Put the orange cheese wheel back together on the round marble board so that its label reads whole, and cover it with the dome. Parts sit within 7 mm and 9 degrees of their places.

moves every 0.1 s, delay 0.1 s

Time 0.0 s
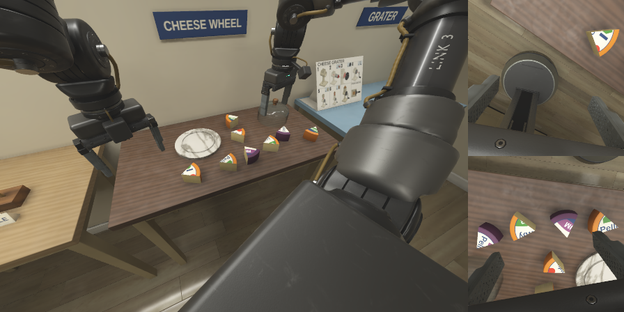C545 R537570379500600500426500433110e583489337 L443568315500600500575500567110e434479248

hold
B500500496
B500500485
B500500469
R502500500 B500500454
R504500500 L503500501 B500500442
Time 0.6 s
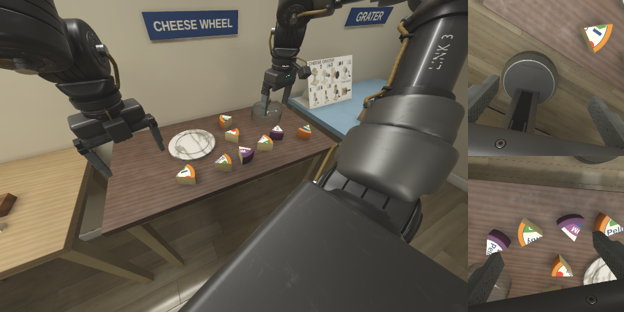C545 R538570379500600500426500433110e584489337 L443568315500600500575500567110e434479248

B500500433
L502499500 B500500427
B500500427
R500499499 B500500429
L499500499 B500500434
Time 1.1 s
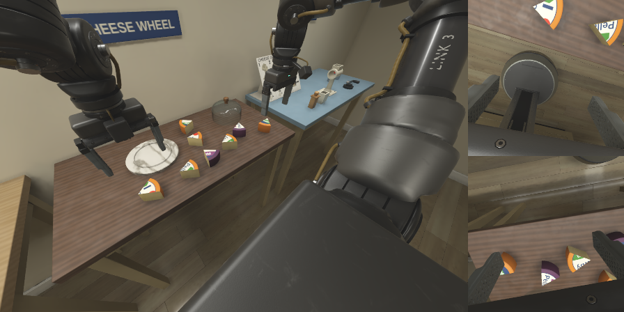C545 R538570379500600500426500433110e584489336 L444568315500600500575500567110e434479248

B500500443
R499500499 B500500454
R498500499 B500500468
L498500499 B500500484
R496499500 L497500498 B503500495
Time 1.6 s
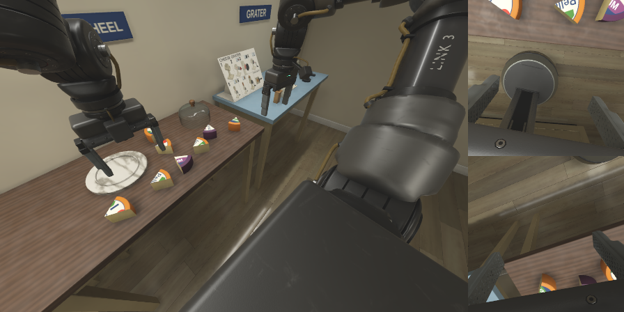C545 R538570379500600500426499433110e583489336 L443568315500600500575500567110e433479248

B513500500
B526500501
B538500501
B549500500
B557500500
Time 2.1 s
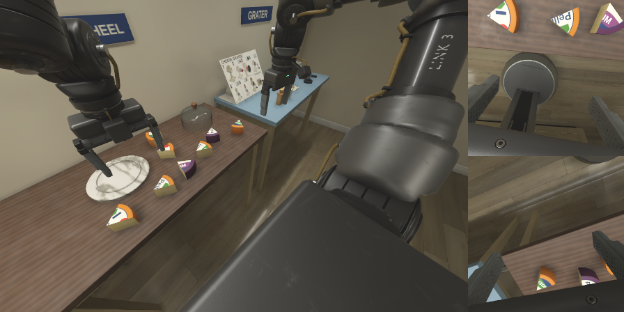C544 R537570380500600500426500433110e584489336 L443568315500600500575500567110e435479247

B563500500
B566500500
B565500500
B562500500
B556500500
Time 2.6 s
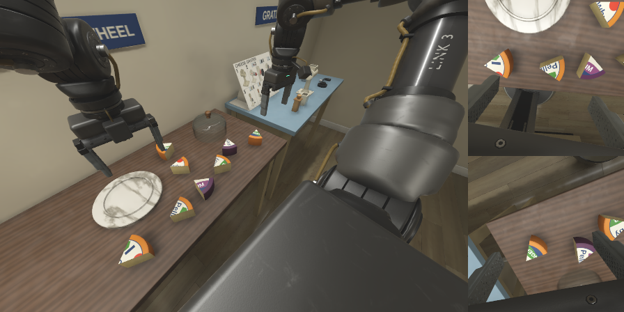C545 R538570379500600500426500433110e584489336 L443568315500600500575500567110e434479248

B548500500
B538500500
B526500500
B513500500
hold
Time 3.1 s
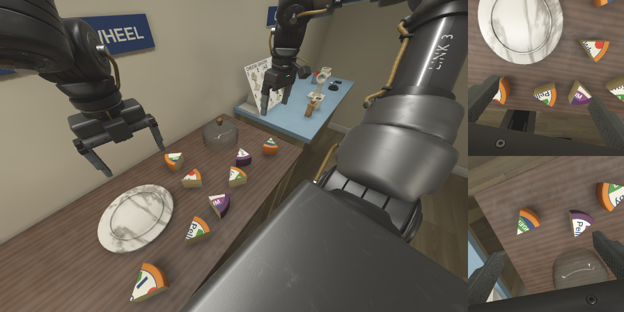C545 R538570379500600499426500433110e584489336 L444568315500600500575500567110e434479247

hold
hold
hold
hold
R499501501
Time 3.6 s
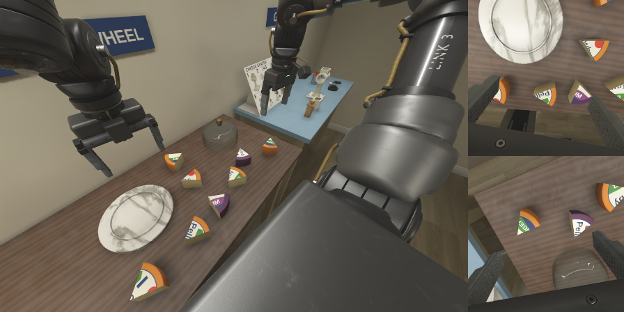C545 R537570379500600500426500433110e583489337 L443568315500600500575500567110e434479248

hold
hold
hold
hold
hold
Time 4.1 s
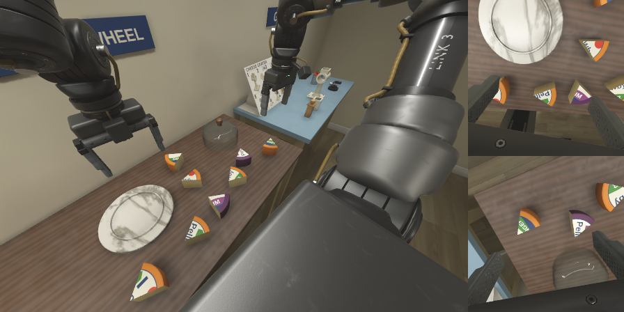C545 R537570379500600500426500433110e583489337 L443568315500600500575500567110e433479248

R500500500
R503499499500500501500
R505499498499500502500
R507499498499500503500
R510499497499501503500
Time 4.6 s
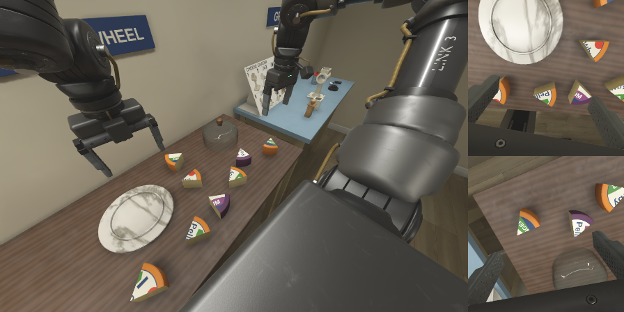C545 R539570379498600499426498433110e585490336 L443568315500600500575500567110e434479248

R512499496498501504500
R513500495497500505500
R513500495497499506500e520508493
R513501494497499507500e521510492
R513502492497499508500
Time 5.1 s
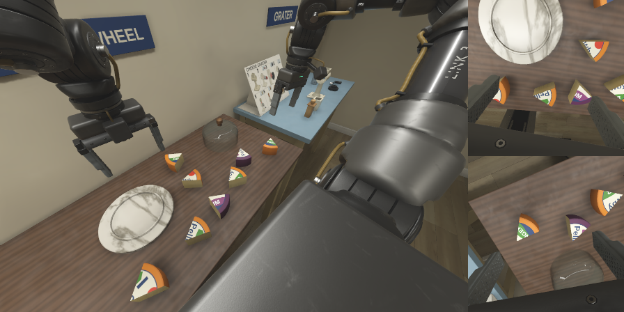C545 R545570377489599495426489433110e594494334 L443568315500600500575500567110e433479248

R513505491496499509500
R512506490496498510500
R510508489496496511500
R506509488495495512500
R503509487495494513500
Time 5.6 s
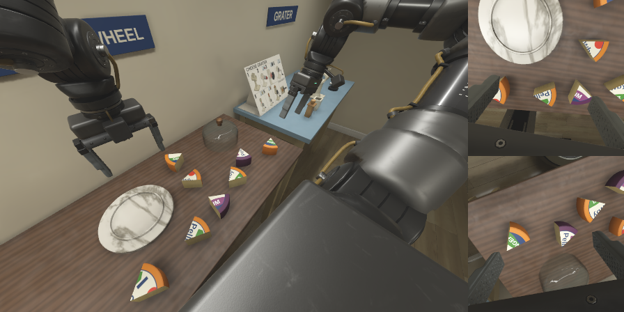C545 R551573371469594487434469431110e610508330 L443568315500600500575500567110e433479248

R499510487495493514500
R495511486496491514500e518535502
R490512486496489515500e515538505
R486511486496488516500e511540508
R482511487496486517500e506540511
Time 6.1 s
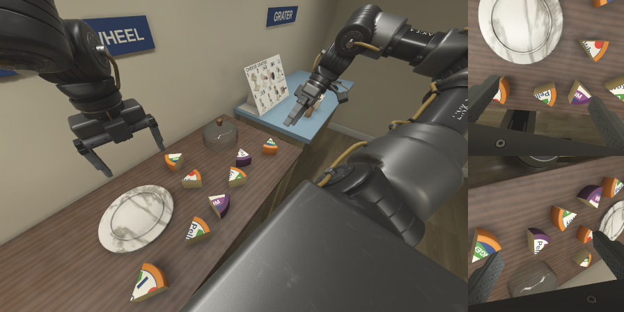C545 R548579365451583475455451426110e618522330 L443568315500600500575500567110e433479248

R478510487498484517500e501539514
R473509488499483517500e494540519
R470507488500481518500e489539522
R467506489502479518500e484534525
R465504489504479517500e479527525
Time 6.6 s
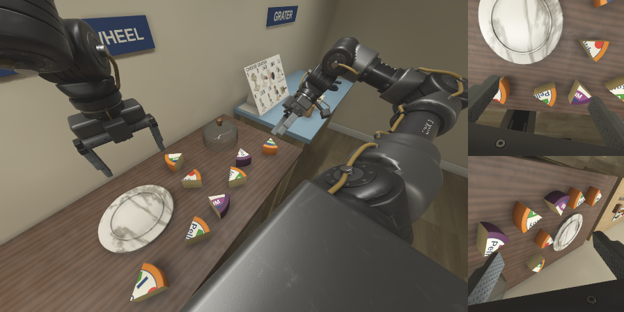C545 R534583359438563454501442419110e616546340 L443568315500600500575500567110e433479248

R464503489505478516500
R465502490507477515500e471517527
R467503491510477514500e470510526
R470505494514478512500e471502523
R475509496516479510500e473496519
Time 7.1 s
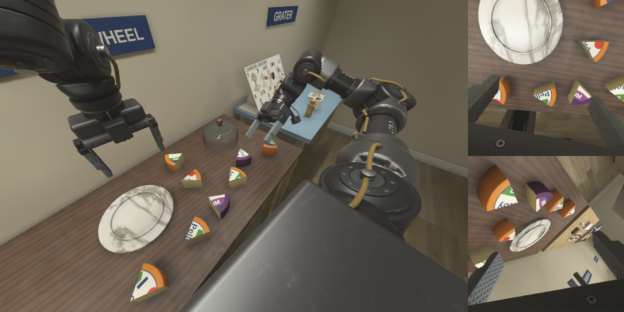C545 R517585354445557439547460421110e602553354 L443568315500600500575500567110e434479248

R480511499519479508500e474492518
R484513502521479506500e476487516
R488514505522480505500e478483511
R492513508522480504500e481480509
R496511511522479503500e482479508
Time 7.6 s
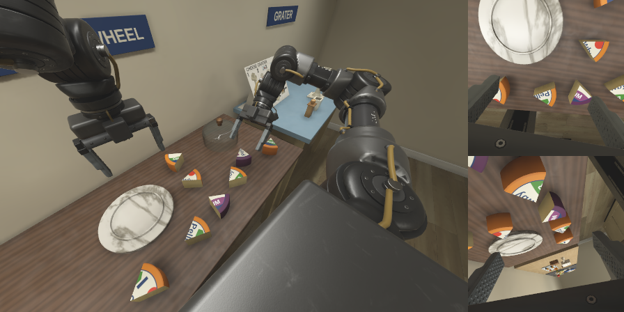C545 R509591355459571443575491434110e592548360 L443568315500600500575500567110e434479248

R500509513522480501500e484476505
R502507515522480500500e486474503
R505504517520481500500e488474501
R508501518519481499500e489473499
R510499519518483497500e491475498
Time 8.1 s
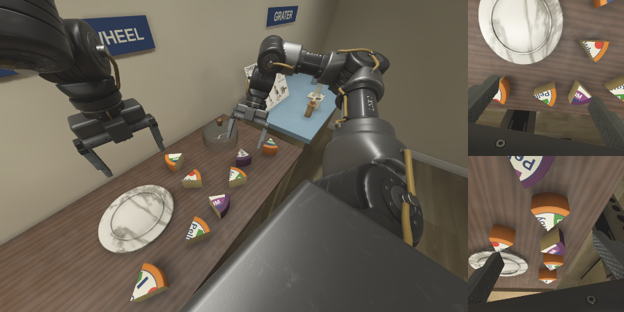C545 R510595363475589461593511465110e584536363 L443568315500600500575500567110e434479248

R511497519517484496500e493477497
R512496519515485496500e494475495
R514494518514487496500e497478494
R514492517513488496500e498479493
R514493516511489495500e498481494
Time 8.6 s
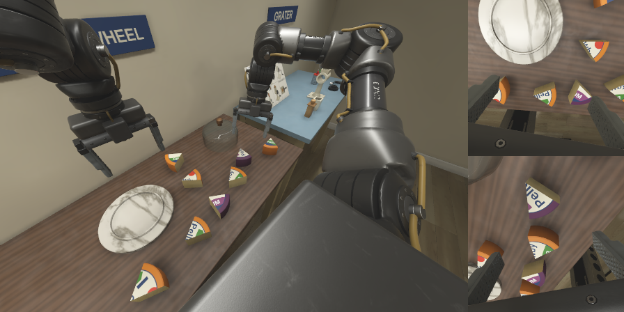C545 R517593373489598482599511495110e580524361 L443568315500600500575500567110e434479248

R513492515510490495500e498482494
R512492513508492496500e499485494
R511493511507493496500e500487494
R510494509506495497500e500490495
R508495507505496497500e500492496
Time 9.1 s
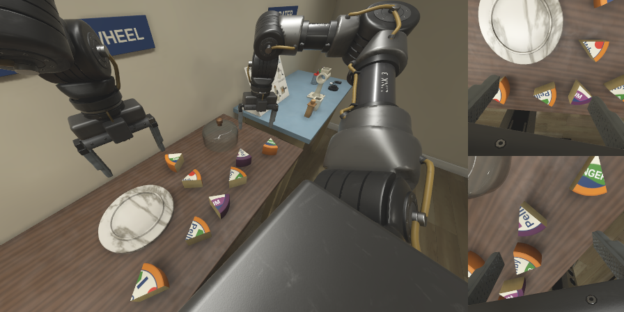C545 R523589380498600497599502512110e580514357 L443568315500600500575500567110e434479248

R506497505503497498500e500494497
hold
R501499501
hold
hold
hold
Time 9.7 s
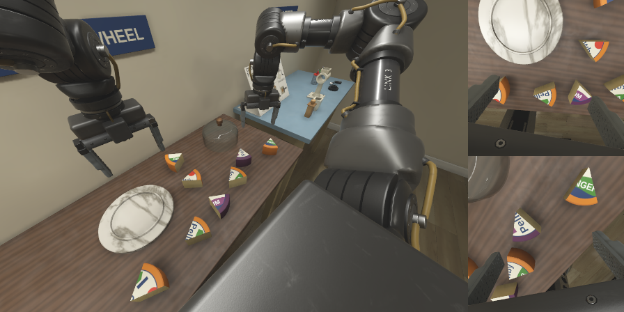C545 R525588381500600500599500515110e580513356 L443568315500600500575500567110e434479248

R502502501500498500476 L498501497500499500478
R506506504500496500500 L495504492500497500500
R515517512500490500500 L487511482500493500500
R524527519501483500500 L478519470500489500500
R532538524500479500500 L469526458500485500500
R532543525500478500500 L464531450500482500500e452502476
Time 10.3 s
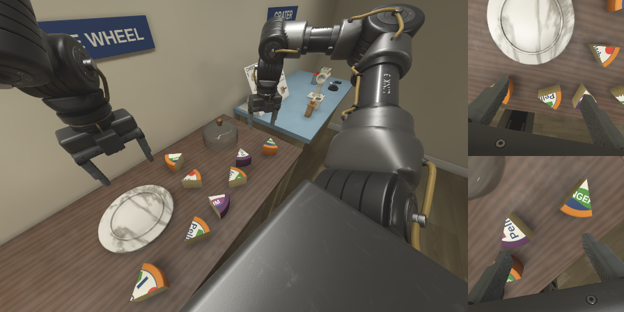C545 R532596387500600500595500532086e585521357 L437574306500600500566500575088e423477242

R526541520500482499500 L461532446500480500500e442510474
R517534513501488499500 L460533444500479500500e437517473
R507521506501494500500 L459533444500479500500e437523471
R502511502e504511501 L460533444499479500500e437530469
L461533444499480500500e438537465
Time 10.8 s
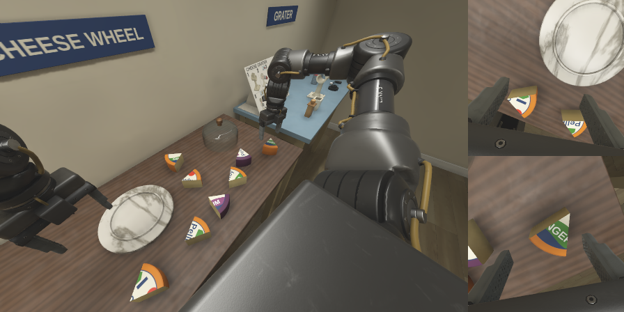C545 R542613395500600500585500553086e588528358 L419589281500600501539499592088e398483231

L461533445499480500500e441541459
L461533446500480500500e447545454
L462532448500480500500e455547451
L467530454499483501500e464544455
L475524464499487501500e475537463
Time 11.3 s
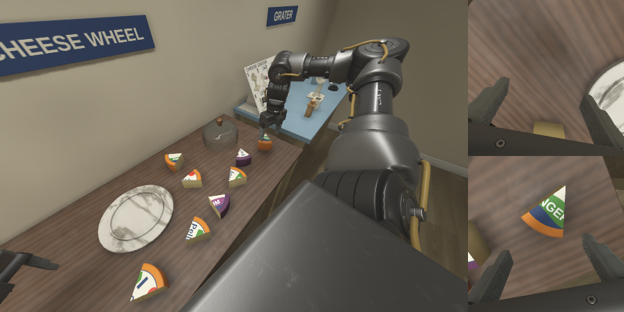C545 R542614395500600500585500553086e589530359 L398606253501600501503499600088e368505208

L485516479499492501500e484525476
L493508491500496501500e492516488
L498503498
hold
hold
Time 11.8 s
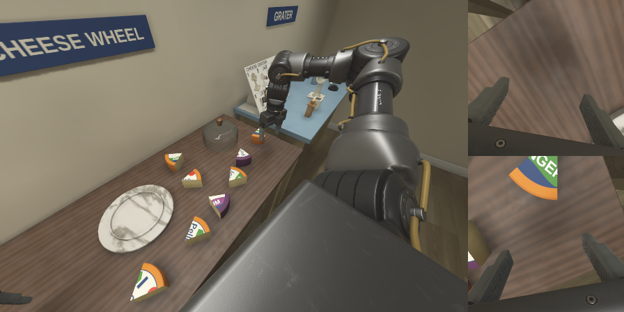C545 R542614395500600500585500553086e589530359 L391614243500600500490500599088e360518197

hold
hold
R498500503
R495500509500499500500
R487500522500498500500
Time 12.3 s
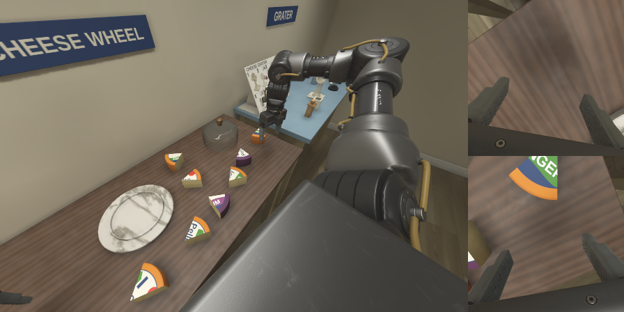C545 R542613396500600500585500553086e587529359 L391614243500600500490500599088e360517197

R480500533500497500500e464497515
R476500540500497500500e456499517
R476500539500497500500
R482500528501497500500
R490500515
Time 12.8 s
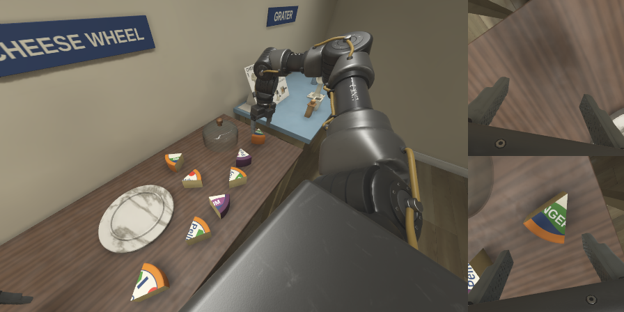C545 R532614413500600499582500557086e567528366 L391614243500600500490500599088e361518197

R497499505
hold
hold
hold
R500500501
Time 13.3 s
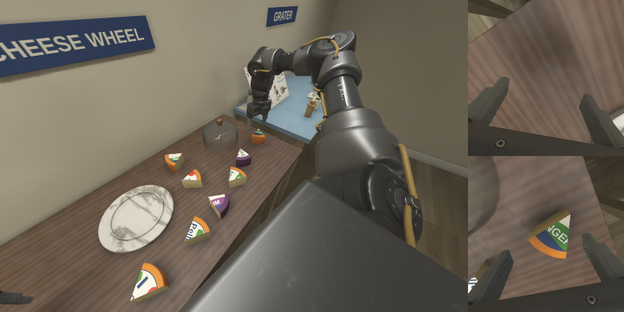C545 R530614415500600500581500558086e565528367 L391614243500600500490500599088e360518198

hold
hold
R502503498
R503509497
R504519495e507514502
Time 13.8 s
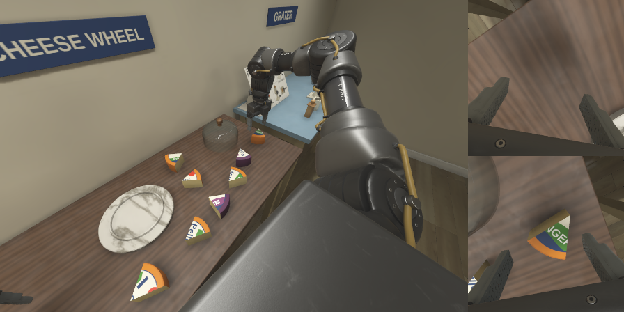C545 R531615415500600500581500558086e566529367 L391614243500600500490500599088e360518198

R504528495e508521503
R504533497e507523503
R502532499e502523504
R501524499
R500514500
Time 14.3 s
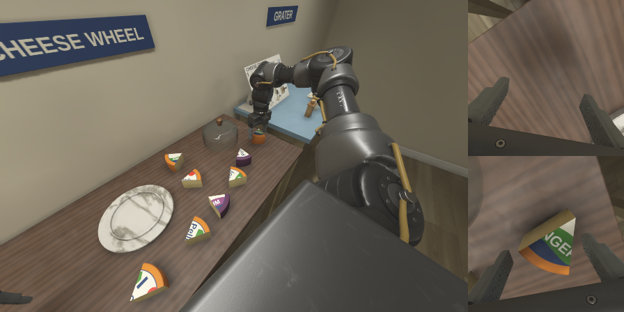C545 R532629413500600500581500558086e568539368 L391614243500600500490500599088e360517197

R500505500 L500500499
hold
hold
hold
R500500500
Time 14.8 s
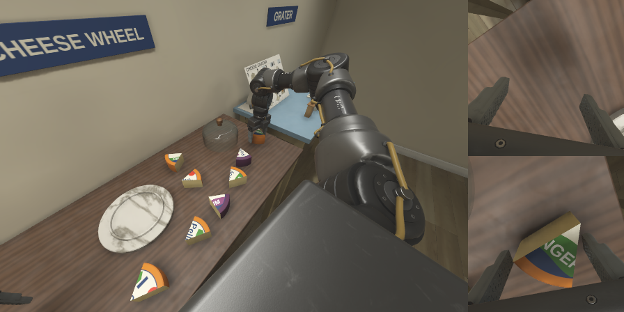C545 R532631413500600500581500558086e568540369 L391614243500600500490500599088e360517197

R500500500500500500471
hold
hold
hold
hold
hold
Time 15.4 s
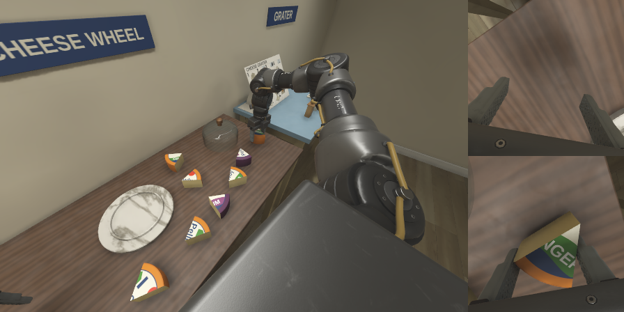C545 R532631414500600500581500558063e568540369 L391614243500600500490500599088e360517197

R500497500
R500493499
R499483499500500500495
R499470499
R497463496500499500500
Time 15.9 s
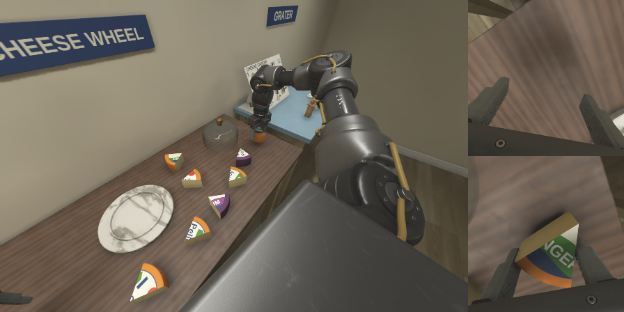C545 R532627413500600500581500558061e569539368 L391614243500600500490500599088e360517197

R494466490500498500500
R487476478500495500500
R478488464499491500500
R471497452499487499500
R466499446500485500500e498493499
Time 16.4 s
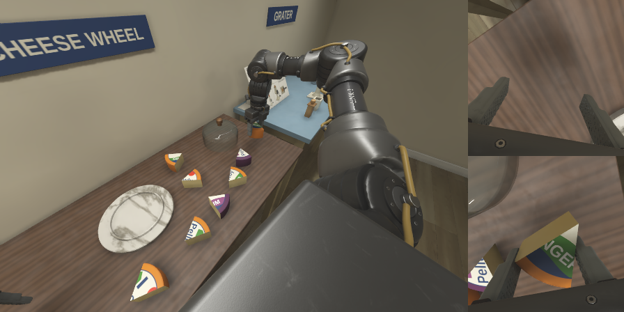C545 R524615400500600500574500568061e572532366 L391614243500600500490500599088e360517197

R463499443500485500500
R461499442499485500500
R460500442499484500500
R459501444499484500500e465490504
R457501445499484500500e459489504
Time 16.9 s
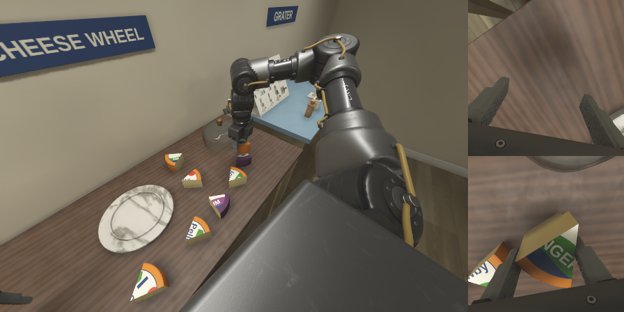C545 R504615371500600501552499585061e561528367 L391614243500600500490500599088e360518197

R456500446499485500500e450490502
R455500447499485500500e446491500
R453500448499484500500e440491496
R452500450499484500500e437492492
R451500452499485501500e436494487
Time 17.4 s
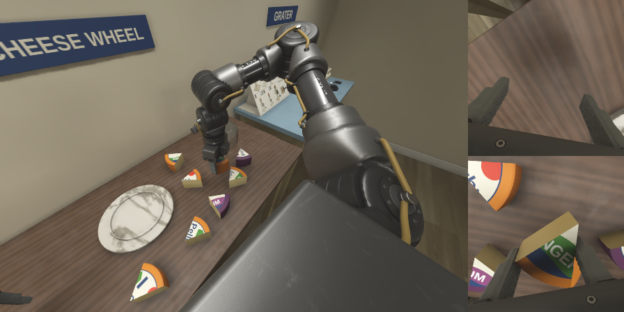C545 R481615345501600500527499596061e532523367 L391614243500600500490500599088e360517197

R450500454500485501500e437494483
R448500454500484500500
R447499456500484500500
R446499457499484500500
R446500459499485501500
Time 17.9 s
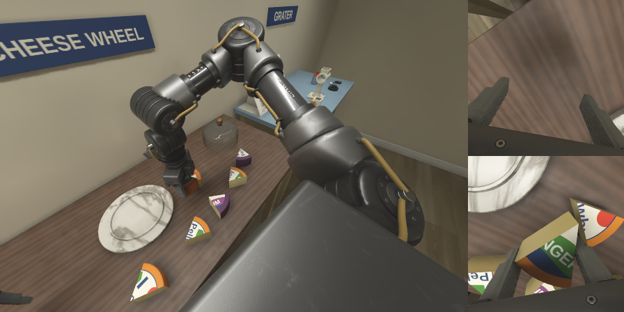C545 R454615323501600500500500600061e500522355 L391614243500600500490500599088e361518198

R446500459500485501500e447499461
R449499463500486501500e453498459
R456499468500488500500
R468499477500491501500
R482499488500495501500
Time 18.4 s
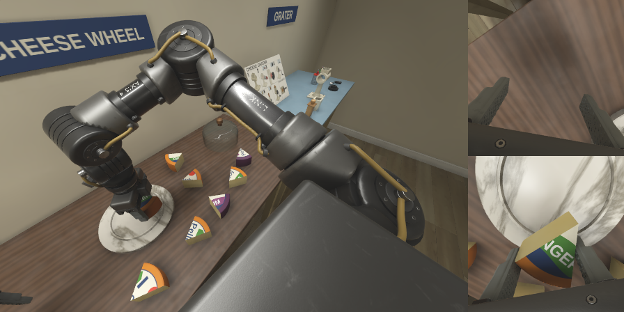C545 R431615306501600500478500598061e480522339 L391614243500600500490500599088e361517198

R493499496
hold
hold
hold
hold
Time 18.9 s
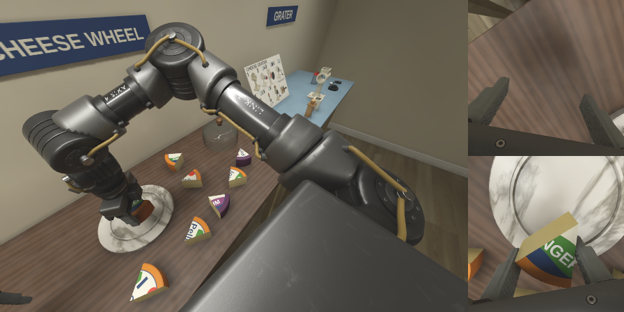C545 R428615304500600500475500597061e476522335 L391614243500600500490500599088e361517197

R500501500
R500504500
R500510500
R500514499
R500517499
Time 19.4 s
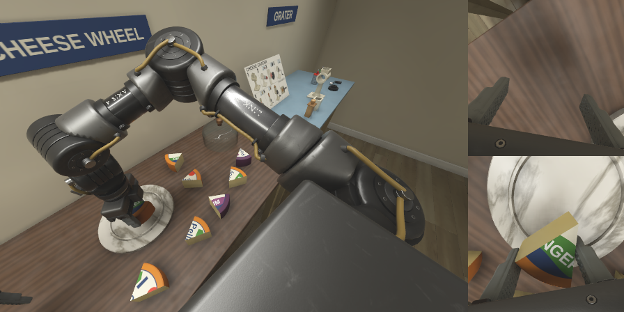C545 R428619304500600500476500597061e475525335 L391614243500600500490500599088e360517197

R501516500
R501513501
R501508501
R500506500
R500506499
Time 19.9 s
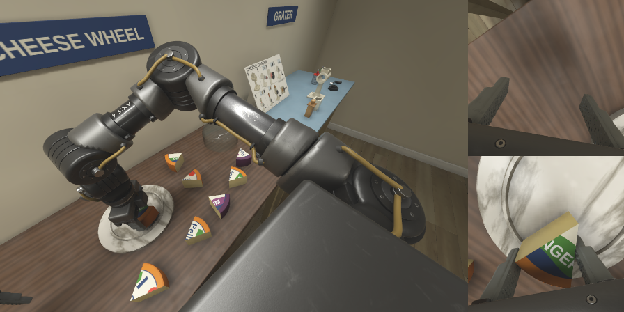C545 R428625304500600500476500597061e474529336 L391614243500600500490500599088e361517197

R500505500
R500504500
hold
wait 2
R501501500500500500533
hold
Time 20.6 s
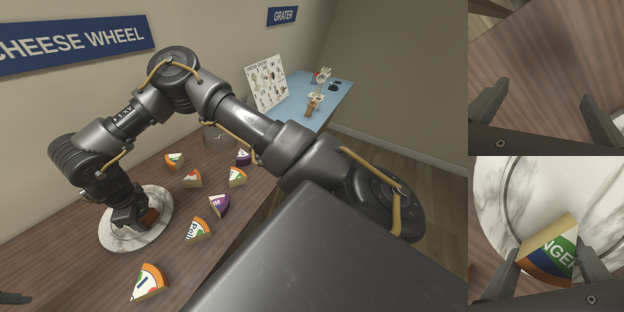C545 R428627304500600500476500597061e474531336 L391614243500600500490500599088e361517197

hold
R500500500
hold
hold
R500499500
R500495500
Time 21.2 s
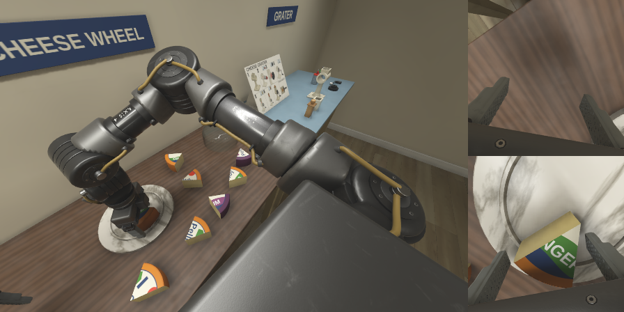C545 R428627304500600500476500597094e474531336 L391614243500600500490500599088e361517197

R501489500
R501478500
R500470501
R500472505
R501482512500501500500
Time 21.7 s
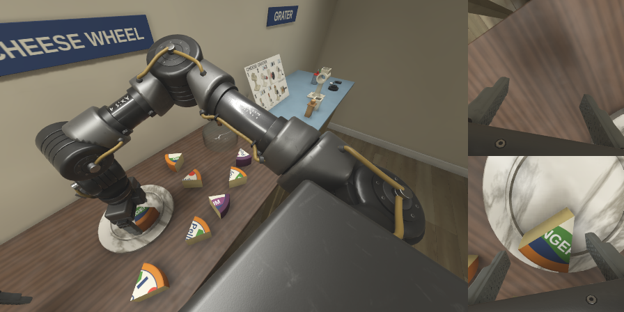C545 R428617304500600500476500597094e476523336 L391614243500600500490500599088e361517197

R502491527500504500500
R503497543500506499500
R504500556500508499500
R505500565500509500500
R505500567500509501500
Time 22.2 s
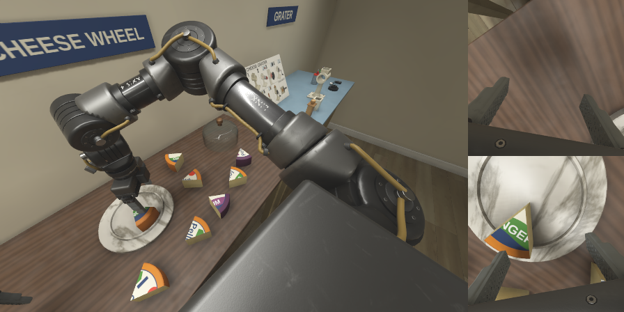C545 R429614324501600500485500599094e485523344 L391614243500600500490500599088e361517197

R505500568500509500500e517501515
R504500567501510500500
R504499566501510500500
R504500557501508500500
R503500547501506500500
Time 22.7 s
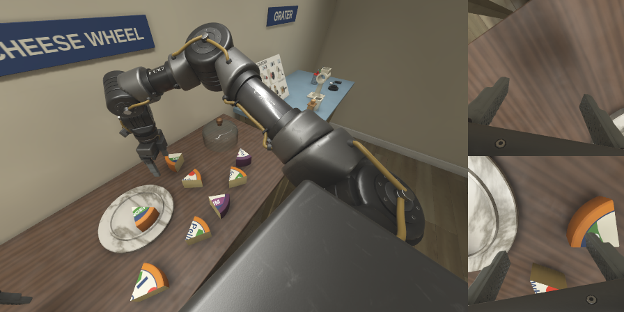C545 R432614355500600500500500600094e490524349 L391614243500600500490500599088e360517197

R502500529501504500500
R501499515
R500499505
hold
hold
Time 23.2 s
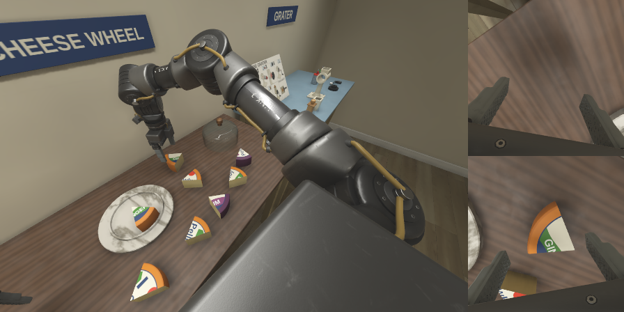C545 R433614369500600500506500600094e490526350 L391614243500600500490500599088e361517197

hold
R502504500
R504509500
R506519500
R507528500
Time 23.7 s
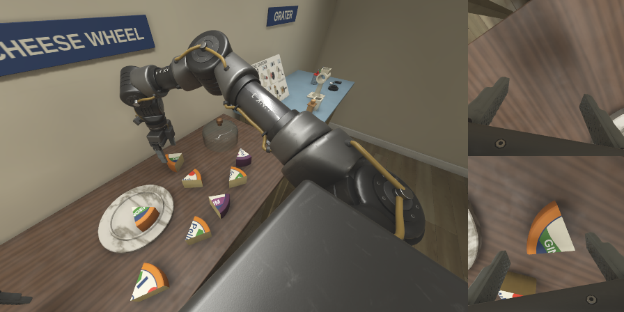C545 R434616369500600501506499600094e491528351 L391614243500600500490500599088e361517197

R505533499499501500500
R502532500
R500524500
R500514500
R500505500
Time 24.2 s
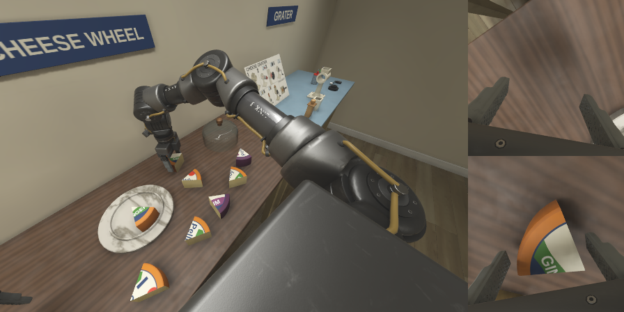C545 R435630369501600500507500600094e491536353 L391614243500600500490500599088e361517197

hold
hold
hold
R500500500500500500470
hold
hold
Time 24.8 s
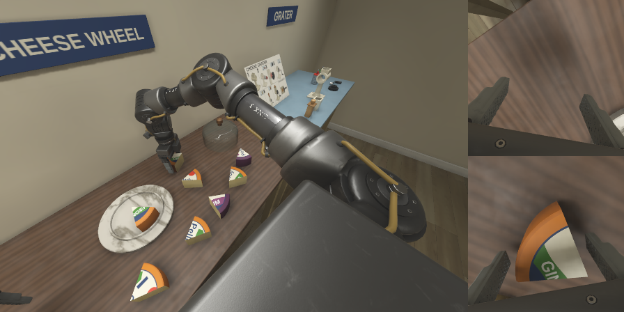C545 R435631369500600500507500600089e491538354 L391614243500600500490500599088e361517197

hold
hold
hold
R500498500
R500494500
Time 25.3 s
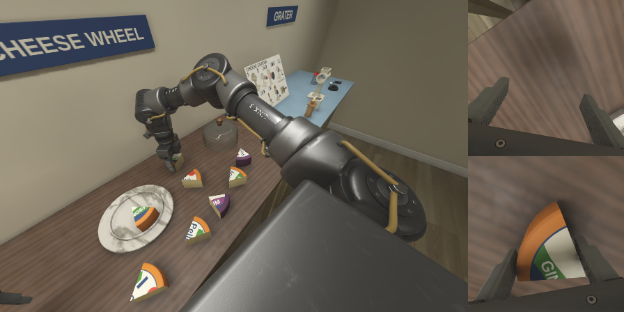C545 R435631369500600500507500600068e491538354 L391614243500600500490500599088e360517197

R500485500501500501495
R500472499
R500462497500499500500
R499457493500498500500
R496464482500494500500
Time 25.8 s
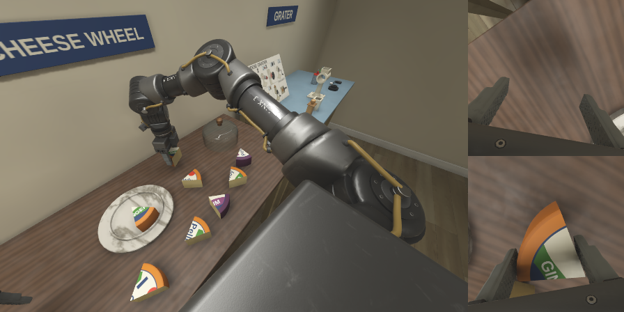C545 R435617368500600500506500600068e493528352 L391614243500600500490500599088e360517197

R493476469500490500500
R490487456500485499500
R487495446500482499500
R485498440499480500500
R485499438499479500500e482491480
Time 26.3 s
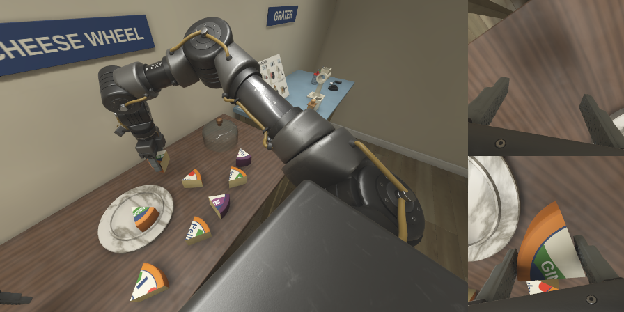C545 R429611345500600501479500598067e488521346 L391614243500600500490500599088e361517197

R485499437500479500500
R485499437500479500500
R486499438500480500500
R486500439499480500500
R487500445499481500500
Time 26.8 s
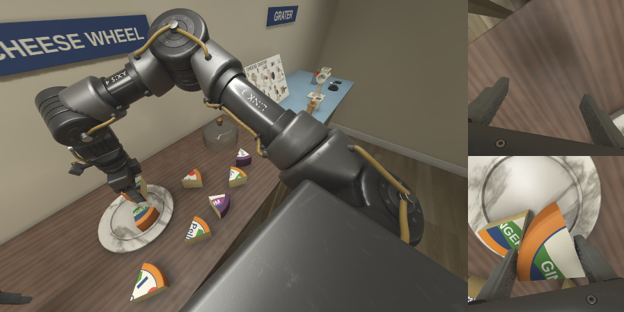C545 R422611314500600501445500584067e476518333 L391614243500600500490500599088e361517197

R489499454500484500500
R493499468500489500500
R496499481500494500500
R498499493
R500499499499499501500
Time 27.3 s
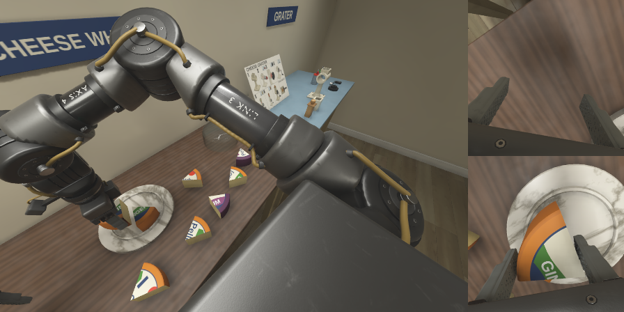C545 R418611299500600501432500573067e470518324 L391614243500600500490500599088e361517198

hold
R500500500500500500500
hold
R500499499
hold
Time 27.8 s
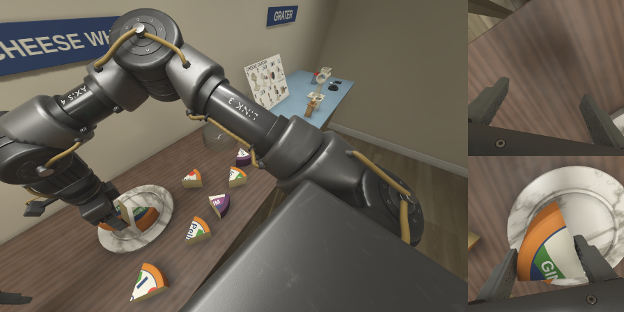C545 R418611299500600500431500573067e470518324 L391614243500600500490500599088e361517197

hold
R501499501
R501499501
hold
hold
R501502500
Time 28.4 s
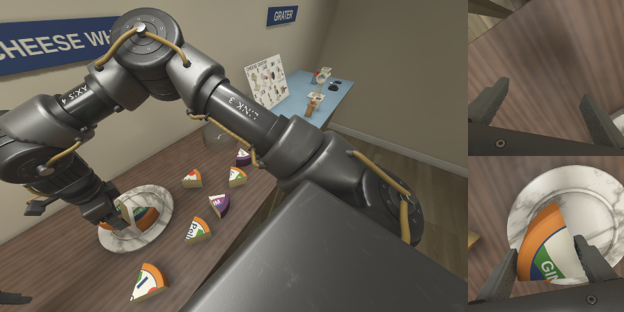C545 R418611299500600500431500573067e470518324 L391614243500600500490500599088e361517197

R501506500
R500514500
R500520499
R501524500
R502524501
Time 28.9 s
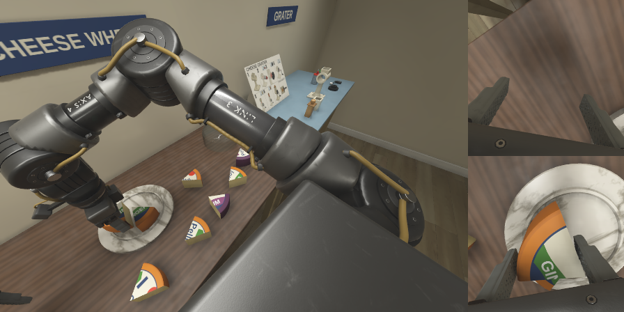C545 R418616299500600500431500573067e469521324 L391614243500600500490500599088e361517197

R504519502
R504513502
R503508502
R502506501
R501504500
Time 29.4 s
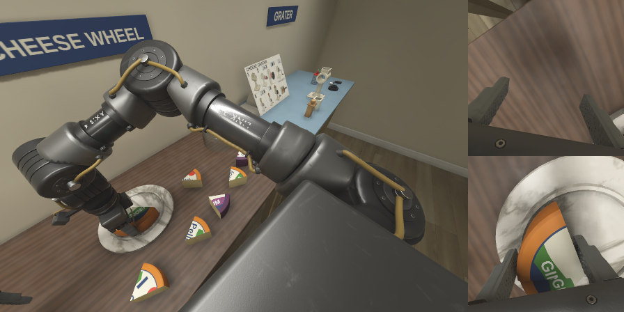C545 R419625300500600500431500573067e468527326 L391614243500600500490500599088e361517197

R500503500
R500502500
hold
hold
R501500500500500500523
hold
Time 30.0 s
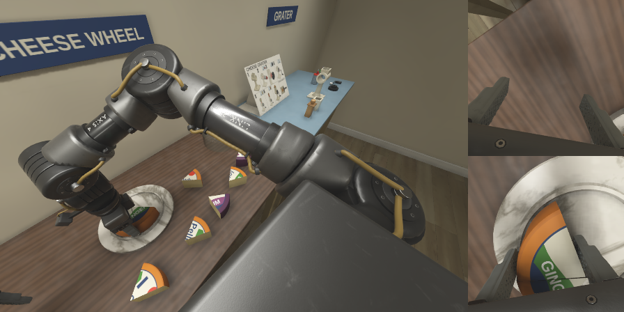C545 R419627300500600500431500573067e468529326 L391614243500600500490500599088e361517197

hold
R500500500
hold
hold
R500498500
R500494500
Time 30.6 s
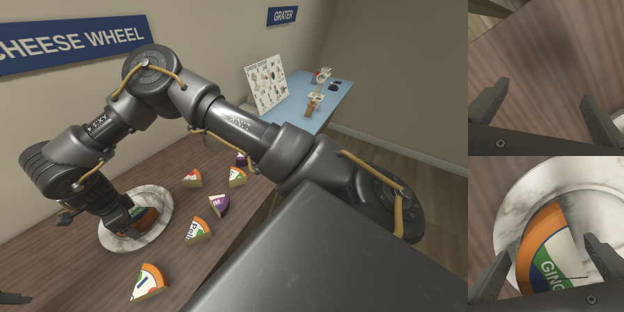C545 R419627300500600500431500573090e468529326 L391614243500600500490500599088e361517197

R500485500
R501474500
R502470501500501500500
R505474502500503500500
R513484507500509500500 L502500501
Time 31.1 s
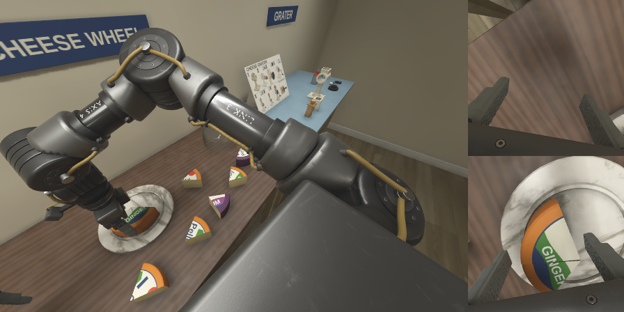C545 R420617300500600500432500573090e471521327 L391614243500600500490500599088e361517197

R524493514500518500500 L504500503
R536498523500527500500e527496533 L512500508
R547500530500535500500e536498541 L523499516
R553500533500539500500e542501544 L536499524
R556501534499541500500e547503543 L546499531
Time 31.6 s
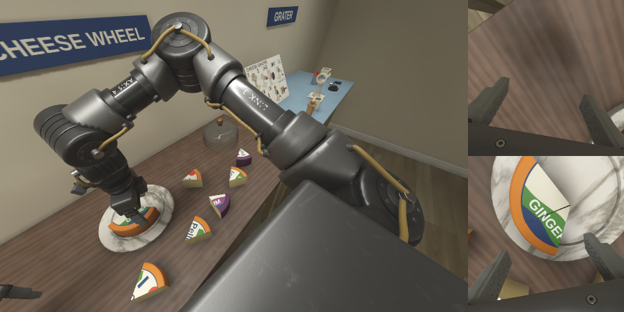C544 R434614308500600500462499593090e482519339 L396614246500600500490500599088e362516204

R556501533499541500500 L552500535
R556500533500541500500 L554500536
R556500533500541499500 L555500536e538493565
R556500533500541499500 L555500536e542494560
R556500533500542499500 L555499536e545496554
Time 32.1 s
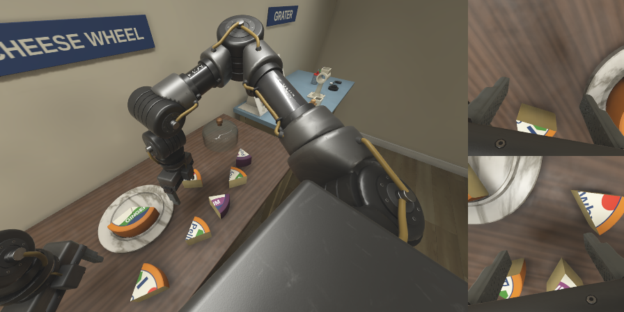C545 R465614327499600500541500591090e514521361 L424614265499600500490500599088e381511243

R556499533500541500500 L555499536e545498548
R555499533500541500500 L555500536e547501544
R554500532500540500500e567504509 L554500536e548503539
R549500529500537499500e560498501 L554500536e549504535
R541500524500531499500e550497497 L553500535e550505531
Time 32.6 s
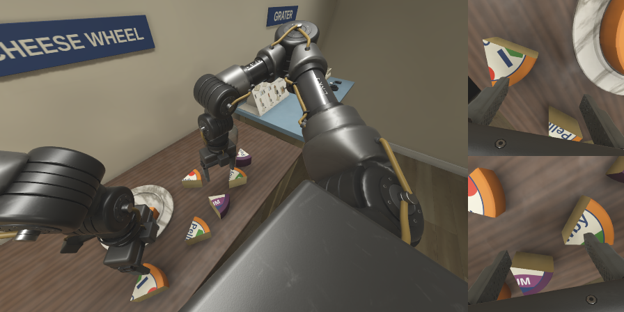C545 R491614342499600500588501547090e542523368 L450614282499600500490500599088e401512262

R529500517500522499500e536500497 L548500532e546505525
R517500510500512499500 L540500527e539504518
R507499505500505499500 L529500519
L516500511
L506500505
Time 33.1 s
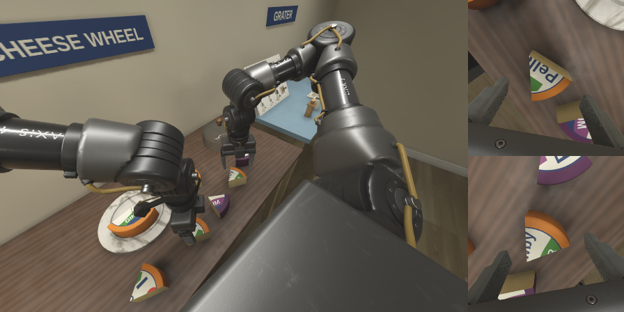C545 R505614350500600500599500513090e559524366 L473614297499600500490500599088e425514274

R498500499501500500500
R499500499
hold
hold
hold
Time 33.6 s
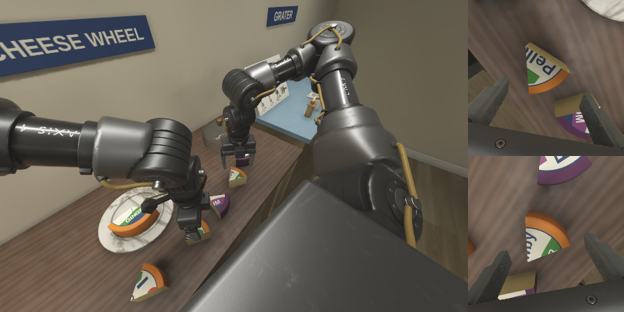C545 R505614350500600500599500513090e559523367 L474614298500600500490500599088e425514274

hold
hold
R499500499
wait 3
L498503499
L496508499
L494519499
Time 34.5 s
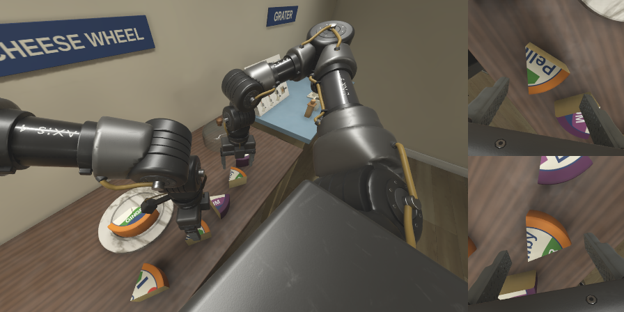C545 R504614350500600500599500513090e558523367 L474615298500600500490500599088e425515275

L494528499
L496532500
L498531500
L500523499
L500514499
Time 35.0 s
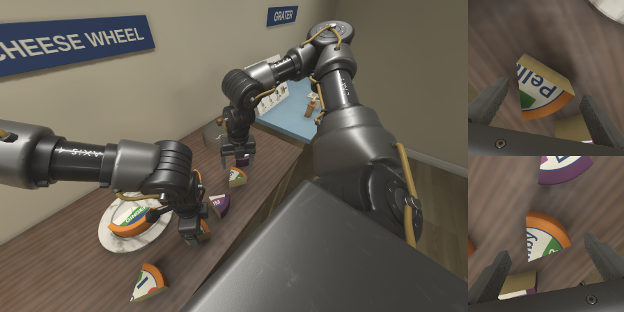C545 R504614350500600500599500513090e559523367 L472629297500600500490500599088e424526278

L500506500
hold
hold
hold
R500500500 L500499500500500500470
hold
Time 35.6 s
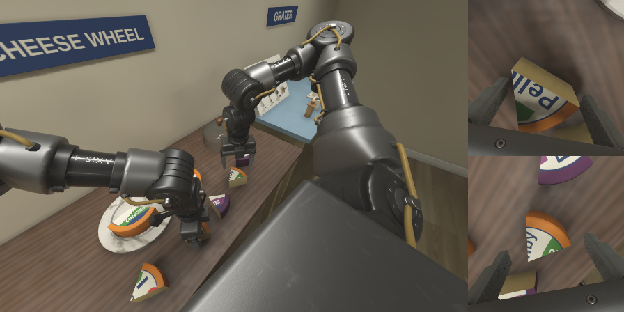C545 R504614350500600500599500513090e559523367 L472631298500600500490500599088e425527279

hold
hold
hold
L500500499
L500498499
L500494499500500499495
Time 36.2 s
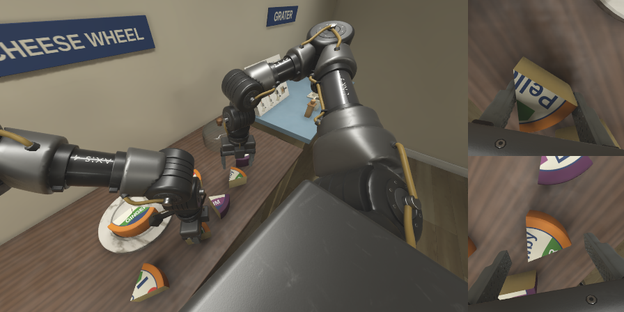C545 R504614350500600500599500513090e559523367 L472631298500600500490500599062e425527279

L500483500
L500469500500500500500
L497459500500497500500
L493458500500492500500
L485467501500483500500
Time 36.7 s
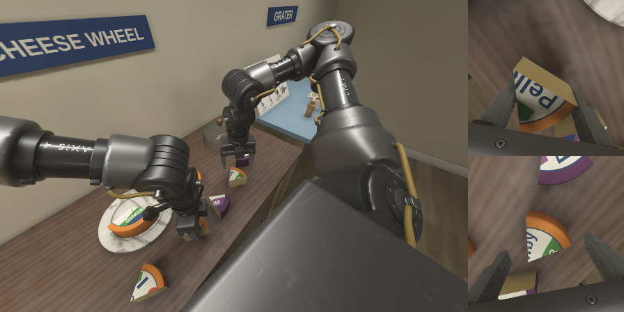C545 R504614350500600500599500513090e559523367 L472620297500600500489500599062e423519276

L475481502499471500500
L466492504499461500500e474498488
L461498505500455500500e470503488
L459499504500452501500e469505487
L458500503500451501500e469508487
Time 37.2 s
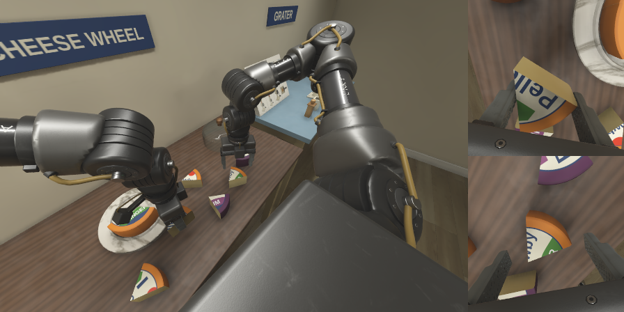C545 R504614350500600500599500513090e559523366 L456611299500600500432500573062e408515268

L458500503500451500500e470508486
L458499504500451500500e471507485
L458499504500451500500e474508485
L459500504500451500500e476508485
L458500504500451501500
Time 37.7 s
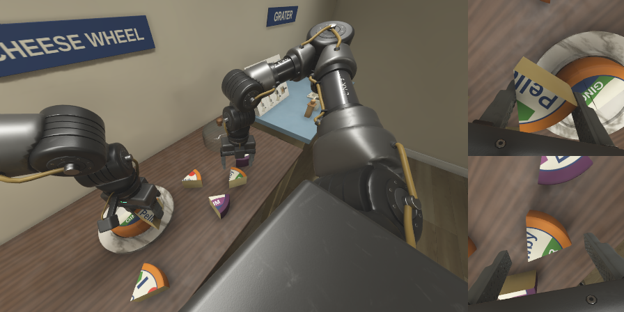C545 R504614350500600500599500513090e559523367 L434611302501600500400501494062e393519260

L459500504500451501500e481503485
L459499504500451500500e485498485
L460498504500452500500e486500486
L462499504500455501500e486505488
L467500503500461501500e489505491
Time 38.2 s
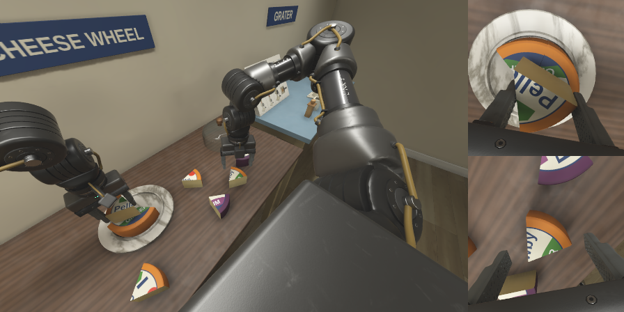C545 R504614350500600500599500513090e559523367 L413611304501600500440500420062e384521253

L476500502500471500500e494499493
L486499501500483500500e499494496
L495499501500493501500e501494498
Le501497500
L500500500500500500500
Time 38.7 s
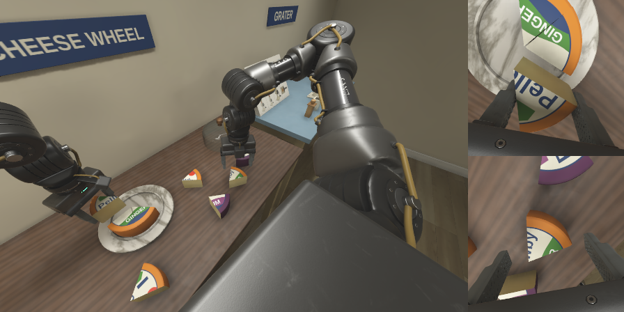C545 R504614350500600500599500513090e559523367 L404611305500600500473500404062e383520251

hold
hold
R500503498 L500502499
R501508496 L501506499501501500500
R501519494 L501514500
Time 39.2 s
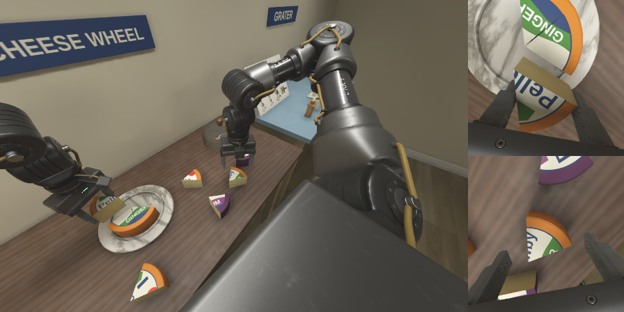C545 R504615350500600500599500513090e559524367 L404611305500600500473500404062e383521251

R501528494 L500520500500501500500
R501533496 L500524499
R500531499 L502524499
R500523499 L504519498
R501514499 L504513497
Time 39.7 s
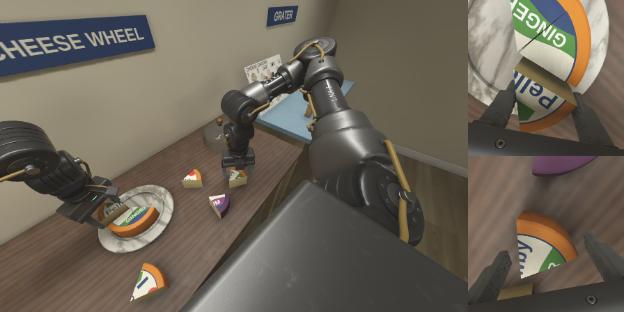C545 R505629348500600500599500513090e554534370 L405623304500600500472500404062e381529253

L503508497
L502506498
L500504500
L500503500
R500500500 L500502500
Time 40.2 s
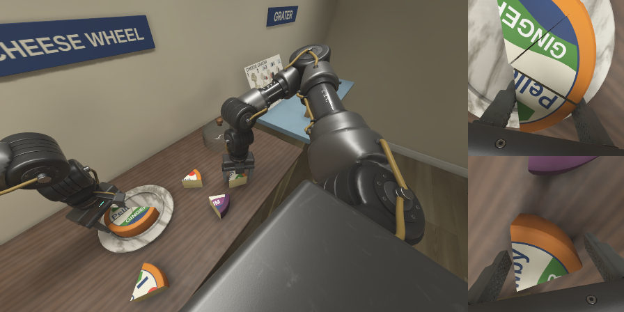C545 R505632348500600500599500513090e554535370 L406627304500600500472500404062e381531254

hold
hold
L500499500
hold
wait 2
R500500500500500500471 L500500499500500500540
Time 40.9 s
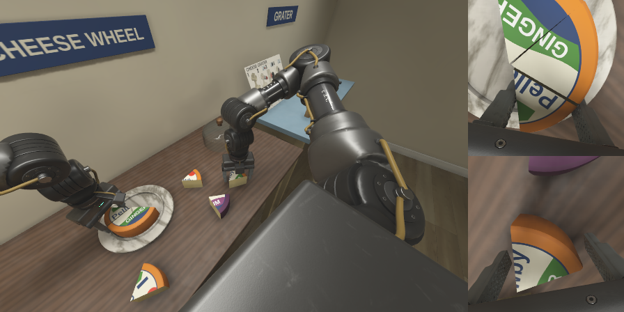C545 R505632348500600500599500513090e554535370 L406627304500600500472500404062e381531254

L500500500500500500540
L500500500500500500540
L500500500500500500529
hold
hold
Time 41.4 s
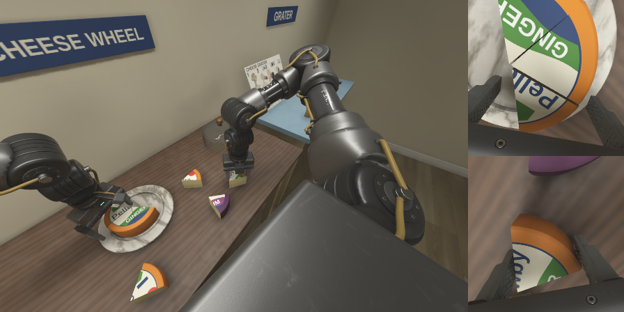C545 R505632348500600500599500513067e554535370 L406627304500600500472500404106e381531254

R500498499 L500498500
R500494499 L500495499
R500486500500500500495 L500488499
R500472500 L500476499
R498460498 L501469499500501500500
R492456496500501500500 L501473496500504500500
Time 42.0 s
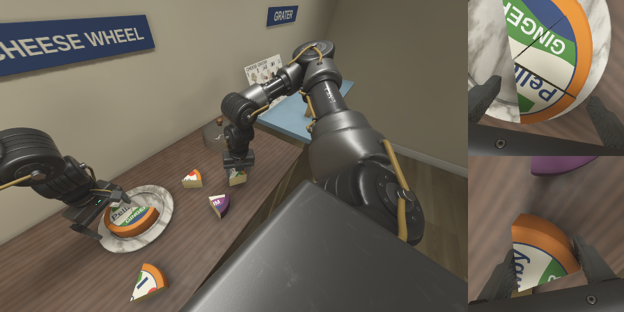C545 R505626347500600500599500513065e555532369 L406622304500600500472500404106e381528253

R481464492500503500500 L499484491500510500500
R465477487500505500500e463477494 L497493485500521500500
R451489482500506500500e445482494 L496499477500531500500
R441496477500507500500e434488492 L495500470500540500500
R437499475500508500500e431494489 L494500465500545500500
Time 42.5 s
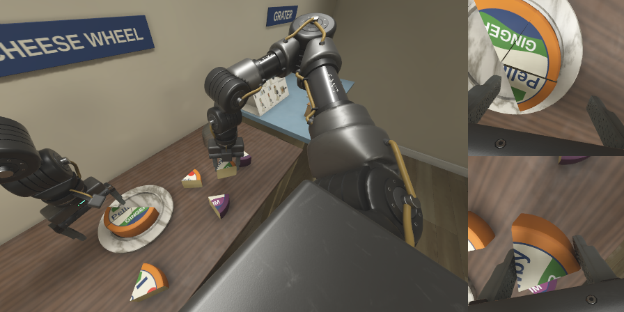C545 R492611343500600500600500507065e543519366 L405614298500600500447500415106e379521247

R436499474500509501500e433496484 L496500464500547499500
R437499475500509501500e436498480 L496500464500547500500
R438499475500508501500e440501477 L497500464500547500500
R437499475500508501500e442503473 L496499464499548500500
R436499475500509500500e444503469 L496500464499548500500
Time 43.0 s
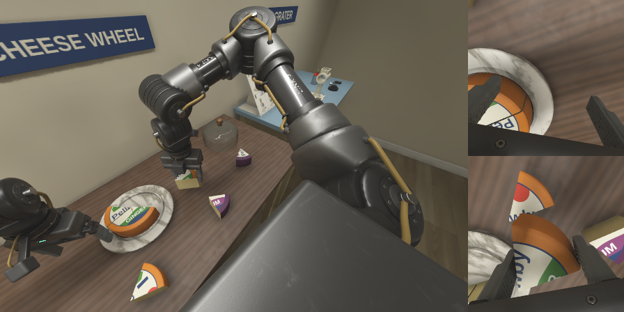C545 R456611329500600500600500491065e502518355 L402614278500600501400500491106e371516232

R441499477500508500500e450504468 L496499467500544500500
R449499480500507501500e459505471 L497500471500538500500
R461499485500505501500e470504476 L498500478500529500500
R477499492500503501500 L499500488499517500500
R490500498 L500499495499509500500
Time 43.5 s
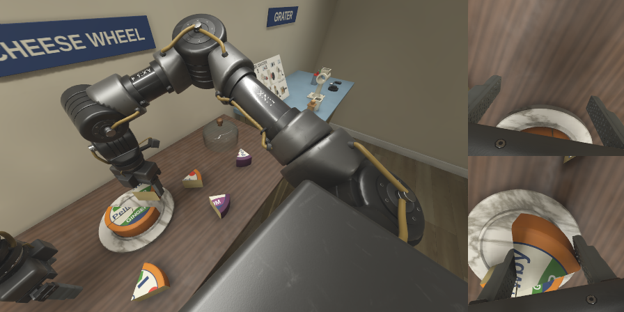C545 R432611319501600500598499479065e485520343 L401614265500600501414500551106e368515223

R497499501 L501499499
hold
hold
hold
R500503500
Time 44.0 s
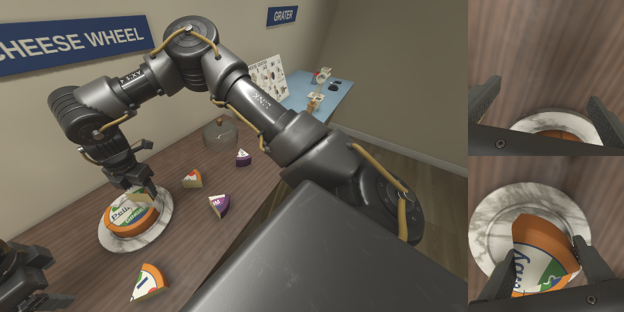C545 R429611318500600500598500478065e482520341 L401614263500600500419500558106e367514221

R501507500
R501514500
R500520499
R500524498
R500524498
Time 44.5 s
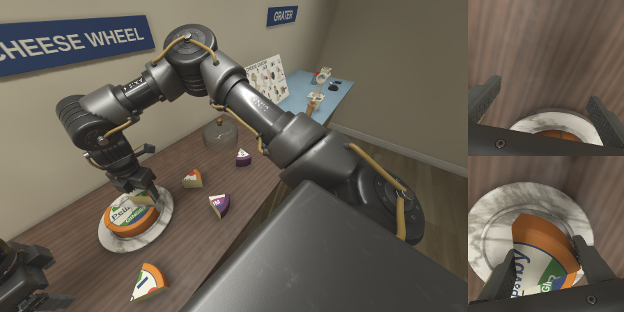C545 R428616318500600500598500478065e481524341 L401614263500600500418500558106e367514221

R500518497
R500513496
R500508496
R501506498
R500504499
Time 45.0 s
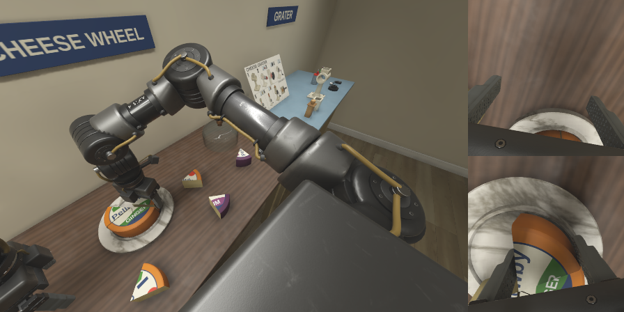C545 R428626317500600500598500478065e479531342 L401614263500600500418500558106e367514221

R500504500
hold
hold
hold
R501500500500500500519
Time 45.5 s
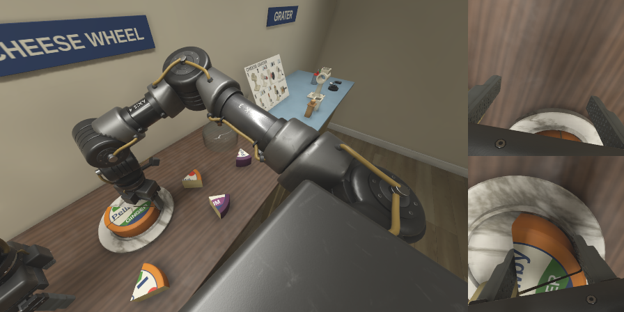C545 R428627317500600500598500478065e479532342 L401614263500600500418500558106e367514221

hold
hold
hold
R500497500
R500493500
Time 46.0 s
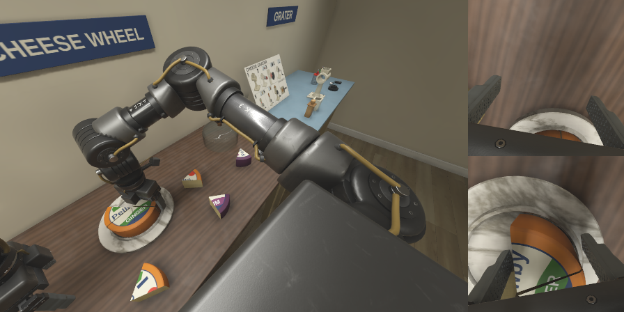C545 R429627317500600500598500478084e479532342 L401614263500600500418500558106e367514221

R500485500
R500474499
R502470501e506476497
R504475503
R511484510500501500500
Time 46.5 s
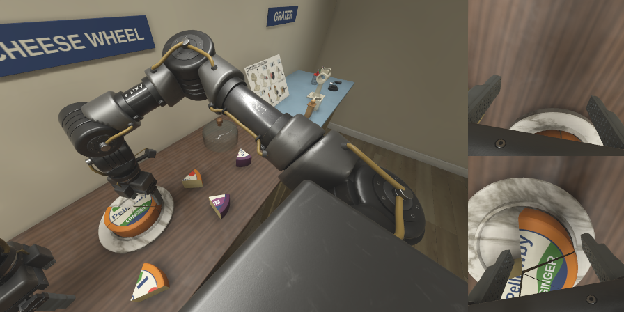C545 R429616317500600500598500478084e481524341 L401614263500600500418500558106e367515222

R522493520500502500500
R533499530500503500500
R541500538500503500500
R546500543500504500500
R548500543500504500500e551497529
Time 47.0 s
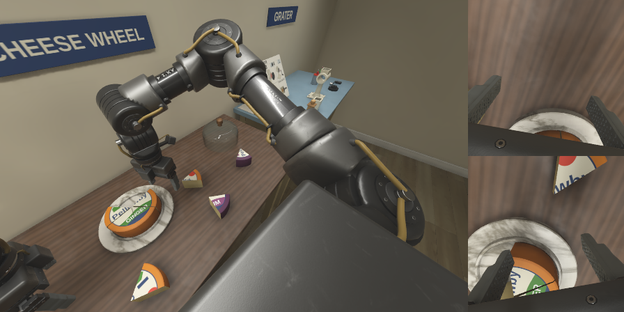C545 R446614333499600500596500474084e499522354 L401614263500600500418500558106e367515221

R544500539500504500500
R537499533500503499500
R526500524500502499500
R514500513
R506500505
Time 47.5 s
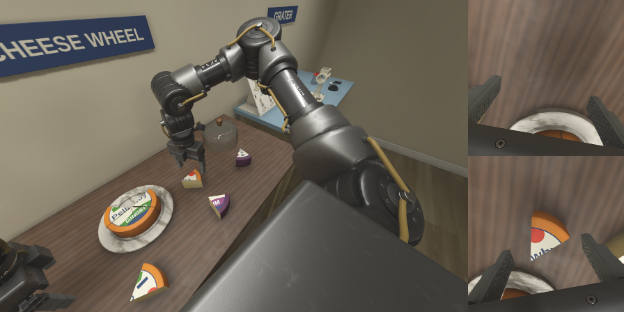C545 R462614347500600500595500469084e517522363 L401614263500600500418500558106e367515221

hold
hold
R500500500500501500500
hold
hold
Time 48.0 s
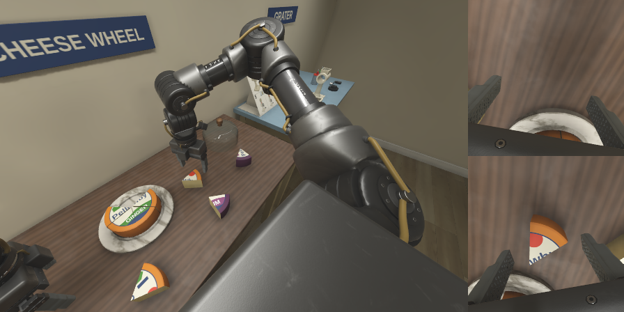C545 R463614348500600500595500468084e518522363 L401614263500600500418500558106e367515222

R500503498
R499508496
R498519495
R498528495
R499533496
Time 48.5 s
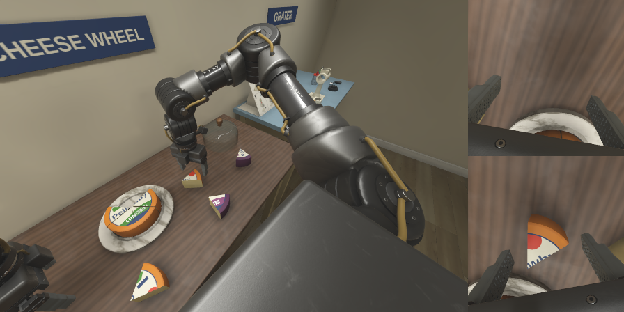C545 R463620347500600500595500468084e517525364 L401614263500600500418500558106e367515222

R499532498e492518502
R500524499e494513501
R500513500
R500505499
hold
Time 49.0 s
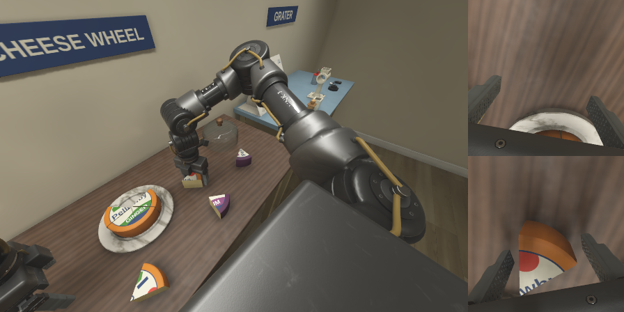C545 R462631346500600500595500468084e513533365 L401614263500600500418500558106e367514222

R500500500
hold
hold
R500500500500500500470
hold
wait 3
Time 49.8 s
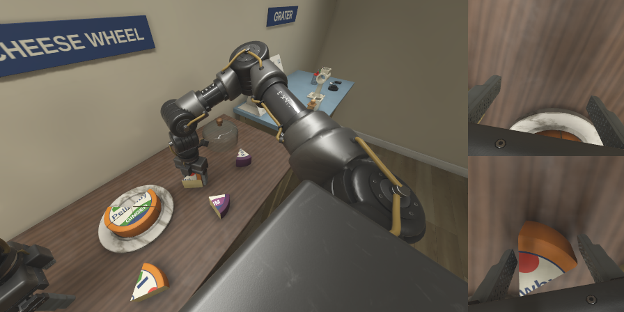C545 R462632346500600500595500468062e513533365 L401614263500600500418500558106e367514222

hold
R500497500 L502500500
R500494500 L505500500
R500484500500500500495 L514500501
R501472500 L528500503
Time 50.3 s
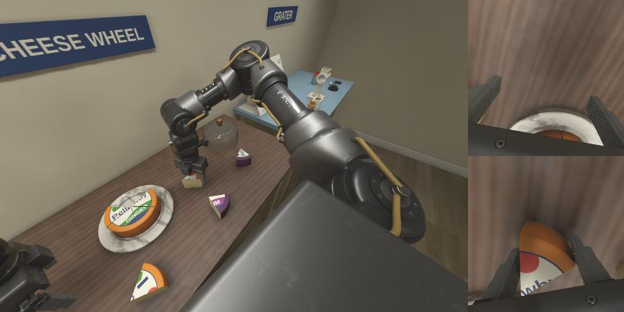C545 R462631346500600500595500468058e513533364 L401614263500600500418500558106e367514222

R498462498500498500500 L543499505e520492534
R494458497500495500500 L555499507e529490545
R484465493500489500500 L557499507e533491546
R470477487500480500500 L551500506e532494541
R456490481500471500500 L536500504e525496529
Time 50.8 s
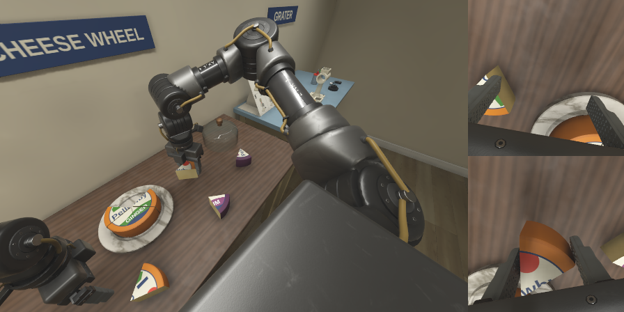C545 R459613344500600500597500476058e513521361 L423614266499600500418500558106e378511240

R444496476501465500500 L520500502
R440499474501462500500 L508501500
R440500474500461500500e447498460
R447499477500465500500e454498460
R456499481500470501500e463500464
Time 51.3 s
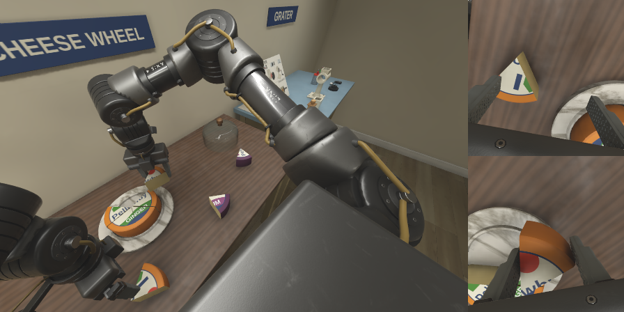C545 R430611332501600500591499542058e484518341 L434614267500600500418500558106e387510249

R469499486500478501500
R482500493500487501500
R492499497500495501500
hold
hold
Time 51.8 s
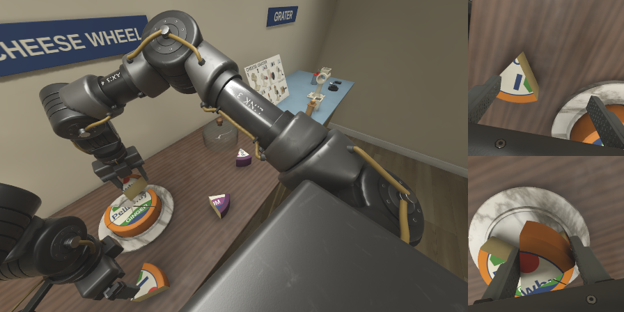C545 R418611327500600500576500565058e477519334 L434614267500600500418500558106e387510249

hold
hold
R500503500
R500507500
R500515500500499500500
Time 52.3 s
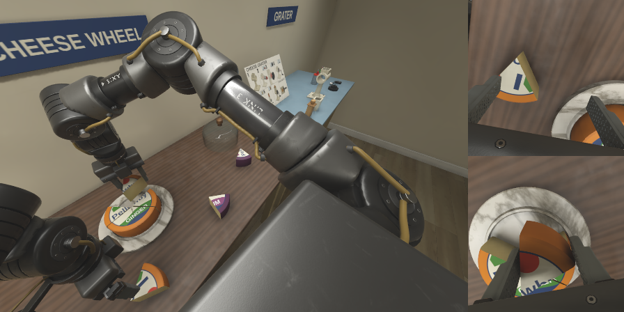C545 R418612327500600500576500565058e476520334 L434614267500600500418500558106e386510249

R500520500
R500524500
R501523498
R502518497
R503513496
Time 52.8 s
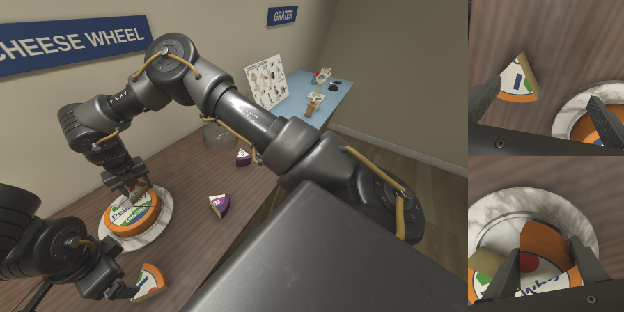C545 R418623326500600500576500565058e475527335 L434614267500600500418500558106e387510248

R502509497
R501507498
R500504499
R500503500
hold
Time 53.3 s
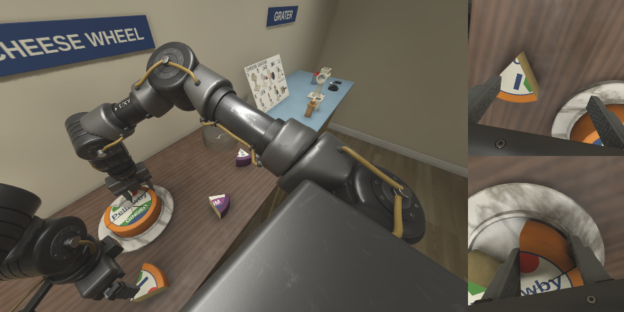C545 R418627326500600500576500565058e474530336 L434614267500600500418500558106e387510249

hold
hold
R500500499500500500518
hold
hold
R501500500
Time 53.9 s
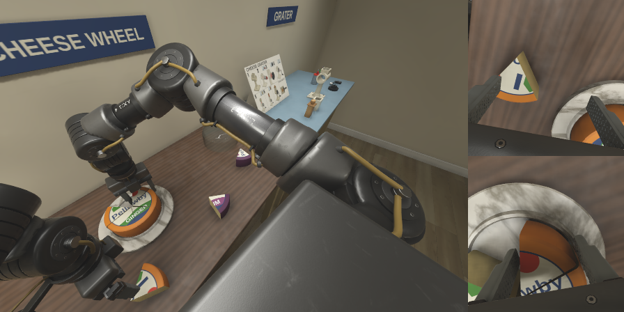C545 R418627326500600500576500565075e474530336 L434614267500600500418500558106e386510249

hold
hold
R500498500
R500495500
R500486500
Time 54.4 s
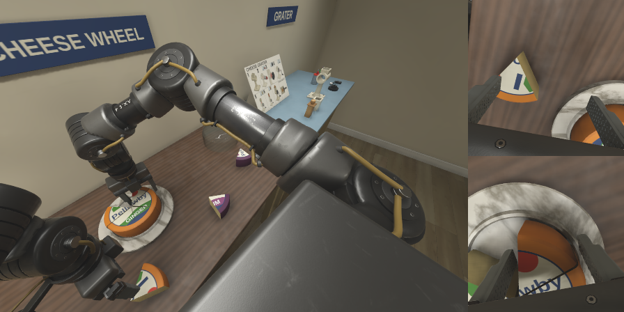C545 R419627326500600500576500565076e474530336 L434614267500600500418500558106e386510249

R500473500
R501461501500501500500 L502499500
R504454504500504500500 L505499500
R509452511500511500500e516467500 L514499502
R517455522500520500500 L525500504
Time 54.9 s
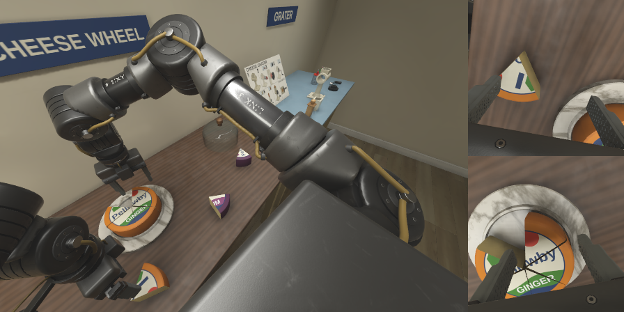C545 R420607328499600500580500560076e480516336 L436614267500600500418500558106e389510251

R526464535500529499500 L532502505
R534477545500538500500 L534506506
R538489550500543500500 L527515505
R538497551500545500500e537498527 L515526503
R537500551500545500500e536498523 L505532501
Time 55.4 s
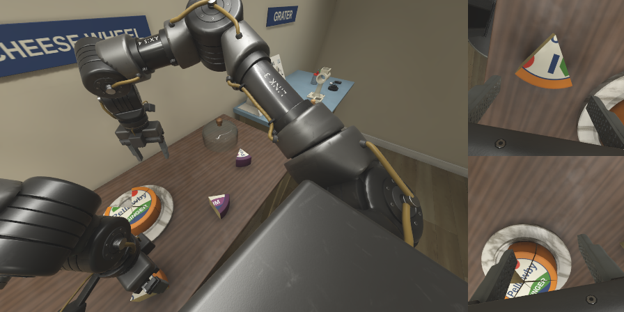C545 R434596347499600500600500506076e493512345 L449618269500600500418500558106e399512261

R537499551500546500500 L500533499
R538500551500545500500 L500526499e501523511
R539500552500545500500e531503517 L500516500e501513506
R540500552500545500500e528501513 L500507500
R539499551500545500500e526504512 L500502499
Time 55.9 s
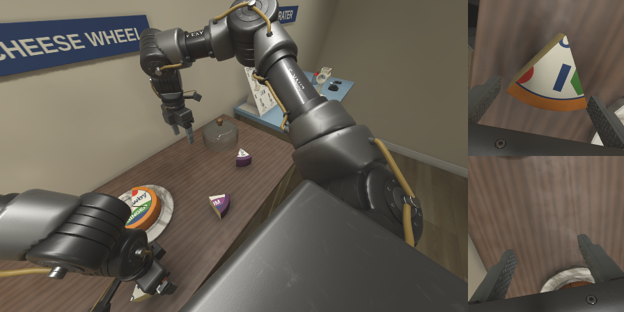C545 R456596376500600500567500426076e515513358 L450631269500600500418500558106e401525268

R538499550500546500500
R538500551500546500500
R538501551500545499500e513508507
R538500551500544499500e506506504
R533498546501540500500e501508504 L500500500
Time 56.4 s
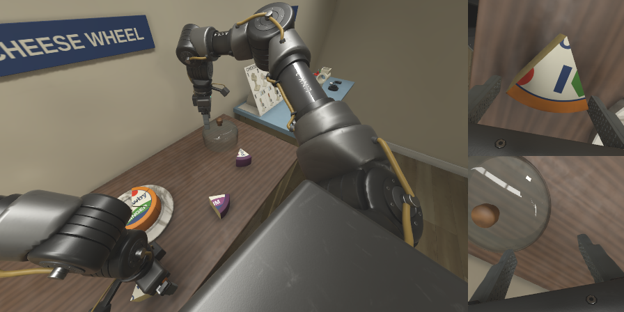C545 R475596400500600499499499400076e523517362 L450631269500600500418500558106e401525268

R527499537501533500500e498511504
R520500527501524500500
R511500516501514500500
R505500507501506499500
R501499501500502499500
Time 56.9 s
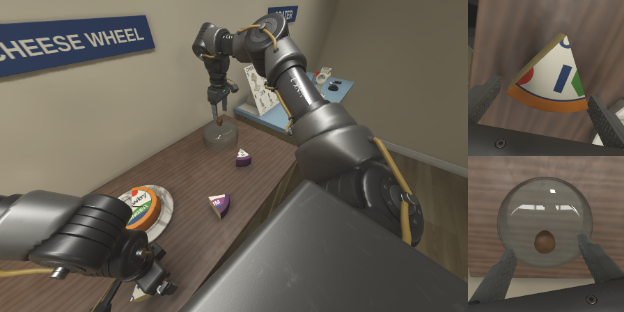C545 R486596415499600500455500411076e523521364 L450632269500600500418500558106e401525268

hold
hold
hold
L500500500500500500470
R500500500
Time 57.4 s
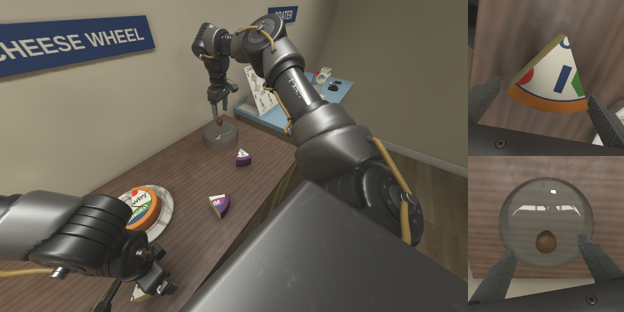C545 R486596415500600500455500411076e521521364 L450631269500600500418500558104e401525268

hold
hold
hold
hold
L500499500
L500496500
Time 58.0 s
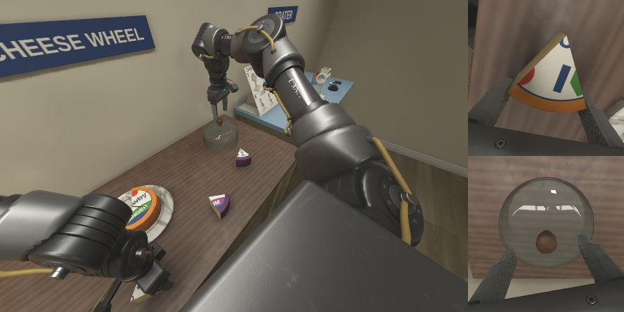C545 R486596415500600500455500411076e521522364 L450631269500600500418500558080e401525268

L500491500
L500479500
L500467500
L497459503500497500500
L492459508500492500500
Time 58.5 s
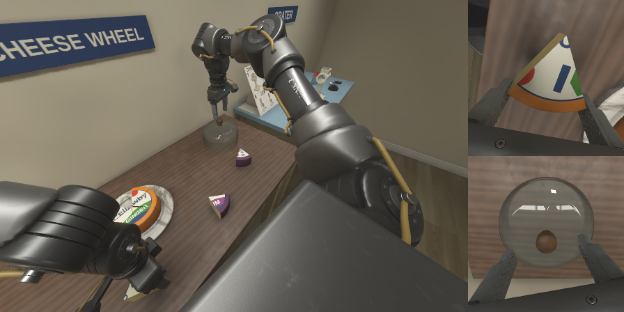C545 R486596415500600500455500411076e521521364 L449619270500600500418500557080e400514263

L482471518500484500500e488476476
L472484529500476500500e484490481
L463493539500468500500e482502486
L458498545500463500500e483508491
L455500547500460500500e487511495
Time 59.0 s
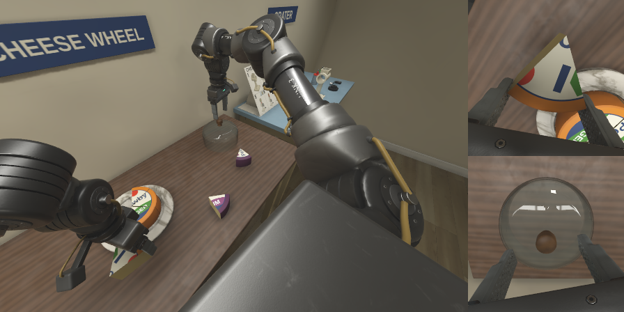C545 R486596415500600500455500411076e522521364 L435611286501600500401501514080e392510254

L455500546500460500500e492511500
L454499547500460501500
L455500547500461501500
L455500547500461501500
L457500546501462501500
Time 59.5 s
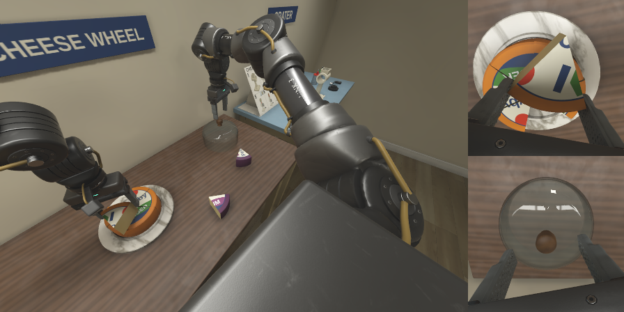C545 R486596415500600500455500411076e521521364 L414611307501600499412501453080e390515255

L464500539501467501500
L472500530500474501500
L482499519500483501500
L491500510500492501500
L497500504500497501500
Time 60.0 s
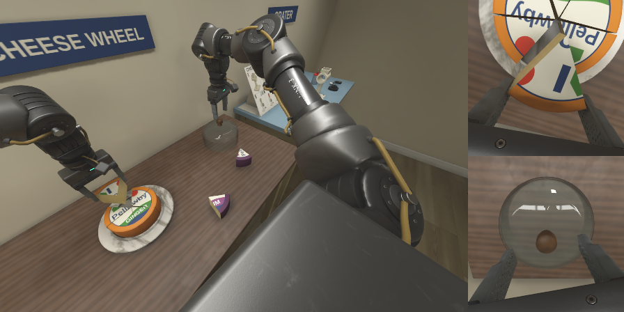C545 R486596415500600500455500411076e521521364 L399611323500600500443500418080e395523263

L500499501500499500500
hold
hold
hold
R499503501500500500478 L501503499
R497506502 L501507499
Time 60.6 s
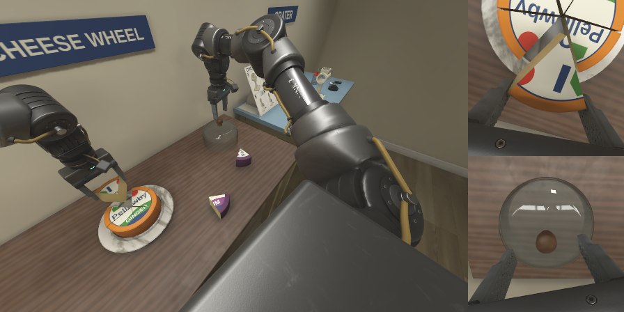C545 R486596415500600500455500411076e521521364 L399611324500600500444500417080e395523264

R495514503 L501515500
R494521504 L500520500
R496525503 L501524500
R498524502 L501523499
R500517500 L504518497
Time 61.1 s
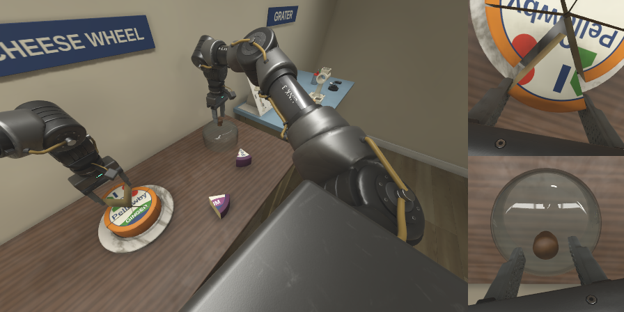C545 R484605416500600500455500411054e519527365 L399620324500600500444500417080e395529265

R501510499 L505511496
R500503499 L506505496
L505502496
L503502497
L502503499
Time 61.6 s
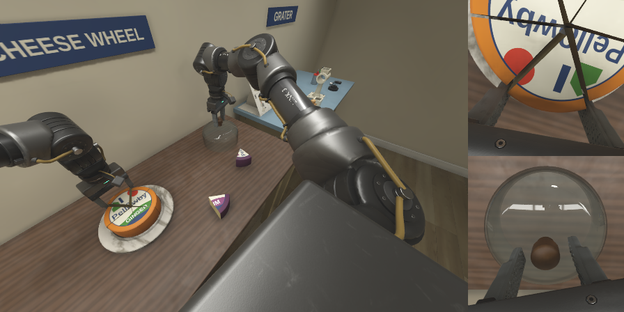C545 R484609416500600500455500411054e519530366 L401625322500600500444500417080e393532265

L501504500
L501504500e501499500
L500502499
L500500499
hold
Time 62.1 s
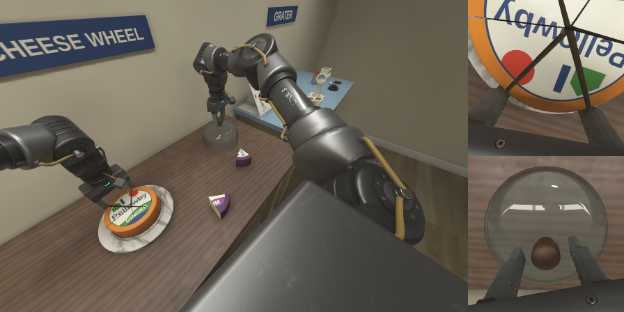C545 R484609416500600500455500411054e519530366 L401627322500600500444500417080e393533265

hold
R500500500500499500471 L500501500500500500510
L500501500500500500507
hold
hold
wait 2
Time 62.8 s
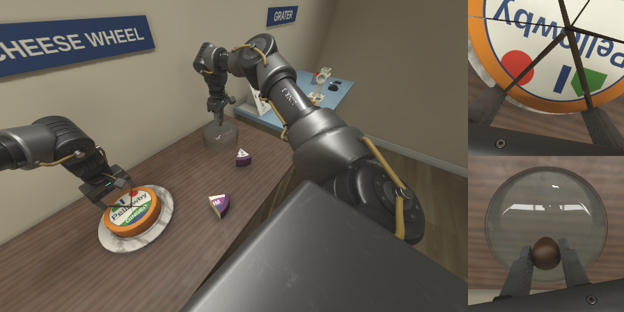C545 R484609417500600500455500411032e519530366 L401627322500600500444500417087e393533265

R500498499500500500492 L499498500
R500494499 L497495501
R500482499 L496486502
R500466499 L498474501
R497457495 L499462498
R494455489e497471488 L498455495
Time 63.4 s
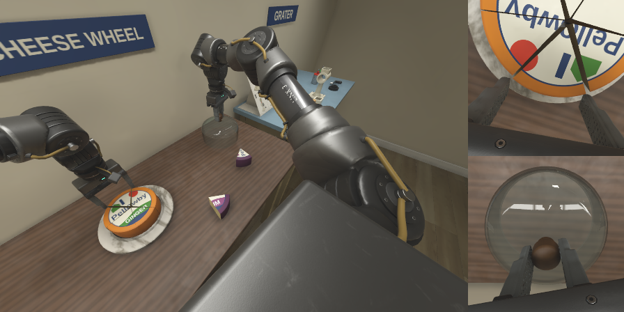C545 R483599416500600500455500411031e517524363 L400618323500600500444500417087e394527264

R487463478501498500500e505468489 L491456489
R479477465500497500500e512473492 L482464481
R471490453500496500500e512479494 L473477470
R466496446500495500500e507482493 L464488462
R463498442500494500500e499486492 L459496456
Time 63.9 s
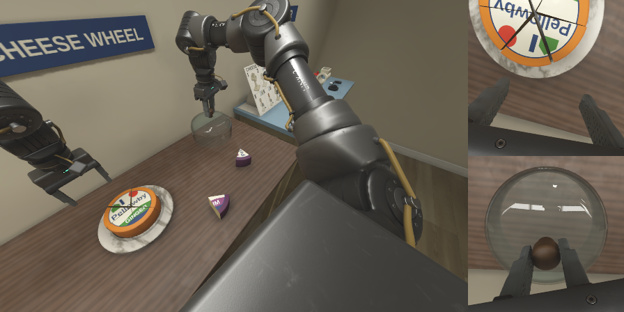C545 R474589401500600501459501409031e520514360 L392603314500600500444500417087e389517255

R463498440499494501500e492491493 L457499453
R463497440499495501500e486488489 L457500453
R464498441499495500500e479487485 L458500454
R465499442499494500500e474490484 L463500459
R464499441500494500500e472495484 L469500465
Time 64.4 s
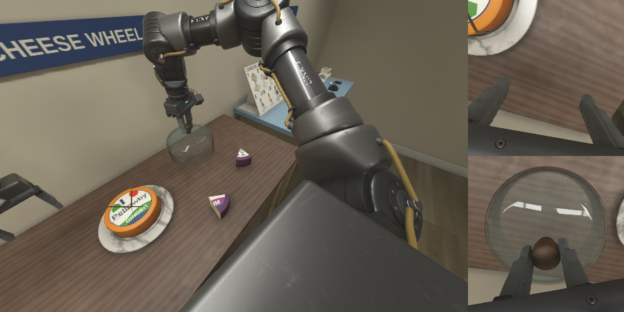C545 R455589371500600500468500405031e515507355 L370602291500600500444500417087e373514234

R464499442500495500500e469497482 L478500476
R464498442500495500500e466497479 L488500486
R464499442499494500500e464498476 L495499494
R465499442499494500500e464499473
R465499442500495500500e463500470
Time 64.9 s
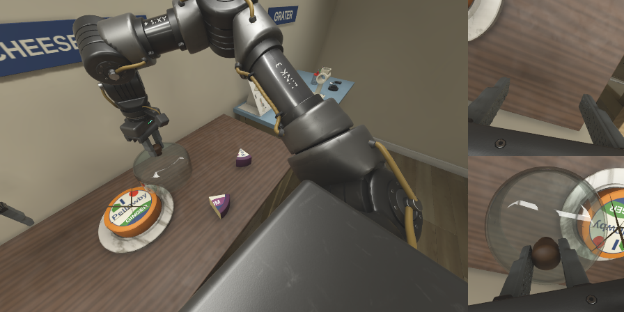C545 R436589341500600500478500403031e499505345 L362602282500600500444500417087e368514223

R465498443500495501500e463500467
R467498447500495501500e466501466
R472499454500495500500e471502467
R480498467e479501474
R489498481500498500500e488500485
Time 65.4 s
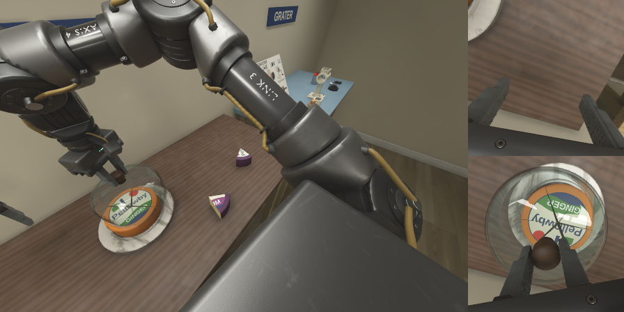C545 R420589315500600500486501401031e481506329 L362602282500600500444500417087e369514223

R495498492e495500493
Re499500498
L501500500
hold
hold
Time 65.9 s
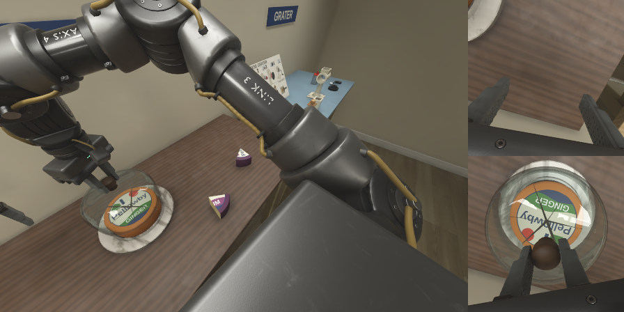C545 R417589312500600500487500401031e477506324 L362602282500600500444500417087e368514223

hold
hold
R501498500
R502498500 L501499500
hold
hold
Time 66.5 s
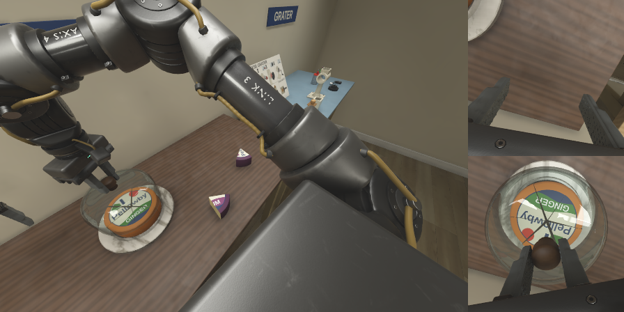C545 R417589312500600500487500401031e478506325 L362602282500600500444500417087e368514223

hold
R499502499
R499506499499500501500
R499513500
R499519500
R500523500
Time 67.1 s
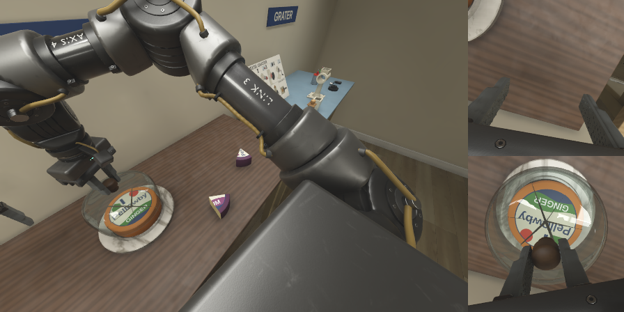C545 R417593312499600500487499401031e477510327 L362602282500600500444500417087e368514223

R500522499
R500517500
R500512500
R501507500
R501505499
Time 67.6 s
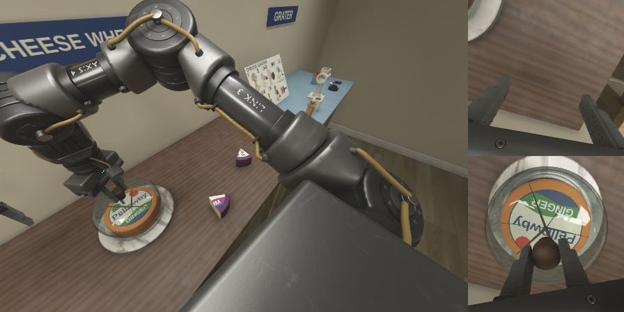C545 R417602312499600500487500401031e475515329 L362602282500600500444500417087e368514223

R501504499
R501503500e499499498
hold
R501500500
hold
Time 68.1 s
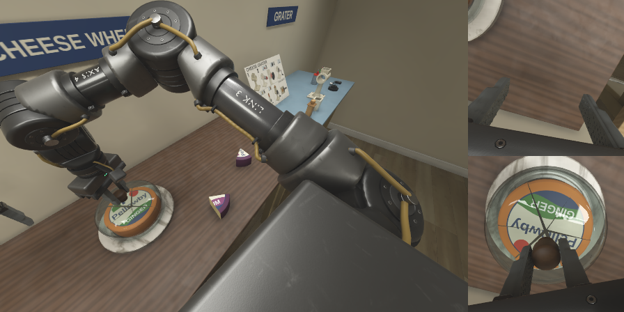C545 R417605312500600500487500401031e475516329 L362602282500600500444500417087e368514224

hold
R500499500
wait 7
R500500500500500500539
hold
hold
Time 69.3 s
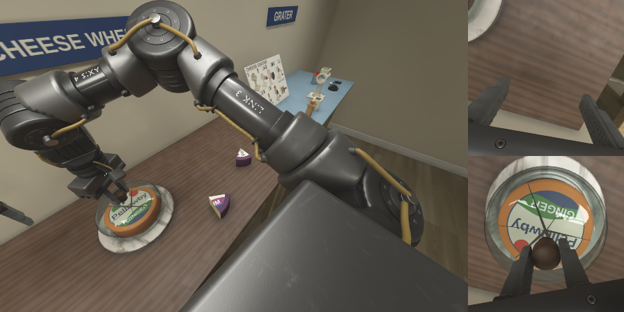C545 R417605312500600500487500401040e474516329 L362602282500600500444500417087e368513223

hold
hold
hold
R501499500
R501496500
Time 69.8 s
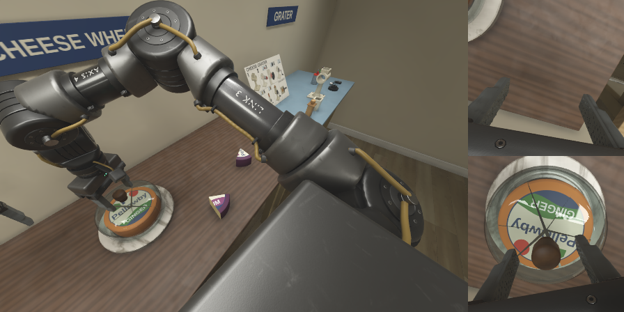C545 R417605312500600500487500401070e474516329 L362602282500600500444500417087e368514223

R501491500
R500480500
R501472500
R503473501
R508480504
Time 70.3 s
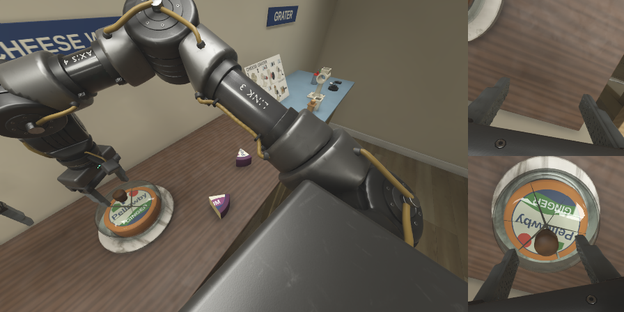C545 R417595312499600500487500401070e477510327 L362602282500600500444500417087e368514223

R517490511
R528496519
R540500526e534492532
R549500531
R553500532
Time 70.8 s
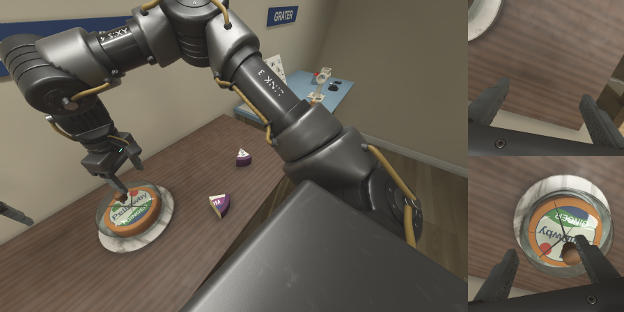C545 R433592322499600500487500401070e491506340 L362602282500600500444500417087e368514223

R551500531
R543500527
R533500521e532497516
R520500512
R510500505
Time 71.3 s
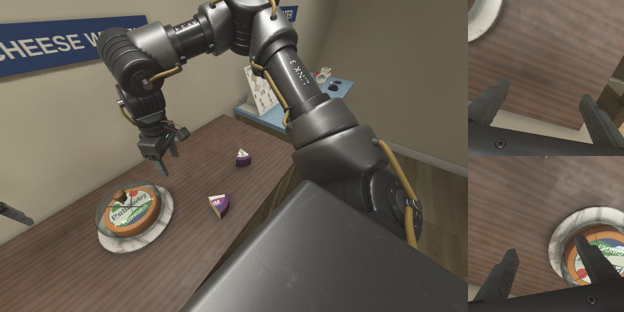C545 R452592333499600500487499401070e508506351 L362602282500600500444500417087e368514223

hold
R501500501
hold
hold
hold
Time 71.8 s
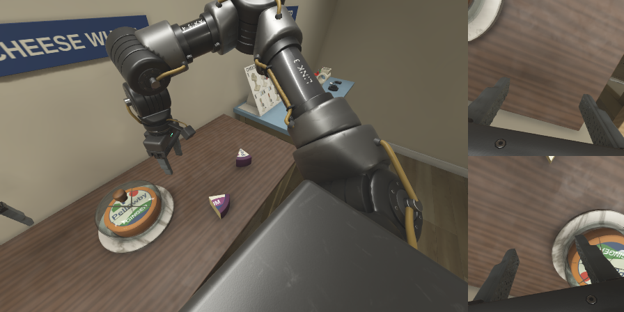C545 R454593334499600500487500401070e511505352 L362602282500600500444500417087e368514223

hold
hold
hold
hold
hold
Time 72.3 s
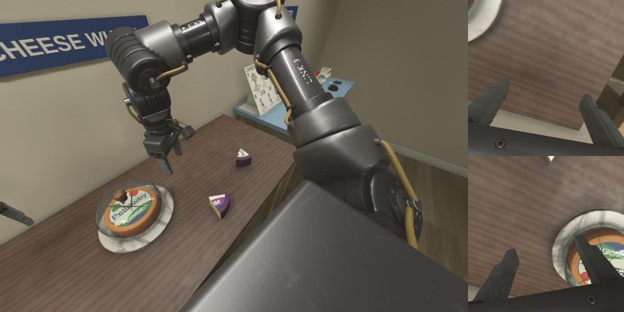C545 R454593334500600500487500401070e511505352 L362602282500600500444500417087e368514223

hold
hold
hold
hold
hold
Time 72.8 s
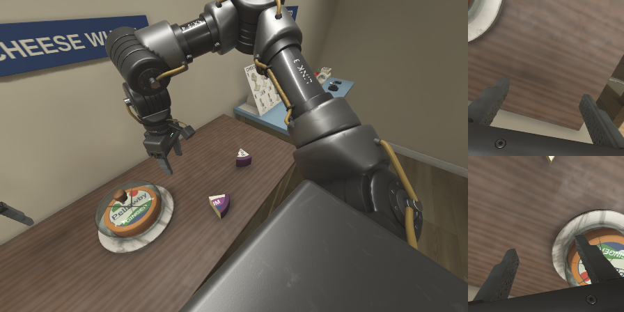C545 R454593334500600500487500401070e511505352 L362602282500600500444500417087e368514223

done
